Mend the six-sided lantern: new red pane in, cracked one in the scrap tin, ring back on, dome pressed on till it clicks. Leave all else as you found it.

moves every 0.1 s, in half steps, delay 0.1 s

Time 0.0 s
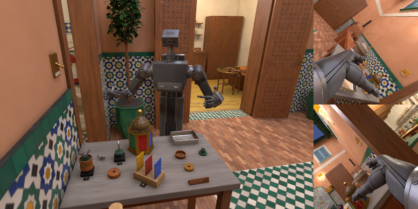C521 R428599557571491430431473433081t513490603i518589604m503590605r489590602l476588586e440632668 L573599531404483478479495598081t513510603i518411604m503411605r489410602l476412586e621639630

hold
R500496500 L500496500
R500488500e500488500 L502488501e500488500
R501476502e500476500 L501476502e500476500
R501462502e502462501 L501464502e499462502
R501450502e500454500 L499452502e500454500
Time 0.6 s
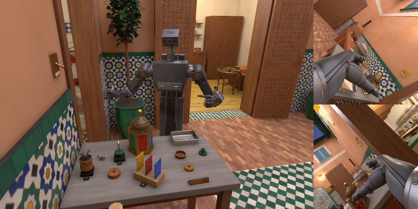C521 R427597557571491430431473433081t513490603i518589604m503590605r489590602l476588586e440630668 L573597531404483478479495598081t513510603i518411604m503411605r489410602l476412586e621637630

R502438501e494444500 L500440500e504446495
R502434501e491440502 L500434500e506444493
R502440501e496442501 L502438501e503446497
R500444500e498446499 L502444501e501446498
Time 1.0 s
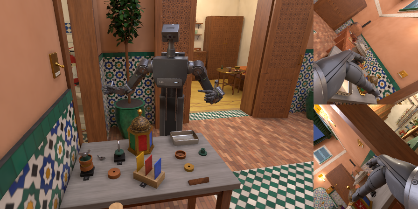C521 R428586557571491430431473433081t513490603i518589604m503590605r489590602l476588586e439619669 L573587531404483478479495598081t513510603i518411604m503411605r489410602l476412586e622626629

R499446502e500448500 L501446502e500446500
R499448502e502448501 L499448502e499448502
R502448501e502448501 L499448502e500448500
R502446501e500448500 L500446500e500448500
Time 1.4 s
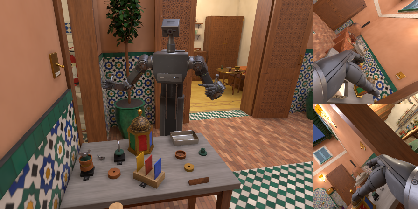C521 R427578557571491430431473433081t513490603i518589604m503590605r489590602l476588586e439612669 L573579531404483478479495598081t513510603i518411604m503411605r489410602l476412586e622620629

R502448501e502448501 L502448501e500448500
R502448501e500448500 L502448501e500448500
R499448502e500448500 L501448502e500448500
R499448502e500448500 L501448502e500448500
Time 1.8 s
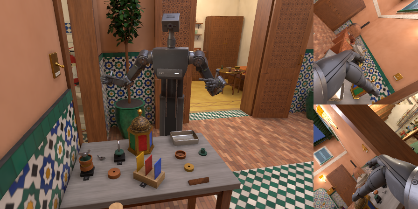C521 R428569557571491430431473433081t513490603i518589604m503590605r489590602l476588586e439603669 L573570531404483478479495598081t513510603i518411604m503411605r489410602l476412586e622611629

R499448502e500448500 L499448502e500448500
R502448501e500448500 L500448500e500448500
R502448501e502448499 L500448500e498448499
R502446501e502448499 L502448501e498446499
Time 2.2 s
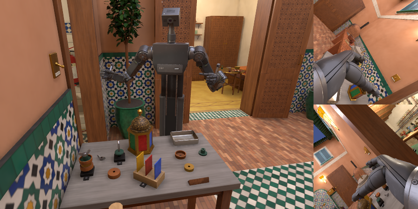C521 R427561557571491430431473433081t513490603i518589604m503590605r489590602l476588586e439594669 L573561531404483478479495598081t513510603i518411604m503411605r489410602l476412586e622602629

R502446501e502448499 L502448501e498446501
R501452502e504450499 L501452502e496448505
R501462502e509458498 L501462502e494454507
R499476502e507472498 L501476502e494468505
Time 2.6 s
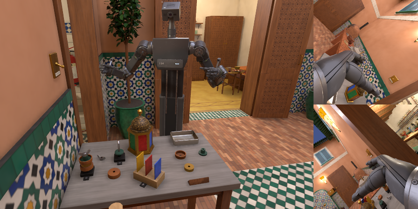C521 R428552557571491430431473433081t513490603i518589604m503590605r489590602l476588586e439586668 L573552531404483478479495598081t513510603i518411604m503411605r489410602l476412586e622593629

hold
L500496500
hold
hold
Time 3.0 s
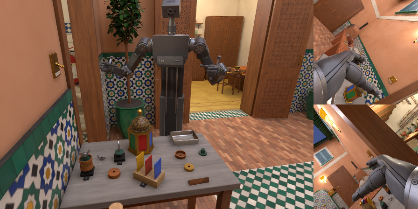C521 R427549557571491430431473433081t513490603i518589604m503590605r489590602l476588586e440582668 L573549531404483478479495598081t513510603i518411604m503411605r489410602l476412586e621589630

hold
hold
B506498497
B518494490
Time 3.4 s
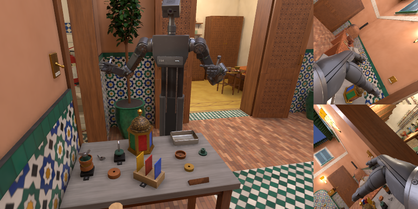C521 R427549557571491430431473433081t513490603i518589604m503590605r489590602l476588586e440582668 L573549531404483478479495598081t513510603i518411604m503411605r489410602l476412586e621589630

B532490483
B543486477
R492506485 B550483472
B554481470
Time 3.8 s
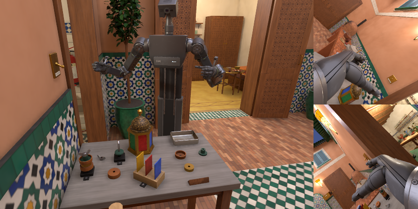C521 R416549550567491426427473437081t513490603i518589604m503590605r489590602l476588586e435582661 L559549516403483484484495599081t513510603i518411604m503411605r489410602l476412586e614589614

B555481470
B551483472
B544486475
B534489481
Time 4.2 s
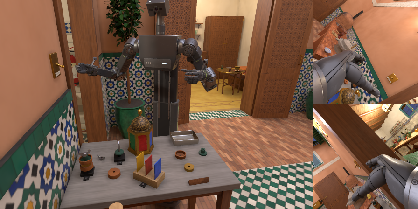C521 R394549539560491421422473444081t513490603i518589604m503590605r489590602l476588586e424582649 L534549492402483492493495600081t513510603i518411604m503411605r489410602l476412586e599589587

B521493488
hold
hold
hold
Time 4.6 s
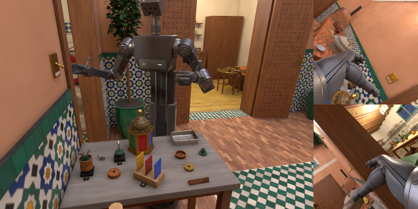C521 R387549537558491419420473446081t513490603i518589604m503590605r489590602l476588586e420582645 L526549485402483495496495600081t513510603i518411604m503411605r489410602l476412586e591589576

hold
hold
hold
hold
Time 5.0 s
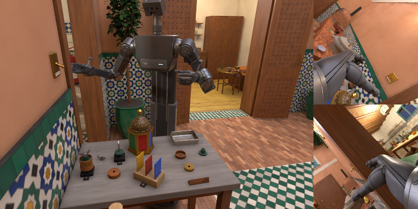C521 R388549537558491419420473446081t513490603i518589604m503590605r489590602l476588586e420582645 L527549486402483495496495600081t513510603i518411604m503411605r489410602l476412586e592589575

hold
hold
hold
hold
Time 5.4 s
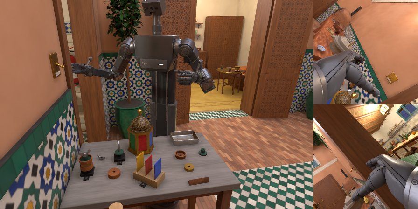C521 R388549537558491419420473446081t513490603i518589604m503590605r489590602l476588586e420582645 L527549486402483495496495600081t513510603i518411604m503411605r489410602l476412586e592589575

hold
hold
Lr500502500
Li501500500m501500500r500521501l501508504
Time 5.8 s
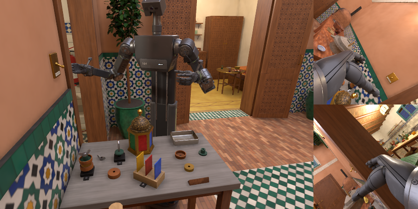C521 R388549537558491419420473446081t513490603i518589604m503590605r489590602l476588586e420582645 L527549486402483495496495600081t513510603i518411604m503411605r489410602l476412586e592589575

Li502500500r501546487l503534504
Lm502500500r502550465l506552486
Lr502532455l505543464
Ll503520463
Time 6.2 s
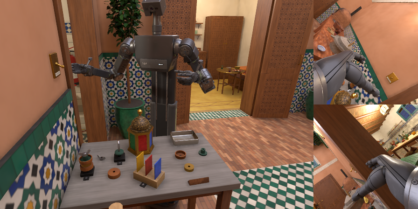C521 R388549537558491419420473446081t513490603i518589604m503590605r489590602l476588586e420582645 L527549486402483495496495600081t513510603i520411604m505411605r491462579l481458582e592589575

Ll500503477
Lr500500496l500500494
Ll500500498
Rr500498500 Ll500500499
Ri501500500m501500500r500479500l501492504
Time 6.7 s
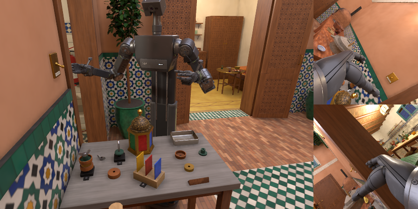C521 R388549537558491419420473446081t513490603i518589604m503590605r489590602l476588586e420582645 L527549486402483495496495600081t513511603i520411604m505411605r492466556l482468552e592589575

Ri502500500r501454487l503466504
Rm502500500r502450465l506448486
Rr502468455l505457464
Rr501490470l503480463
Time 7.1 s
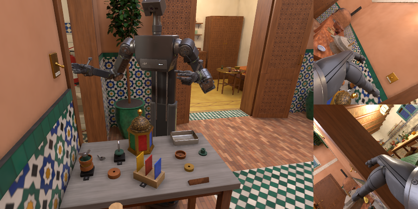C521 R388549537558491419420473446081t513490603i520589604m505590605r491535570l482535573e420582645 L527549486402483495496495600081t513511603i520411604m505411605r492466556l482468551e592589575

Rr501499487l500497477
Rr500500496l500500494
Rr500500498l500500498
Rr500500498l500500499 L496498501498502499500
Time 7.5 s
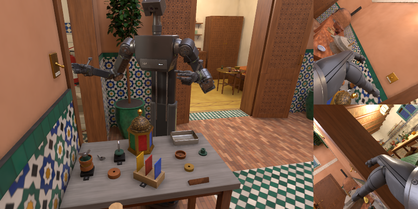C521 R388549537558491419420473446081t513489603i520589604m505590605r492534557l482532552e420582645 L527549486402483495496495600081t513511603i520411604m505411605r492466556l482468551e592589575

Rr500500499 L481496501494506498500
L460492501488512499500
L437486502480518496500
L413482505473524494500
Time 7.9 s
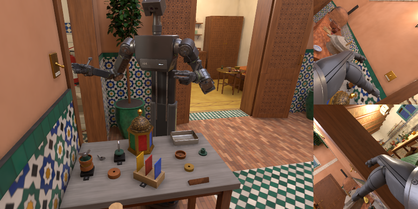C521 R388549537558491419420473446081t513489603i520589604m505590605r492534556l482532551e420582645 L523548486401483500500499600081t513511603i520411604m505411605r492466556l482468551e591589573

L390478511463530491500e475512409
L373474521453536488500e469506393
L357472533444540484500e467496378
L349476545437542479500e463484366
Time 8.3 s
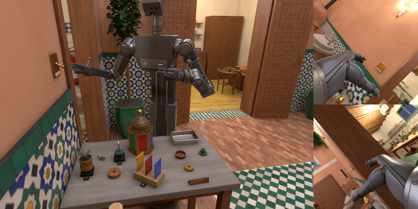C521 R388549537558491419420473446081t513489603i520589604m505590605r492534556l482532551e420582645 L504545489403491521519521596081t513511603i520411604m505411605r492466556l482468551e587592559

L347484559428544476500e463470358
L350496568421544472500e462452355
L361512574413544470500e463434356
L378534572406544466500e469418359
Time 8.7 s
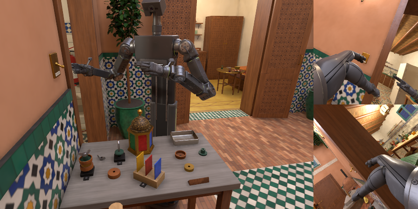C521 R388549537558491419420473446081t513489603i520589604m505590605r492534556l482532551e420582645 L474544500414523545550555567081t513511603i520411604m505411605r492466556l482468551e578585530

L402556563402542465500e472402369
L427576543401540462500e479390379
L453590517401536460500e485380395
L480598490403532461500e493374410
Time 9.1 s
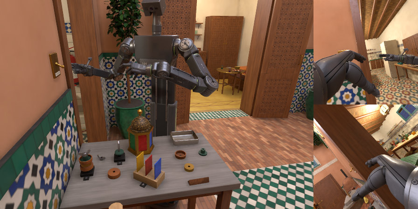C521 R388549537558491419420473446081t513489603i520589604m505590605r492534556l482532551e420582645 L461555508431560541571567523081t513511603i520411604m505411605r492466556l482468551e575573513

L504598464407528462500e499374427
L528592440411526461500e504376443
L545582419419522463500e511382457
L558566411429518464500e513392470
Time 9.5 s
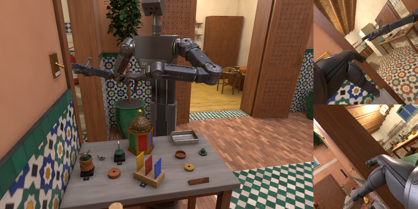C521 R388549537558491419420473446081t513489603i520589604m505590605r492534556l482532551e420582645 L462572501453587510585548477081t513511603i520411604m505411605r492466556l482468551e574553500

L563552408438514469500e514408481
L565538413448512472500e512422489
L560526424457510477500e512430493
L552516438468508480500e509446497
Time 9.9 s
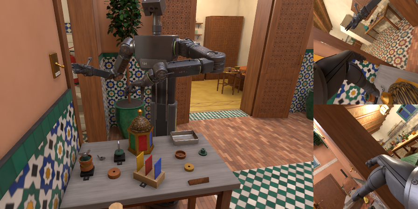C521 R388549537558491419420473446081t513489603i520589604m505590605r492534556l482532551e420582645 L474582483470593479588518456081t513511603i520411604m505411605r492466556l482468551e578534496

L538508457477504487500e506466500
Re498500499 L522504475e504480499
L511502491493500496500
hold
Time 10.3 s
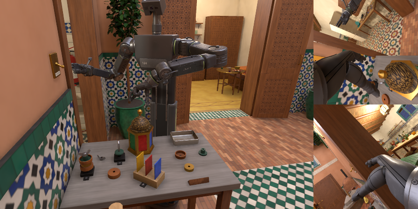C521 R388549537558491419420473446081t513489603i520589604m505590605r492534556l482532551e420582644 L478583477475592470588509453081t513511603i520411604m505411605r492466556l482468551e579529496

hold
hold
hold
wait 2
L503498503
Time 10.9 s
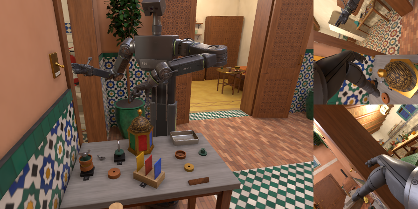C521 R388549537558491419420473446081t513489603i520589604m505590605r492534556l482532551e420582645 L479583477476592470588508453081t513511603i520411604m505411605r492466556l482468551e579529496

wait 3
R530526469506492516500 L501506502t500498501i500505501m500502500
R560552438510486530500 L501516502t500493501i500510501m500508500
R584570414514480544500 L501524502t500489501i500514501m500512500
R593576411514476550500 L501526502t500488501i500512500m500512500
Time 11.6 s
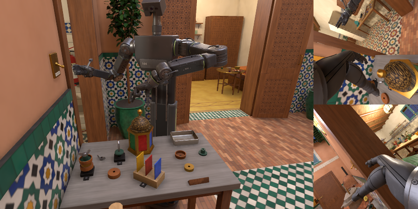C521 R392553533561497421424468443081t513489603i520589604m505590605r492534556l482532551e419583642 L479584477476592470588508453080t513508604i520417605m505413605r492466556l482468551e579529496

R600578415513472554500e466506446 L503518503t500489500i500504500m500510500
R606578423512470558500 L503508503t500495500i500503500m500505500
R610580430509468561500 Lt500499500i500499500m500501500
R612582437508468563500 Lt500490500i500507500m500505500r500500499l501499498
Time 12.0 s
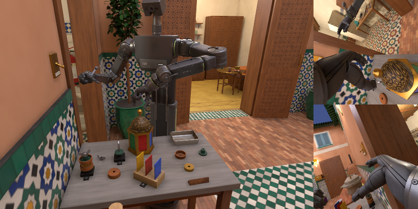C521 R411569517570525433449452429081t513489603i520589604m505590605r492534556l482532551e413586630 L479588477476592470588508453055t513495605i520427606m505427605r492466556l482468551e578531496

R613582444505466566500 Lt500498500i500501500m500502500l501500499
R610582453505464568500 Lt500490499i500504499m500506499l500500499
R605582462503462568500 Lt500503500i500498500m500499500l500500501
R598582473501462567500 Lr500500501
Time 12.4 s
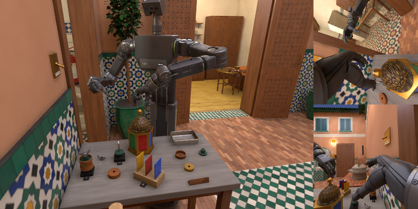C521 R428582508568550446480442421081t513489603i520589604m505590605r492534556l482532551e411587622 L479588477476592470588508453047t513490605i520430605m505430605r492466555l482467550e578531496

R589582481497460566500
R581580488497460568500
R571578494495458567500
R563578498493460565500
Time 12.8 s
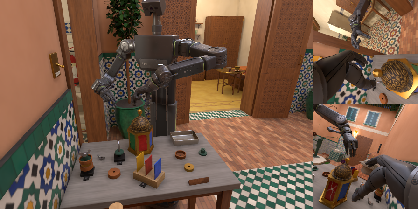C521 R443597504554573459521441422081t513489603i520589604m505590605r492534556l482532551e409587613 L479588477476592470588508453051t513492605i520429606m505429605r492466556l482467550e578531496

R556576494494464555500
R551572488496472543500
R547566476498482529500
R543556469
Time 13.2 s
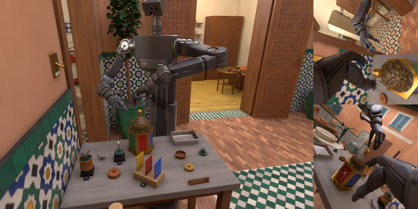C521 R453612503534588466557452433081t513489603i520589604m505590605r492534556l482532551e410589603 L479588477476592470588508453051t513493605i520429606m505429605r492466556l482467551e578531496

R528536475
hold
R505504497
hold
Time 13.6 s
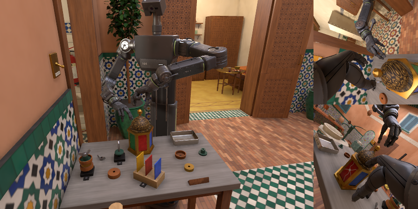C521 R458618499531589467561455435081t513489603i520589604m505590605r492534556l482532551e413590599 L479588477475592470588508453051t513493605i520429606m505429605r492466556l482467551e578531496

hold
hold
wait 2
R501498504
hold
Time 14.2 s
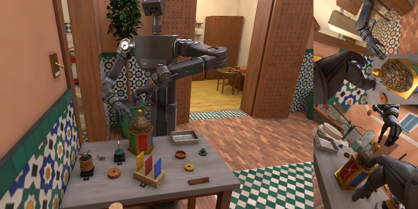C521 R458618499531589467561455435081t513489603i520589604m505590605r492534556l482532551e413590599 L479588477475592470588508453051t513493605i520429606m505429605r492466556l482467551e579531496

hold
R499498502
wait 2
R502506499 L499522502t500496500i500504500m500505500
R506516495 L499544502
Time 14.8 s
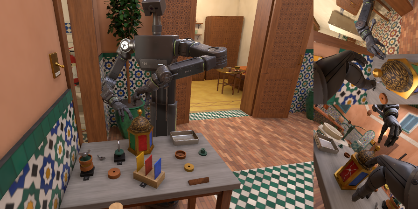C521 R458618499531589467561455435081t513489603i520589604m505590605r492534556l482532551e413590599 L479589477475592470588508453050t513492605i520429606m505430605r492466556l482467551e578531496

R508522494500498500500 L501562502i500504500m500505500
R509524492 L502564501t500496500r500500499l500500499
R507516496 L501546502t501480497i500510499m500510498r500500498l500500498
L501524502500500500500t500498500i500502500m500502500r500500499l500500499
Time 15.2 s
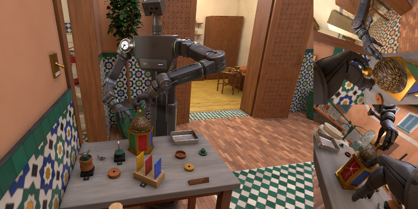C521 R459622497531589467561455435081t513489603i520589604m505590605r492534556l482532551e415591598 L479598477476592470588508453041t513487605i520433606m505435605r492466555l482467550e577535496

Lt500503500i500499500m500498500r500500501
Lr500500501l500500501
L499498502
hold
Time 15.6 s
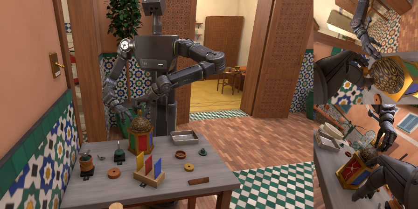C521 R459622497531589467561455435081t513489603i520589604m505590605r492534556l482532551e415591598 L479600477475592470588508453039t513486605i520435605m505435605r492466555l482467550e577537496

R500502500 Lt500493500i500506500m500506500
R500506500 Lt500487500i500512500m500512500
R501510502 Lt500487500i500512500m500512500
R501512502 Lt500495499i500503499m500502499
R501512502 Lt502480493i499510497m499509497r500500498l501500499
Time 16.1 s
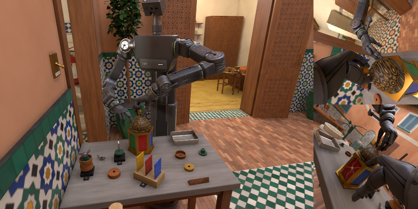C521 R459623497531589467561455435081t513489603i520589604m505590605r492534556l482532551e415591598 L479600477476592470588508453019t513476605i520445606m505445605r492466555l482467550e577537496

R502514501 Lt500500499i500502500m500502500r500500501l501500500
R502514501500500500500 Lt501482493i499509497m500509497r500500499l500500499
Rm500496501 Lt504468482i498515493m499516492r500500498l500500498
Ri500497501m500495502 L499494502t506459472i497520490m499520488
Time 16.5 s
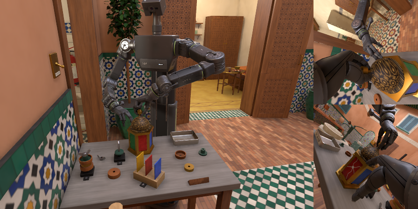C521 R459624497532589466561454436081t513489603i520592603m505593604r492534556l482532551e416592598 L479600477475592470588508453010t513472603i519450604m505448604r492466555l482467550e577537496

R502510501i500496502m500493502 L499488502t506461474m500517490r500500498l501500498
Ri500495502 L499482502t505463476m501516491r500500498l501499498
Ri500494502m499491502 L499480502t505466479i498519492m501516491r500500498
L500482500t503473485i498516494m502513493r500500498l500500498
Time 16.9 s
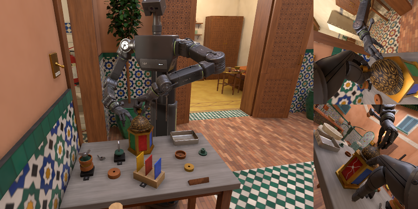C521 R459625497532588465561453436081t513489603i520592603m506594604r492534556l482532551e416592598 L479599477475592470588508453006t514468602i519449604m502450604r492466552l483467547e577537496

Ri500493502m499490503 L500482500t503481491i500512496m502510495r500500498l500500498
Rm499489503 L502478501t501489496i503509497m502505497r500500498
Ri501493503 L501470502t500494498i501506498m500504498r500500498l500500498e502484499
Ri501493503m499488503 L499464502t500494498i500505499r500499498l500499498e502480499
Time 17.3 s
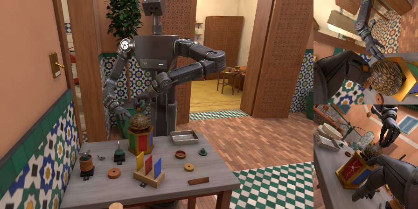C521 R459624497532588465560452436081t513489603i520591603m505593604r492534556l482532551e416592598 L479596477476592470588508453006t514468602i519449605m505449605r492466550l482466545e577535496

L500460500t501492498e502480499
Ri500492502m499487502 L500468500t502488495i499506498m500507496e504482499
L500478500t502485494i499507498m500508496r499499499l500499500
Ri500493502m499487502
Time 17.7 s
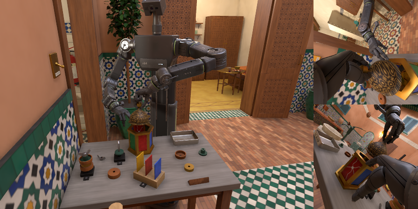C521 R460624497533588465560452436081t513489603i520590604m505592605r492534556l482532551e416592598 L479590477475592470588508453007t513469603i520449605m505449605r492465548l482465543e578532496

Lt502483493i499509497m500509496
Rm500487502 Lr500499500
Lt502485494i499508497m499508496
L499500502t502486494i499507497
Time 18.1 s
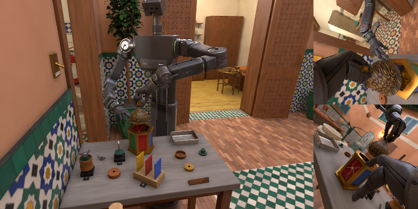C521 R460624497533588465560452436081t513489603i520588604m505591605r492534556l482532551e416592598 L479589477475592470588508453006t514468603i520449605m506449604r491465547l482465543e578531496

Rm500487502 Lt502488495i499506498m499507497
R499506504t500505501i500492501m500490500 L517502484502498501500t502489496m500506497
R499492504t500511501i500488501m500487500 L546504449504492499500t502488495
R499478502t500511501i500488501m500487500 L576508418507486498500t502487495i499507498m500507497
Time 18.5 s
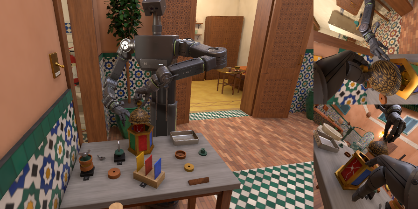C521 R460624497533588465560452436081t513491604i520588605m505590605r492534556l482532551e416592598 L480589477476592470588508453007t514468603i520449605m504449604r491464547l482465543e579532496

R501466502t500511500m500486501 L591512404507484496500
R508456494507498506500t500505500i500495500m500494501 L596520401507482496500e527512514
R522446482515496513500t500504500i500496500m500495500 L593532404507482498500
R538448463523496521500i500496500 L578560421507482498500
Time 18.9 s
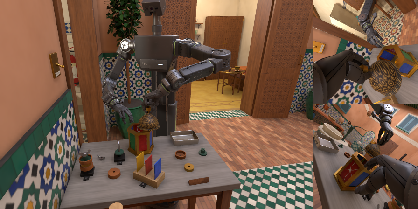C521 R460619497531589467561455435060t513504605i520576606m505576605r492534556l482532551e415591597 L494591461479594472592509461006t515468603i520449605m505449605r491464547l482465543e585534499

R551456446527496527500t500510500i500498500m500496499r500500499l501501499 L554592443507482498500
R561472435529496529500t500501500m500499500r500500499 L531622467507482498500t502489496m500506497
R567488430531496530500i500499500r500500501 L514638488509482498500e463564499
R568504433529494529500r500500501 L504634501507484498500
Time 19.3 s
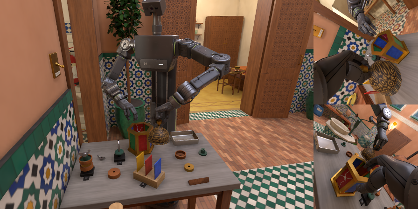C521 R467613489519596481568473432050t513510605i520574606m505572605r492534555l482533550e417588581 L505605450483595475595510471007t515468603i520449605m505449605r491464547l482465543e584541500

R562516439527494529500e547446378 L498622506505486497500
R547518455520496525500e530446405 L498598506
R524512476 L498570506
L496542505
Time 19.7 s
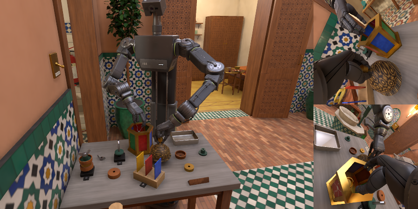C521 R478615478503600498573497432054t513506605i520573606m505573605r492534556l483533550e426581560 L506627449485596478597510480007t515468603i520449605m505449604r491464547l482465543e578552501

hold
L498506506
Lt502487495i499506498
hold
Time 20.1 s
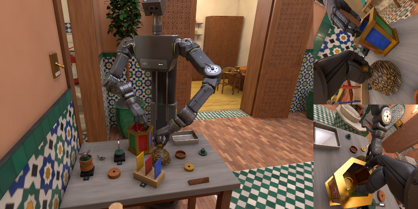C521 R479615477500600499573500432054t513506605i520573606m505573605r492534556l483533550e427579558 L505631450486596477598510480007t515469603i520449605m505449604r491464547l482465543e576555501

hold
R499520502t500497500i500503500m500503500 Lt502490496i499505499m500505498
R497536503502498499500t500491500i500509500m500508500 Lt501497499i500502500m500502499
R496536505t500486499i500514499m500514500 Lt500501500i500499500m500499500
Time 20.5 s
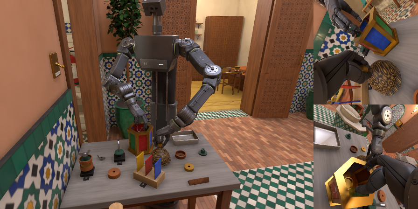C521 R479617477500600500573500432057t513505605i520574606m505574605r492534556l483533550e427579558 L505631449486596478598510480007t515468603i520449605m505449604r491464547l482465543e576555501

Rt500486499m500514500 L499504504t500501500
Ri500508499m500511500 Lt500502500i500498500m500498500
Rt499489497i501508498m499511499 L497498503t500503500i500497500m500497500
Rt498487496m499511498 L497480503t500508501i500493500m500494500r500501501l500501501
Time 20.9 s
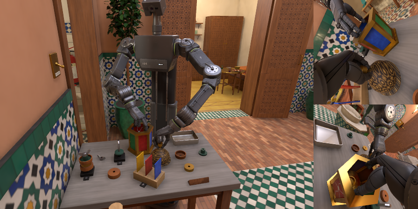C521 R478620478501600500574500432072t514499605i519584606m506583606r492534556l483533550e427580559 L505632450486596478598510480010t514470603i520448605m505447605r491464547l482465543e576555502

Rt498485496i501508497m499512498 L498458501t500516501i500487500m500489500r500501504l500500502
Rt498483495i501509497m499514498 L499442502i500490501r500501503l500501503
Rt497482494i502510496m498515497 L501438502t499511501i500495501m500494501r500502503l501503503
Rt497481493i502511496m498516497 L499456502t499503501r500502503l501502504
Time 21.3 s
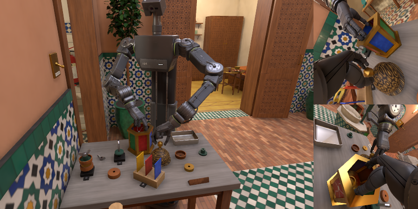C521 R478620478501600500574500432072t514499605i519585606m506584607r492534556l483533550e427580559 L505624450486596477598509480038t514486604i520435605m505436605r492466551l482466546e579551501

Rt497479492i502511495m498517496 L500476500
Ri502512495m498518495 Lr500500502l500500502
Rt499478491i503513494m498519494 Ll500500501
Rt500477491i503514494m497520494 Lr500500501l500500501
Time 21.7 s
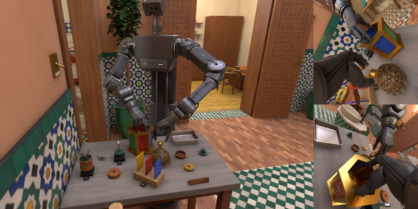C521 R478620478501600500573500432073t514499605i519585606m506584607r492534556l483533550e427580559 L505621450486596478598510480038t513486605i520436606m505435606r492467554l482467549e580549501

R500500500t498476491i503514493m497521494 Lr500500501
R500494500t499475491i503515493m497522494
R500484500t497475490i504515493m497523493 Lr500499501
R500464500t499474489i504516492m496523492
R499446498500502500500t500472488m496523492e482476482
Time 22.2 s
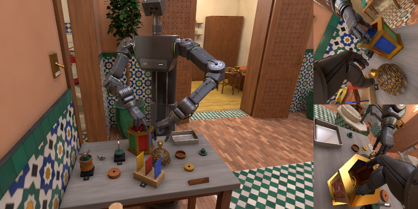C521 R478620478500600501574500432073t513500605i519586605m506585606r492534556l483533550e427580559 L505621450486596478598510480038t513486605i520436606m505435606r492467555l482467550e580549501

R485442479500506500500t501470487i505516492m495522492e479462471
R471450456500514500500t499469487e488458463
R456468431500522500500t501467485i506517492e504458457
R448484416500530500500t500466483m495521492 L496494505500502500500
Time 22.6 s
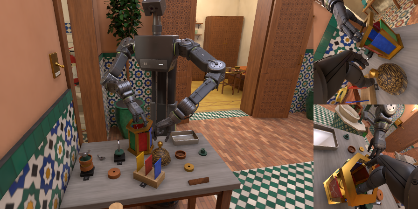C521 R476612474500600501571500430075t513500606i518587605m506589605r492534556l483533550e424575555 L505621450486596478598510480038t513486605i520436606m505435606r492466555l482467550e580549501

R443496410498532499500t501464483m494521493 L489472516498518499500
R442500408498534501500t500464482i507517491 L480448532495536496500e493474488
R441500410498534501500 L463440554491552495500e489470486
R443500410498534501500t500463482m493520493 L451450575491562495500e478476483
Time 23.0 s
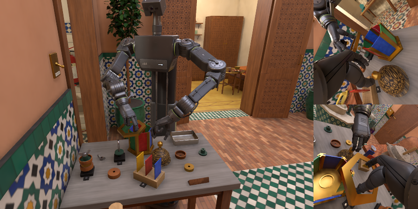C521 R466610457501600501556501417075t513501606i518588605m506590605r492534556l483533550e430566545 L503616452484596478594508468038t513486605i520436606m505435606r492466555l482467550e580546500

R447500418498532501500i508517491e557420435 L440468591491566495500
R455500428498526501500i508517490e574404434 L434482595490566497500
R467498455498518501500t501463481 L434490597490566497500
R481496480t501462481i509518490m492520492 L434496597490568499500
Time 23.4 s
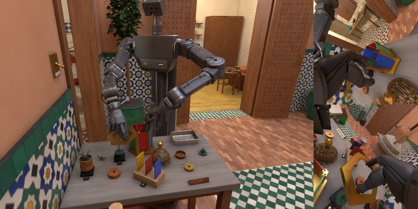C521 R459611444501600501542501409075t513501606i519588605m506590605r492534556l483533550e438556537 L494611464479595479579504439038t513486605i520436606m505435606r492466555l482467550e577544498

L433500599489568501500
L434506597489566501500
L438518588491562502500e430516490
Ri510518490m491520493 L449528575491556502500
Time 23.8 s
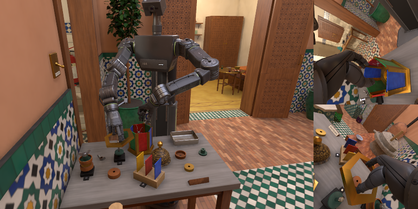C521 R457611440501600500538500408075t513501606i519588605m506589605r492534556l483533550e443551534 L483611480472594482550499413038t513486605i520436606m505435606r492466555l482467550e568545495

R500496506t500463482i510518489 L467524549495538503500
L484514526498520501500
Rt501464483i511519489
Rm490520493
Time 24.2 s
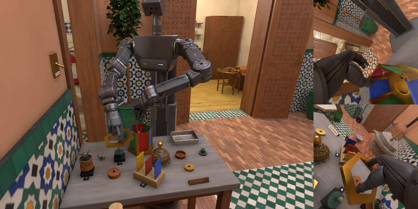C521 R457611440500600500538500408075t514501606i519588605m506590605r492534556l483533550e443551534 L476615490467593487526496404038t513486605i520436606m505435606r492466555l482467550e560548495

R500496508
hold
Ri511519489m489519492
hold
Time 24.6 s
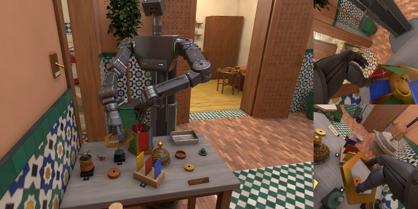C521 R457611440500600500538500408075t514502606i519588605m506590606r492534556l483533550e443551534 L476615490466593487525496403038t513486605i520436606m505435606r492466555l482467550e560548495

Rt500464483i511519488
hold
Rm488519492 L499498504
hold
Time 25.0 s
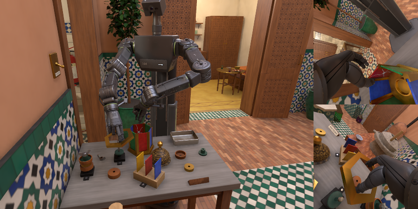C521 R457611440500600500538500408075t515501606i519588605m506590605r492534556l483533550e443551534 L476615490466593487525496403038t513486605i520436606m505435606r492466555l482467550e560548495

Rt499464484i512519488
Rt499464484i512519488
Ri512519488
Rm489517493
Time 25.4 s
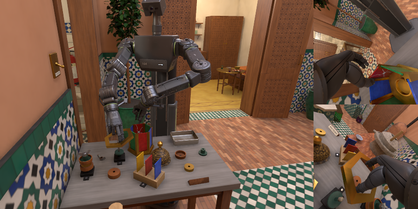C521 R457611440500600500538500408074t514503607i520589604m505591605r492534556l483533550e443551534 L476615490467593487525496403038t513486605i520436606m505435606r492466555l482467550e559548495

L499502502t500497500i500503500m500503500
L498518499498498499500t500495500i500506500m500506500
Ri510519488 L498538499498496499500t500495500i500506500
Rt500462483i510519488 L498546499t500495500i500506500m500506500
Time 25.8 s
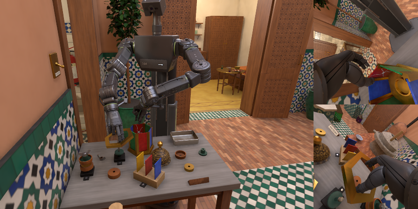C521 R457611440500600500538500408074t514503607i521589604m505591605r492534556l483533550e443551534 L476617490467593487526495404031t513483605i520440606m505439606r492466555l482467550e559548495

Rm490516494 L500542500t499495500i500505500m500505500
Rt499461483i509519488 L499526502t499495500
Lt500497499i500503499m500502499
Ri509519488 Lt501492498i500504499m500505498r500500499l500500499
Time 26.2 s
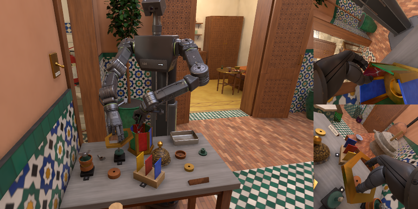C521 R457611440500600500538500408074t514503607i521589604m505591605r492534556l483533550e443551534 L475623489467593486527495404020t512478605i520446606m505445606r492466555l482467550e558552496

Ri509519488m491516494 Lt500499500i500499500m500501500r500500501l500500501
Rt499461482m491515494
Rt499460482m491515495 Lr500500501
Ri508519488 Lt500494500i498506498m499506497
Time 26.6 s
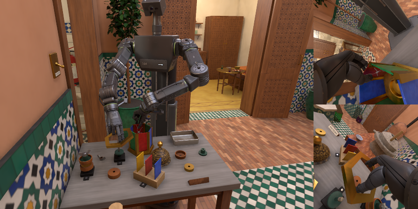C521 R457611440500600500538500408074t514503606i521588605m505590605r492534556l483533550e443551534 L475624489467593486527495404017t513475604i520446605m505446605r492466556l482467550e557553496

Ri508520488 Lt501491499m499506497
Ri508520488m492515495 Lt501491498i499506498m499506497
Ri508520488 Lt501490498i500506498m500506497
Ri508520488 Lt501491498i500505498m500506497
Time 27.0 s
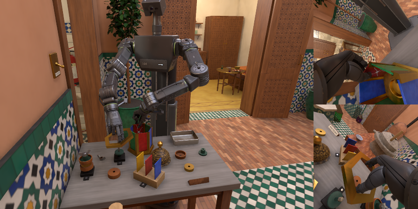C521 R457611440500600500538500408074t514502606i520588605m504590605r492534556l483533550e443551534 L475624489467593486527495404002t514467603i518452603m504453602r492466556l482467551e557553496

Ri508520488 Lt501491498i499505498m500505497
Ri508520488m493515495 Lt501489497i499505498m500506497
Ri508521488 Lt501489496
Lt501489496m500506497
Ri507521487
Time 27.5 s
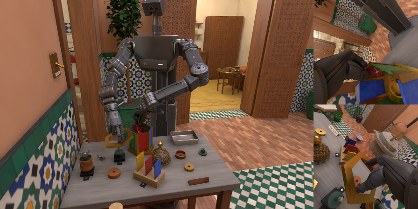C521 R457611440500600500538500408074t514502606i520588605m504590605r492534556l483533550e443551534 L475624489467593486527495404000t514465604i518454603m503454601r492466556l482467551e557553496

hold
Ri507522487
Rm494515495
Rt499461481i507521487
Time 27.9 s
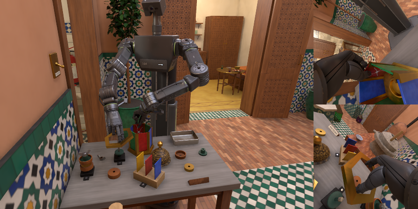C521 R457611440500600500538500408074t514502606i520588605m504590606r492534556l483533550e443551534 L475624489467593486527495404000t514465604i518454603m503454601r492466556l482467551e557553496

hold
L499490504
Rm495516494 L499478504
L499454504e507474492
Rt500461481 L501430504e512464489
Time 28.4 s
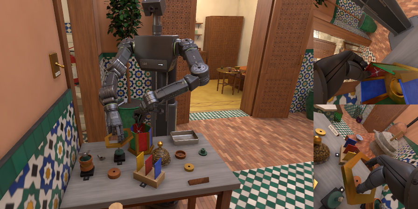C521 R457611440500600500538500408074t514501606i520587605m504589605r492534556l483533550e443551534 L475622489467593486527495404000t514465604i518454603m503454601r492466556l482467551e558552496

Ri506522487 L501402502e517450486
Ri506522487m496516495 L501382502e519440485
Ri506522487 L499370504e517436486
Ri506522487m496516495 L503370505500498500500e520438489
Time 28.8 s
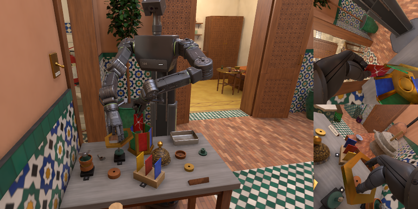C521 R457611440500600500538500408074t514501606i520587605m505589605r492534556l483533550e443551534 L476602489467593485527494404000t514465604i518454603m503454601r492466556l482467551e562541493

Ri506522487 L535398508498488499500e552448501
Ri506522487 L576436512492472498500e595454516
Ri506523486m497517495e501492496 L610472516489458495500
Ri506523486 L625492520485450494500
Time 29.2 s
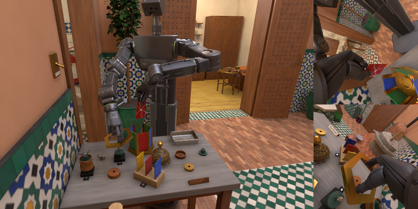C521 R456611440501600500538500408074t514501606i520587605m505589605r492534556l483533550e443551534 L483589490469593480536492407000t514465604i518454603m503456601r492466556l482467551e570534493

Rt499461481 L629502522486446492500
Ri505523486 L629506524486446490500
L627508523487444488500
L625508520488444486500
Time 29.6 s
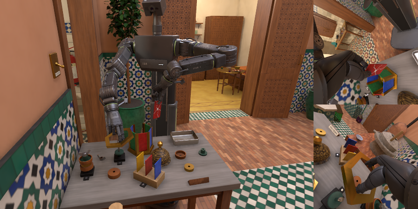C521 R457611440500600500538500408074t514502606i521587605m505590606r492534556l483533550e442550534 L508590493485591462565480427000t514465604i518454603m503456601r492466556l482467551e598529507

Ri504523486 L626510519489444486500
Ri504523486 L626512519490444485500
Ri504523486 L622526517492444485500
Ri504524486 L614542517492444483500
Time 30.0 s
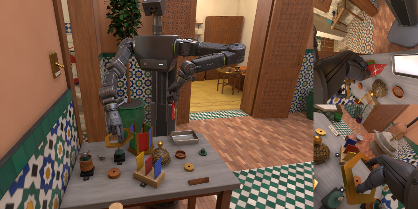C521 R457611440500600500538500408074t514502606i521587605m505590606r492534556l483533550e442550534 L528592495503589455582472450000t514465604i518454603m503456601r492466556l482467551e611528520

Rm497516494 L588570513493444481500
L558596509495444482500
L528614504497448482500
Ri503524485 L508614502496454484500
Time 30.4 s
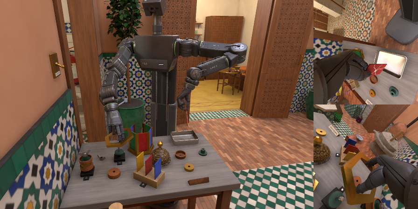C521 R457611441500600500538500408074t514501606i520587605m505589605r492534556l483533550e442550534 L544604497527586458590462480000t514465604i518454603m503456601r492466556l482467551e618529530

Rt499461480 L497584503497470489500
L494544505
Rm498517495
hold
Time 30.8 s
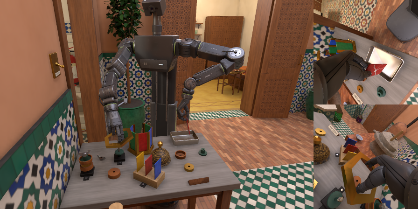C521 R457611440500600500538500408075t514501606i520588605m504590605r492534556l483533550e442550534 L544618497539584462590456496000t514465604i518454603m503456601r492466556l482467551e612535522

Rm499516495
hold
Ri503523486
Ri503523486
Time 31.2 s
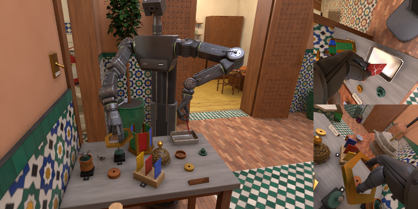C521 R457611440500600500538500408075t514501606i520588605m505590605r492534556l483533550e442550534 L544618497539584462590456496000t514465604i518454603m503456601r492466556l482467551e612535522

Ri503523486m499516495 L497512503e491502489
Rt500461481i503523486 L495532503500498500500e483510480
Ri503523486 L493548502
Ri503523486m500516495 L493556502
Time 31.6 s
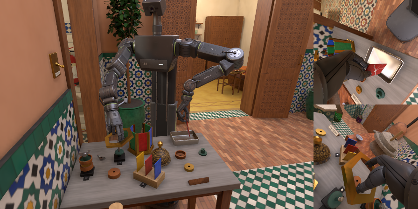C521 R457611440500600500538500408075t514502606i520588605m505590605r492534556l483533550e442550534 L544622497539584463590456497000t514465604i518454603m503456601r492466556l482467551e610536520

Ri503523486m500515495 L488554505
L484550506
Ri502523486 L475542505
L472536504
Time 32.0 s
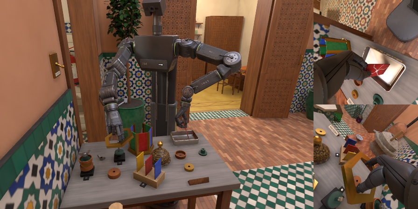C521 R457611440500600500538500408075t514502606i521588605m505590605r492534556l483533550e442550534 L541631498540584463590456497000t514465604i518454603m503455601r492466556l482467551e605541516

L470532504
Ri502523486 L472530504
Ri502523486m499514495 L474530505
L474530505
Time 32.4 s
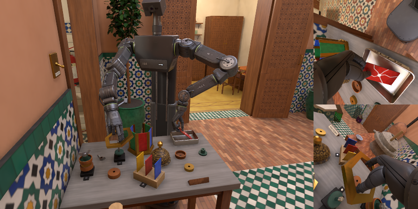C521 R457611440500600500538500408075t515502606i520588605m506590605r492534556l483533550e442550534 L537636498540584463590456497000t513465604i518453603m503452603r492466556l482467551e601545513

Rt499461480m498514495 L480524504
Lt502491497m501509495
Rt498461480i502523486
Ri502523486
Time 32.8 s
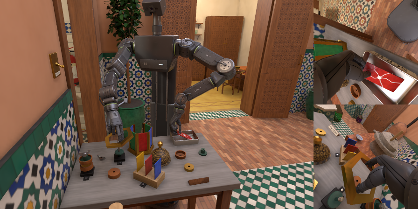C521 R457611440500600500538500408075t515501606i520588605m505590605r492534556l483533550e442550534 L534640498540584463590456497001t512466604i518453603m502451604r492466556l482467551e597548511

Lt503491497
Rt499462481m499514496 Lm501507497
Lt502494498i500504499m501504498
Lt500499500i500501500m500501500
L499498502t500501500i500499500m500500499
Ri503523486 Lt500502500m499499499
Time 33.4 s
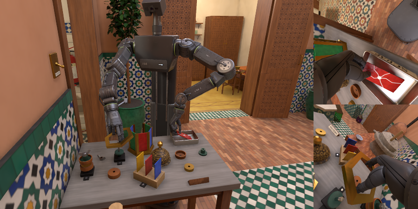C521 R457611440500600500538500408075t514501606i519588605m505590605r492534556l483533550e442550534 L534640498540584463590456497003t512466604i518452604m502449605r492466556l482467551e597548511

Ri503523486 Lt500502500i500498500m500499499
Rt499463482i503523486 Lt500503500i500498500m500498500
Ri503523486 L494492505t501510500i500492500m500493500
Rt499464483i503523486 L478474504t501513500i501490501m501489501
L467450505m502492501
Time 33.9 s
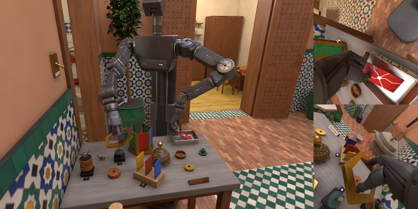C521 R457611440500600500538500408075t514501606i520588605m505590605r492534556l483533550e442550534 L534640498539584463590456497011t512471604i518448604m502446604r492466556l482467551e597548511

Ri503523486 L472426504i501496501m503496501e496470486
Rt499464483 L484410504t500502500m502500500
L495402503i501500500m501502500
Ri503522486m499513496 L499400502
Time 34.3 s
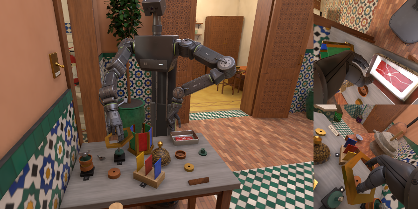C521 R457611440500600500538500408075t514501606i520588605m506590605r492534556l483533550e442550534 L530629498539584463590457497029t512481604i519440605m505438605r492466556l482467551e597544510

Rt499465484 L499400502
Rm498513497 L499410502
L499438502
Rm498512497
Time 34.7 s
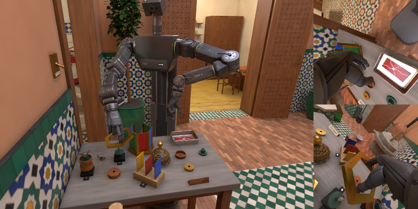C521 R457611440500600500538500408075t514502606i520588605m506590605r492534556l483533550e442550534 L530612498539584463590457497029t512481604i520440605m505440605r492466556l482467551e602537511

Rm498512496
Rt500465484
hold
hold
Rt499466484 B501501493
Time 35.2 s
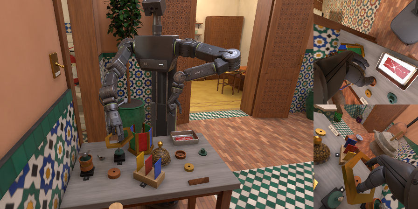C521 R457611440500600500538500408075t514501606i520588605m506590606r492534556l483533550e442550534 L530609498539584463590457497028t512481604i520440605m505440605r492466556l482467551e602535512

Rm498512496 B504503478
B507505461
Rm497511496 B509507447
B510508440
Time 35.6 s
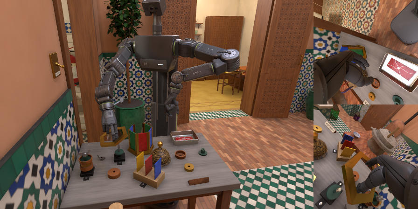C521 R448611442500600500533500405076t515501606i520588605m506590605r492534556l483533550e439550536 L524609495537584460590457491028t512481604i520440605m505440605r492466556l482467551e597535504

B510508442
Rm498511497 B509506451
B506504466
B502502484
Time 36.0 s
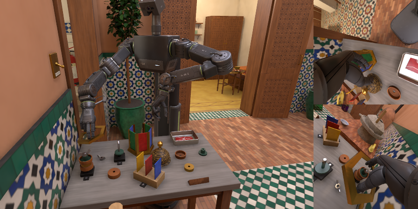C521 R420611450500600500515500401076t514501606i519588605m505590605r492534556l483533550e428550545 L505609488529584454586456475028t512481604i520440605m505440605r492466556l482467551e578535483

hold
hold
L501498504
hold
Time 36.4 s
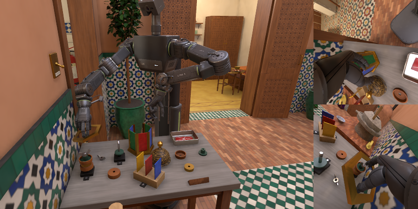C521 R419611451500600500514500401076t514501606i519588605m505590605r492534556l483533550e428550545 L504609488528584454586457474028t512481604i520440605m505440605r492466556l482467551e578535483

hold
Rt498467485
Ri504522487
hold
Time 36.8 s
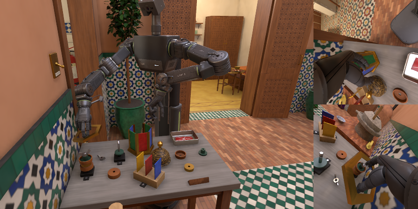C521 R419611451500600500514500401076t514501606i519588605m505590605r492534556l483533550e428550545 L504609488529584454586456474028t512481604i520440605m505440605r492466556l482467551e578536483

Rm499510498
hold
hold
Rt500466484
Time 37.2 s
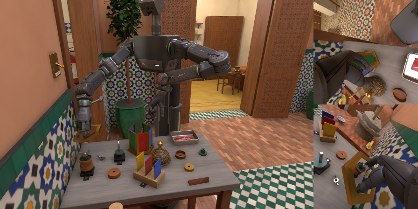C521 R419611451500600500514500401075t513501606i520588605m506590605r492534556l483533550e428550545 L504609488528584454586457474028t512481604i520440605m505440605r492466556l482467551e578535483

Rm498510497 L497498489499502502500
L492498456502504507500
Rm498510497 L486500421502508513500
L482500392505510518500
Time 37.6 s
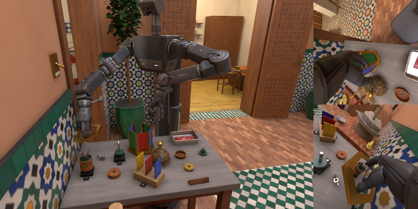C521 R419611451500600500514500401076t514500606i520588605m506590606r492534556l483533550e428550545 L503609484526585454587458472028t512481604i520440605m505440605r492466556l482467551e578535483

L480500377504512520500
Rm497510497 L478498370504512520500
Rt498467485 L478500368504512520500
L477500368504510520500
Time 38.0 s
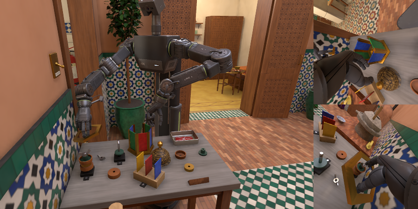C521 R419611451500600500514500401076t514501606i520588605m505590606r492534556l483533550e428550545 L499610460512589456588470464028t512481604i520440605m505440605r492466556l482467551e579533483

L477498368504510520500
Rm497509497 L477498368506512521500
L476504370506512521500
L477514372506512521500
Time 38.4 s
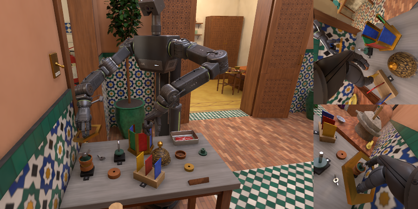C521 R419611451500600500514500401075t514501606i520588605m505590605r492534556l483533550e428550545 L495610440501591460589481458028t512481604i520440605m505440605r492466556l482467551e574534481

Ri504522486 L478528385506512521500
L483548409505512518500
L487554444504510514500
L495540475
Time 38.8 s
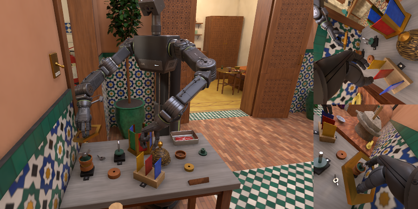C521 R419611451500600500514500401075t514501606i520588605m505590605r492534556l483533550e428550545 L492615420487592464587493452028t512481604i520440605m505440605r492466556l482467551e560543478

hold
hold
hold
L498500506500500500500
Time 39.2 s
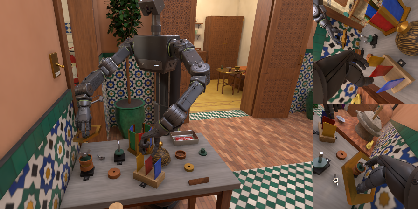C521 R419611451500600500514500401075t514501606i520588605m505590605r492534556l483533550e428550545 L491619418485592465586495450028t512481604i520440605m505440605r492466556l482467551e554548478

hold
L499498504
Ri504523486 L501500504t500498500m500502500
Ri504523486 L501516504t500496500i500503500m500505500e481506501
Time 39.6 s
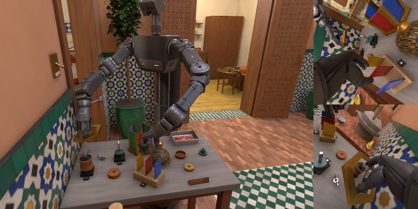C521 R419611451500600500514500401075t514501606i520588605m505590605r492534556l483533550e428550545 L491619418485592465586495450028t512481604i520440605m505440605r492466556l482467551e553548478

Ri504523486 L501536504t500496500
Rt498466484i504523486 L501544504t500496500i500503500
L500540506t500499500i500499500
Ri504523486 L500526506t501495499i500502500m500503499r500500499l500500499
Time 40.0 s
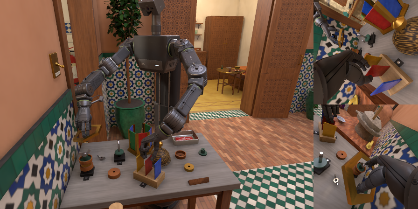C521 R419611451500600500514500401075t514501606i520588605m505590605r492534556l483533550e428550545 L491625418485592465586495450020t513477604i520443605m505445605r492466556l482467551e550551478

Ri504523486m498509498 Lt500499500m500501500
Ri504523486 Lt500497499i500501500m500502499
Ri504523486 Lt500502501m500499501
Lt500499500i500501500m500501500
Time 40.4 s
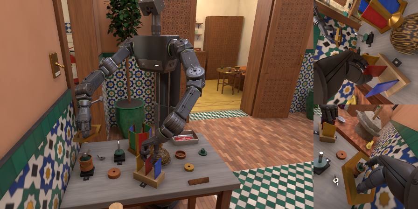C521 R419611451500600500514500401076t514501606i520588605m505590605r492534556l483533550e428550545 L491628418485592465586495450016t513474604i520444605m505447604r492466555l482467550e549553479

Lt501493498i500503499m500503499r500500499l501500499
Lt500501500i500501500m500499500r500500501l501500500
Li500500501r500500501
L500494506l500500501
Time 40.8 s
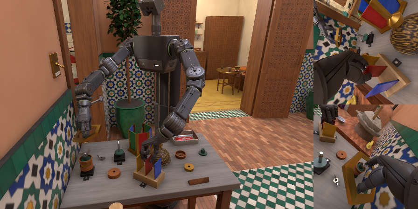C521 R419611451500600500514500401076t513500606i520588605m505590605r492534556l483533550e428550545 L491628418485592465586495450013t513472603i520446605m505447605r492466555l482467549e549553479

Ri505523486m498508498
Ri505523486
Ri505523486
Ri505523486
Ri505523486
Ri505523486
Lt500496501i498503500m499504500
Lt500493499i498506498m499506497
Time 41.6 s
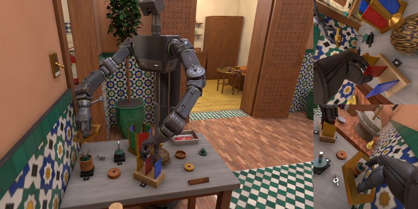C521 R419611451500600500514500401076t514500606i520588605m505590605r492534556l483533550e428550545 L491627419485592465586495450018t513476604i520445606m505445605r492466556l482467550e549553479

Lt501491499i499506498m499506497
Lt501490498i500506498m499506497
Lt502491498i500506497m500505497
Lt502491498i499506498m500505498
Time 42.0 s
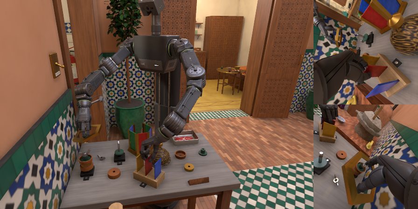C521 R419611451500600500514500401076t514500606i520588605m505590605r492534556l483533550e428550545 L491627419485592465586495450002t513467603i518452604m504452602r492466556l482467550e549553479

Rm497507498 Lt501490497i499506497m500506497
Lt501489496
Lt501489496m501506497
Li499506497
hold
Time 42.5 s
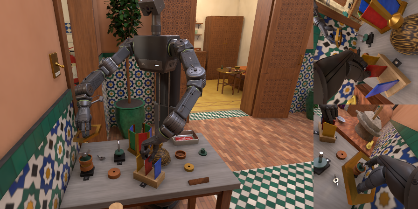C521 R419611451500600500514500401076t514500606i520588605m505590605r492534556l483533550e428550545 L491628419485592465586495450000t514465604i518454603m504454601r492466556l482467550e549553479

hold
L499486504
L499474504
L501446504
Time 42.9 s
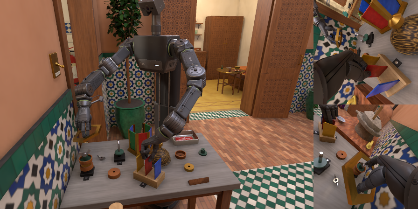C521 R419611451500600500514500401076t514500606i520588605m505590605r492534556l483533550e428550545 L491627418485592465586495450000t514465604i517454602m504454601r492466556l482467550e549552479

L501420504
L501390504499506502500e537442488
L500372508498512501500e534434485
Rm497507499 L498366522498522501500
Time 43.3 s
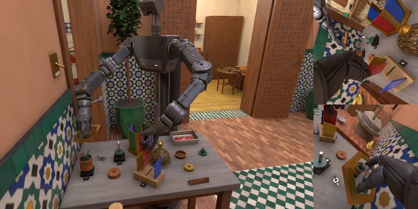C521 R419611451500600500514500401076t514500606i520588605m505590605r492534556l483533550e428550545 L491613418484592465586495449000t514465604i517454602m504455601r492466556l482467550e555546477

L494372542498530501500
L488402576497534503500
Rm497507498 L482436609497536503500
L480468632497538503500
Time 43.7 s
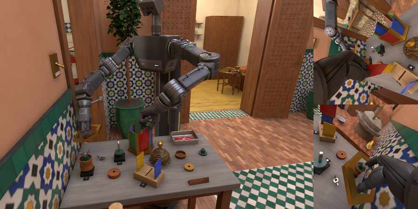C521 R419611451500600500514500401076t514500606i520588605m505590606r492534556l483533550e428550545 L490594426477591466576495435000t514466604i517454602m504456601r492466556l482467550e564536477

L477486641499538504500
L476496645498538506500e530494511
L473500646498538506500
L474500645498538506500
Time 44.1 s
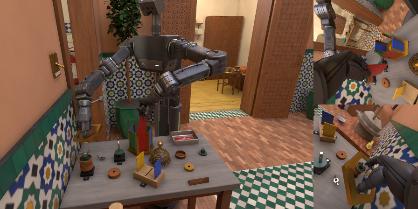C521 R419611451500600500514500401076t514500606i520588605m505590606r492534556l483533550e428550545 L485591449468590469561495421000t514466604i517454602m504456601r492466556l482467550e572533480

L474500645499538504500
L476500645501538504500
Ri505523486 L474502643501538504500
Rt498468485 L476506629501534504500e483506493
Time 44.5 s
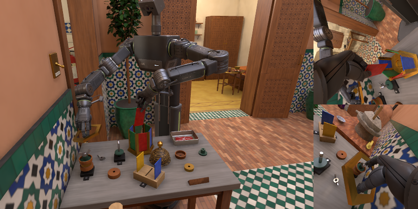C521 R419611451500600500514500401076t514500606i520587605m505589606r492534556l483533550e428550545 L481591473460589476542495410000t514466604i517454602m504456601r492466556l482467550e575533481

L480510609501528504500
L487508571501518502500
hold
hold
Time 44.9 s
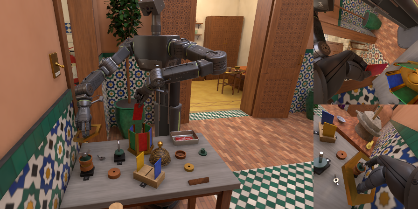C521 R419611451500600500514500401076t513500606i520587605m505589606r492534556l483533550e428550545 L477593490455588482529495404000t514466604i517454602m504456601r492466556l482467550e573534480

Ri505524486m497508498 L500500506500502500500
Rm497508497
hold
hold
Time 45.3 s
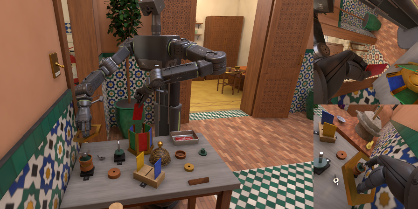C521 R419611451500600500514500401076t513500606i520587605m505589605r492534556l483533550e428550545 L477593490455588483528495404000t514466604i517454602m504456601r492466556l482467550e572535480

L499500504494504498500
L499504504485508494500
L499508504478512489500
Rm497509498 L499508504474514488500
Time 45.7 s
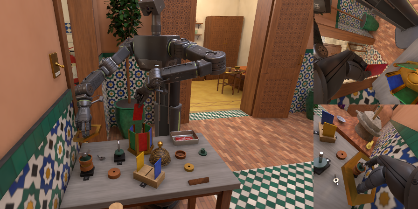C521 R419611451500600500514500401076t513500606i520587605m505589605r492534556l483533550e428550545 L477593490457588480525491404000t514466604i517454602m504456601r492466556l482467550e571534480

L499508504479510492500
L501510504487506494500
Ri505524485 L501512504
L501512504
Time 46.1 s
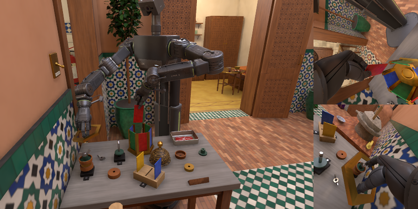C521 R419611451500600500514500401076t513500606i520587605m505589605r492534556l483533550e428550545 L477595490460587473519479404000t514466604i517454602m504456601r492466556l482467550e568534478

Rt499467485 L503510505
Rm497509499 L507506506
L505506506501500498500
L499508504502500494500
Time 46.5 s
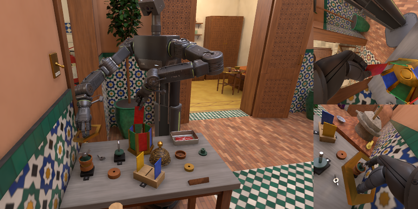C521 R419611451500600500514500401075t513501606i520588605m505589605r492534556l483533550e428550545 L478597490460588473518479404000t514466604i517454602m504456601r492466556l482467550e568534478

L491512502503500490500
Rt498466484 L487514500501500488500
Rm497509497 L489512501501500490500
Rt497466484
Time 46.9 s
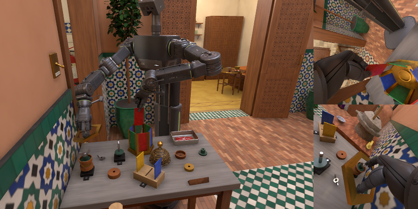C521 R419611451500600500514500401076t513500606i520587605m505589606r492534556l483533550e428550545 L477600490465590474517479404000t514466604i517454602m504456601r492466556l482467550e564535477

hold
Ri505524485
hold
Rt498468485
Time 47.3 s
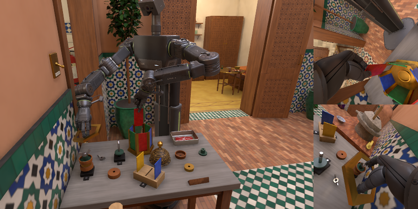C521 R419611451500600500514500401076t513500606i520587605m505589605r492534556l483533550e428550545 L477600490466590474517479404000t514466604i517454602m504456601r492466556l482467550e564535477

hold
Ri505525485
Rt499467485 L499500502
L499500502
L499500502
hold
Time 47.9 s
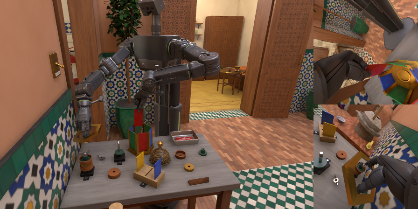C521 R419611451500600500514500401075t513500606i520588605m505590605r492534556l483533550e428550545 L476600490466590474517479404000t514466604i517454602m504456601r492466556l482467550e564536477

hold
Rt499466484m497510497
Rt499466484 L499500504
L497508503501500496500
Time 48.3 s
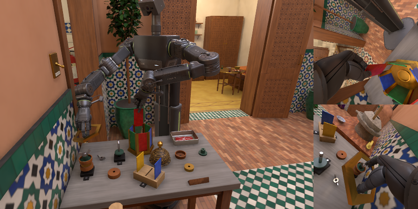C521 R419611451500600500514500401076t514500606i520588605m505589605r492534556l483533550e428550545 L476601490466590474517479404000t514466604i517454602m504456601r492466556l482467550e563536477

L494520500500500494500
Rt499468485 L494540500
L496556501e476518497
L499568504
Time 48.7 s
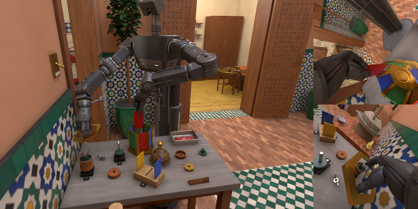C521 R419611451500600500514500401076t513500606i520588605m505589605r492534556l483533550e428550545 L476605489468591475516479404000t514466604i517454602m504456601r492466556l482467550e561537477

L501572504500500500500
Rt500468485 L501572504
L501568504
L501552504
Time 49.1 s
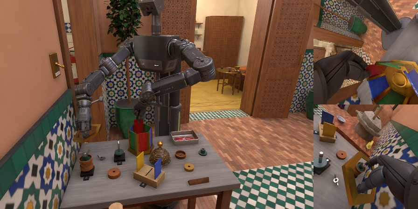C521 R419611451500600500514500401076t514499606i520588605m505589605r492534556l483533550e428550545 L476618489469592475516479404000t514466604i517454602m504456601r492466556l482467550e558542477

L501534504
Ri505525485 L499516502
L499506502
Rt499468485
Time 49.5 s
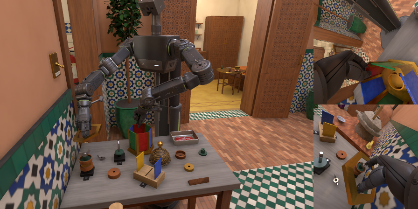C521 R419611451500600500514500401077t514499606i520588605m505590605r492534556l483533550e428550545 L476624489469592475516479404000t514466604i517454602m504456601r492466556l482467550e557545477

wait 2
Rt498468485 Lt500494498i500502499m500503499
Ri505524485 L501496504t500499500i500500501m500500501
Lt500501500i500499500m500499500
Lt500502500i500499500m500498500
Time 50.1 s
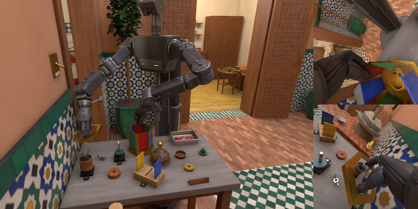C521 R419611451500600500514500401076t513500606i520588605m505589605r492534556l483533550e428550545 L476623490469592475516479404000t514467604i517453603m504455602r492466556l482467550e557545477

Lt500502500i500498500m500497500
Rm497510498 L499498502t500503500i500497500m500497500
Lt499512500i500489501m500489502
R504494507i504523486e494492500 L499494502t499517500i501482502m500483503
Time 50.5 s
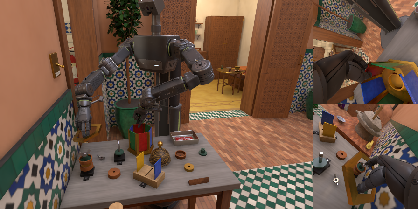C521 R419611451500600500514500401076t513500606i520588605m505590605r492534556l483533550e428550545 L476623490469592475516479404006t514470604i517450603m504452601r492466556l482467550e557545477

R521492514497494503500e461504520 L499472504t499521500i502477502m501478503
R542490527496484507500 L501444502i502484501m501485502
R572494544493474508500 L502414499i502493500
R598496556491466510500 L509398490501498498500i501500500
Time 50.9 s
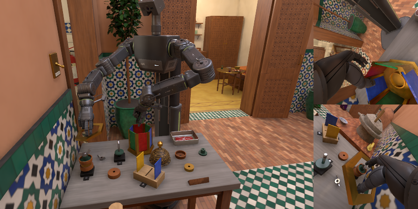C521 R423610452498600498519499402076t513500606i520588605m505590606r492534556l483533550e423551548 L476618489468591475516479404050t513491604i519427605m505430605r492466556l482467550e558544477

R613496563488462511500i505523486 L528420462507484492500t500502500i501502500e532456499
R619496562488460511500 L548456429513468485500
R618496560486460511500 L564488404520454483500
R618498558487460509500e487518523 L569502393522448482500
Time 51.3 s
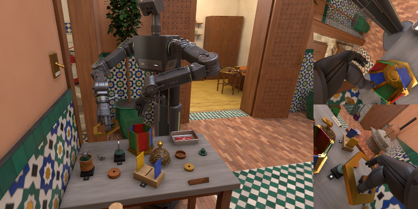C521 R441610462492599491539495408076t513500606i520588605m505590606r492534556l483533550e413556557 L481606482476594476526482405052t513493604i520428605m505429605r492466556l482467550e563537477

R616500559485460508500m497510497e492518519 L572510392524446482500
R616498559485460508500e498516514 L571514394524448482500
R615502561483460508500e505520510 L571522396525448485500
R612506558483460508500i505523486 L567532399525448487500
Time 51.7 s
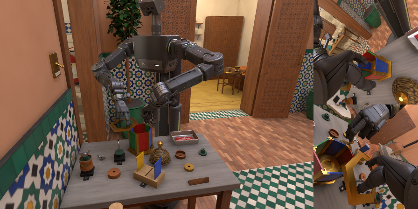C521 R460610471490597480560490420076t513500606i520588605m505590606r492534556l483533550e411559561 L494608463492599486553492415052t513493604i520428605m505429605r492466556l482467550e569536479

R596516549484464504500 L556550416524452490500
R572524538489470503500 L541560439519460493500
R543520525493482502500 L524548468512476495500
R519512514496490501500 L510528488505488497500
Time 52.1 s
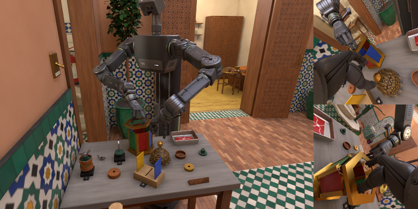C521 R477613479492595469575486436076t513500606i520588605m505590605r492534556l483533550e413564562 L504617449499600500574500433052t513493604i520428605m505429605r492466556l482467550e566541479

hold
hold
Ri505523486
Ri505523486m497510497
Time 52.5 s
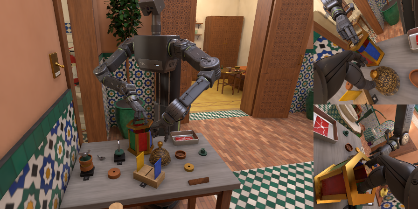C521 R477614479492595468576485437076t513500606i520588605m505590606r492534556l483533550e413564562 L504619449500600500575500434052t513493604i520428605m505429605r492466556l482467550e566542479

Ri505523486 Lt500498500i500502500m500502500
R501504502500502500500i505523486 L499510502t500495500i500505500m500505500
R501512502i505523486 L499524504t500495500i500505500m500505500
R501518502498502501500i505523486 L499538504t500495500i500505500m500505500
R501518502i505523486 L499544504t500496500i500502500m500502500
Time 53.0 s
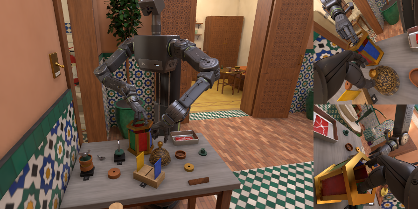C521 R477615479492595469576485437077t513500606i520588605m505590605r492534556l483533550e414565562 L504621449500600500575500434044t513489604i520433605m505433605r492466556l482467550e565543479

R502514501i505523486 L501546504t501482497i499509499m500509498r500500498l500500499
R502508499500500500500i505523486 L500544506t500499500i500501500m500501500r500500499l500499500
R502506499503500503500i505523486 L501532504r500500501l501500500
R504508501508500507500i505523486 Lt499508501m500496501r500500501l500500501
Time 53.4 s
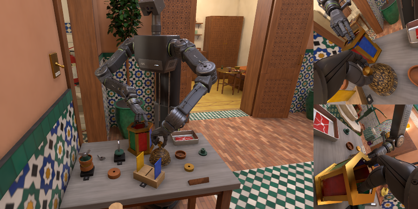C521 R478618478491594468576486436076t513500606i520588605m505590605r492534556l483533550e416566562 L504630449500600500575500434033t513483604i520437605m505437605r492466555l482467550e561548480

R501512502509500511500i505523486
R501514502511500512500i505523486 Lt500501500
R501510502508500509500i505523486
Ri505523486m497510497
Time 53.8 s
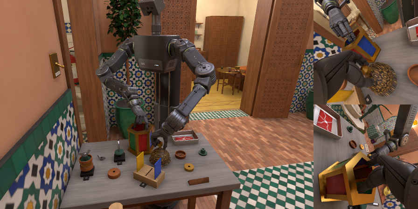C521 R478620478486595473577493436076t513500606i520588605m505590605r492534556l483533550e417565560 L504631449500600500575500434038t513486604i520436605m505435605r492466556l482467550e561549480

Ri505523486 L499498504
Ri505523486 Le493496496
Ri505523486
Rt498468485i505523486
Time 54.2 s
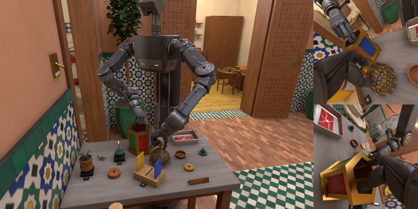C521 R478621478485596475577495436077t513499606i520588605m505590605r492534556l483533550e418565559 L504631449500600500575500434038t513486604i520436605m505435605r492466556l482467550e561549480

Ri505523486
Ri505523486
Ri505523486
Ri505523486
Ri505523486
hold
Rt499468485i505523486
R501498504i505523486
Ri505523486
Ri505523486
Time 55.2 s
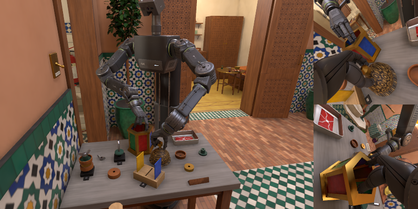C521 R478621478485596475577495436077t513499606i520588605m505590605r492534556l483533550e418565559 L504631449500600500575500434038t513486604i520436605m505435605r492466556l482467550e561548479

Ri505523486
Ri505523486 Lt501491500i498510500m498510500
Lt501488500i498512500m498513500
Ri505523486 Li498511500
Ri505523486
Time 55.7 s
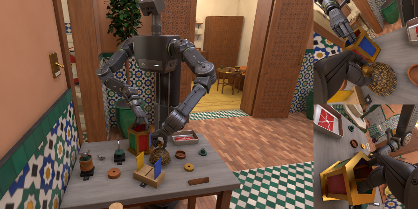C521 R478621479485596475576495436076t513500606i520588605m505590605r492534556l483533550e418565559 L504631449500600500575500434024t514479604i518443606m504443606r492466556l482467550e561548479

Ri505523486 Lm500502500
Lt500497500i500502500
Ri505523486 Lt500496500i500503499
Ri505523486m497510498 Lt500495500i500504499
Ri505523486 Lt500494499i500505498
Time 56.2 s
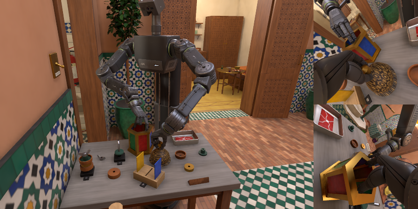C521 R478621479485596475577495436076t513500606i520588605m505590605r492534556l483533550e418565559 L504631449500600500575500434014t514475605i518448606m503449606r492466556l482467550e561548479

Ri505523486
Ri505523486 Lt500494498i500506498
Ri505523486
Ri505523486
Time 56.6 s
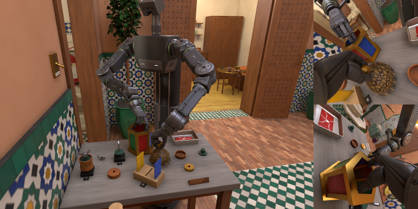C521 R478621479485596475576495436077t513500606i520588605m505590606r492534556l483533550e418565559 L504631449500600500575500434012t513473605i518449605m503449606r492466556l482467550e561548479

R499498504i505523486
Ri505523486
Ri505523486
Ri505523486
Ri505523486 L501494504
Ri505523486
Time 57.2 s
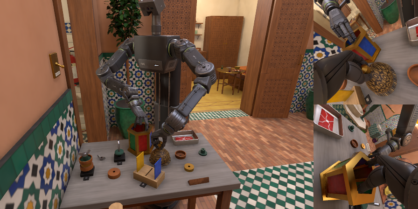C521 R478621479485596475577495436077t513500606i520588605m505590606r492534556l483533550e418565559 L504631449500600500575500434012t513473604i518449605m503449606r492466556l482467550e561548479

Ri505523486m497509497
Ri505523486
Ri505523486
Rt499468485i505523486
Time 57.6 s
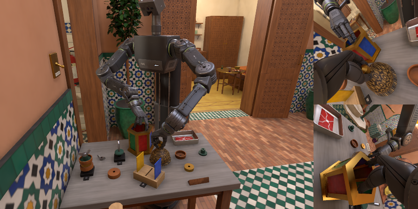C521 R478621478485596475577495436077t513499606i520588605m505590605r492534556l483533550e418565559 L504631449500600500575500434012t513473604i518449605m503449606r492466556l482467550e561548479

Rt499479492i503514493m498505498
Rt499496498i501497500m500495500
R501496504t499504498i500489500m500488500
Rt500506498i500489500m500487500
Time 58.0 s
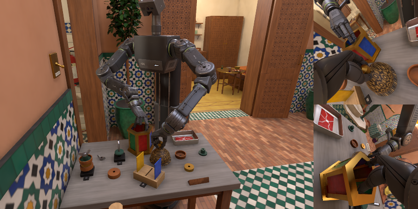C521 R478621478485596475576495436076t513498605i520586605m505587605r492534556l483533550e418565559 L505631449500600500575500434012t513473604i518449605m503449606r492466556l482467550e561548479

Rt500506498i500491499m500488500
Rt500505499m500495500 L499492502
Rt500503500i500495500m500495500 L499482502
Rt501516499i499491500m500493499r500500499 L499458502
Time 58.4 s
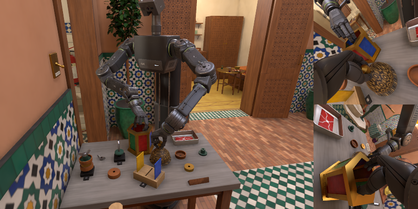C521 R478621479485596475576495436055t513507604i520575605m505574605r492534556l483533550e418565559 L504630449500600500575500434012t513473604i518449605m503449606r492466556l482467550e561548479

Rt502534493i499482499m500484497r500500497l500500498 L501430504
R499490504t500497500i501500500m500500501r500500499l500499500 L501400504
R499478504i501505500m500505501r500500501 L501382504
R495452503l500500501 L498374506e532444499
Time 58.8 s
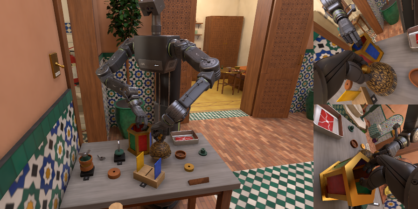C521 R478620479485596475577495436031t513522603i520565605m505566605r492534554l482533549e418565559 L504618449500600500575500434012t513473604i518449605m503449606r492466556l482467550e565543479

R488428499i500503500 L493372510e527442500
R455430489499502502500 L477384529e522454502
R418448476499502504500 L456404550e514464502
R387468465498504506500 L437432573
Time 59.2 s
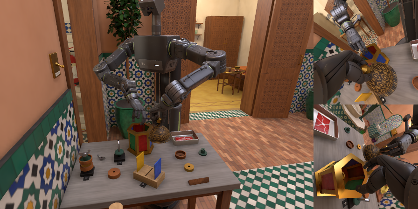C521 R474610477484595475576496435050t513508604i520570605m505571605r492534556l482533550e415560558 L502598451500600500575500434012t513473604i518449605m503449606r492466556l482467550e572533480

R372478460498504506500 L423460586
R370482459498504508500 L416482594
R371482458496504507500 L415496596
R370482459496506507500 L424506586
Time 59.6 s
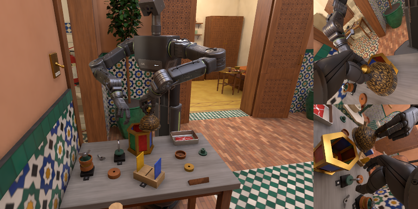C521 R453607470480595474575498434050t513508604i520570605m505571605r492534556l482533550e408554560 L489591465501600499575499434012t513473604i518449605m503449606r492466556l482467550e571531479

R373480458496506507500 L439516574e460508488
R380484462 L461516549e469504491
R391486466498504506500 L479510527
R423490477
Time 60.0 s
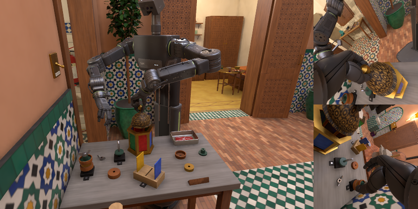C521 R429604461476593473573499432050t513508604i520570605m505571605r492534556l482533550e406550559 L479594476500600500575500434012t513473604i518449605m503449606r492466556l482467551e564532477

R459492490
hold
hold
hold
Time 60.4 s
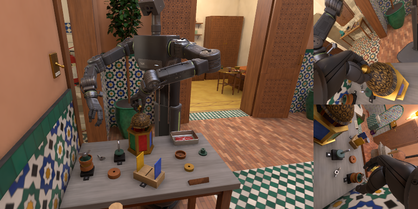C521 R424603459475593473573500431050t513508604i520570605m505571605r492534556l482533550e407549559 L479594476500600500575500434012t513473604i518449605m503449606r492466556l482467551e564532477

hold
hold
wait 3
L499506504
L497514503
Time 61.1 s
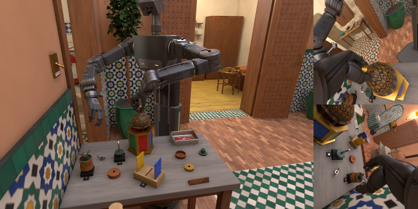C521 R424603460475593473573500431050t513508604i520570605m505571605r492534556l482533550e407549559 L479594476500600500575500434012t513473604i518449605m503449606r492466556l482467550e564532477

L495518503
L495518503
L497516503
L499516504
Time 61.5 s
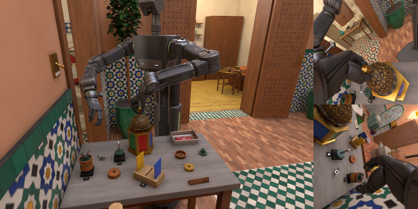C521 R424603460475593473573500431050t513508604i520570605m505571605r492534556l482533550e407549559 L478597476500600500575500434012t513473604i518449605m503449606r492466556l482467551e563533476

L501514504
L501510502
hold
L499502502
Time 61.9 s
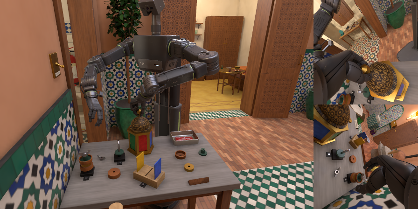C521 R424603460475593473573500431050t513508604i520570605m505571605r492534556l482533550e407549559 L478600476500600500575500434011t513473604i518449605m503449606r492466556l482467551e563534477

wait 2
Lt500501500i499500500
L499500504t500499500i500499500
L499502504t500499500i500501500
L501504504i500501500
L501510504
L501520502
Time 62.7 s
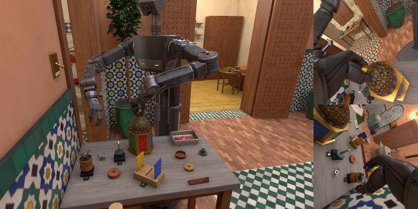C521 R424603460475593473573500431050t513508604i520570605m505571605r492534556l482533550e407549559 L478600476500600500575500434013t512474605i518449605m503449606r492466556l482467551e562535477

L501526502
L501530502t500497499
L504530501i500501500
Lt501495499i502499500m502500500
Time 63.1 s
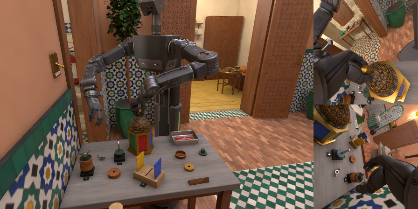C521 R424603460475593473573500431050t513508604i520570605m505571605r492534556l482533550e407549558 L478601477499600500575501434014t512476605i518449605m503449605r492466556l482467551e562535477

L504520499t501489497i501502499m502502499r500500499l500500499
L504506501t501490498r500500498l500500498
L503494503
L503488503r500500498
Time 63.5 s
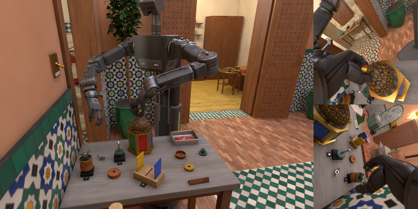C521 R424603460475593473573500431050t513508604i520570605m505571605r492534556l482533550e407549558 L478601476499600500575500434015t513475604i520447605m505448604r492466555l482467550e562536477

L503486505m500504499l501500499
hold
Lt501493498i500504499m500503499
Lt501492497r500499499l500499499
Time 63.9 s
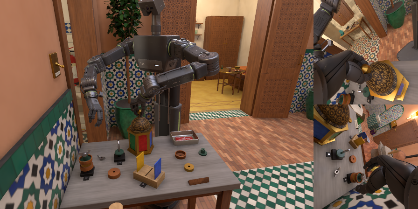C521 R424603459475593473573500431050t513508604i520570605m505571605r492534556l482533550e407549559 L478600476500600500575500434010t513472604i520448605m505450604r492466553l482467548e563535477

Lt502490497i499505499
Lt502489497m500502500r500499498l500499498
Lt501491498l500500499
L501498504t500497499i500502499m500501499r500501500
L501500504t500501500i501500500m500499500r500500501l500500501
Li501498500m500498500r500500501l500500501
Lt500501499i500497500m500497500
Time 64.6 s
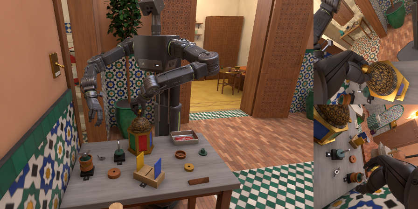C521 R424603459475593473573500431050t513508604i520570605m505571605r492534556l482533550e407549559 L478600476500600500575500434011t512474604i520449605m505451604r492466552l482466547e563535477

Lt501502499i500497500m500497500
L499494504t501505499i500494500m500493500r500500501
L499462504t501513500i500489500m500487501r500500502l500500501e499482498
L501424504t500517500i500484500m500483501l500501502e505466497
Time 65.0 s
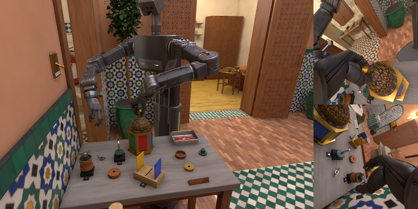C521 R424603460475593473573500431050t513508604i520570605m505571605r492534556l482533550e407549559 L478600476500600500575500434021t513478604i520443605m505445604r492466553l482466547e563535477

L508394507t500517501i500483501m500482501r500500502e518456501
L522388511l501501502e530454505
Re501496496 L558428521i500495500
L594480534
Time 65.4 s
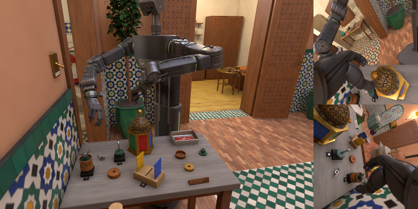C521 R424603460475593473573500431050t513508604i520570605m505571605r492534556l482533550e407549559 L481583477500600500575500434058t513496605i520425606m505426605r492466555l482467550e566528477

L619518543
L628534546
L622536545
L607534540
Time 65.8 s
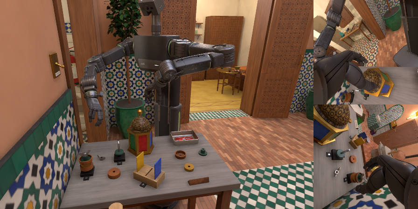C521 R424603460475593473573500431050t513508604i520570605m505571605r492534556l482533550e406548558 L500585483499600499575500434060t513497605i520425605m505425605r492466555l483467550e583527485

L573524530
hold
hold
hold
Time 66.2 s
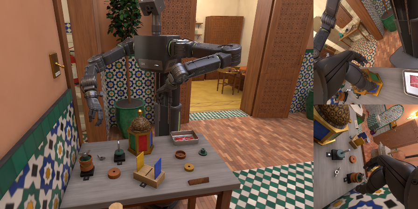C521 R424603460475593473573500431050t513508604i520570605m505571605r492534556l482533550e407548558 L511589488500600500575500434060t513497605i520425605m505425605r492466555l483467550e594527494

hold
hold
hold
hold
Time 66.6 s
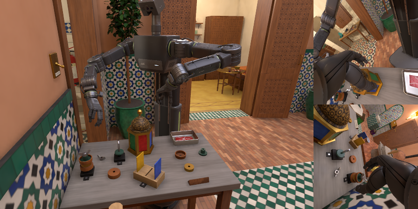C521 R424603460475593473573500431050t513508604i520570605m505571605r492534556l482533550e407548558 L511589488500600500575500434060t513497605i520425605m505425605r492466555l483467550e595527494

hold
hold
hold
hold
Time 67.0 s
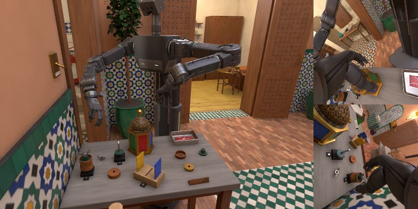C521 R424603460475593473573500431050t513508604i520570605m505571605r492534556l482533550e407548558 L511589488500600500575500434060t513497605i520425605m505425605r492466555l483467550e594527494

hold
hold
hold
hold
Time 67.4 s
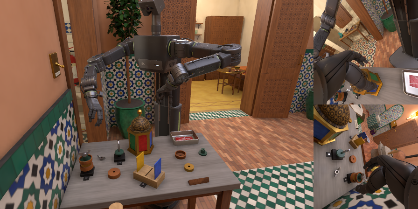C521 R424603460475593473573500431050t513508604i520570605m505571605r492534556l482533550e407548558 L511589488500600500575500434060t513497605i520425605m505425605r492466555l483467550e594527494

done
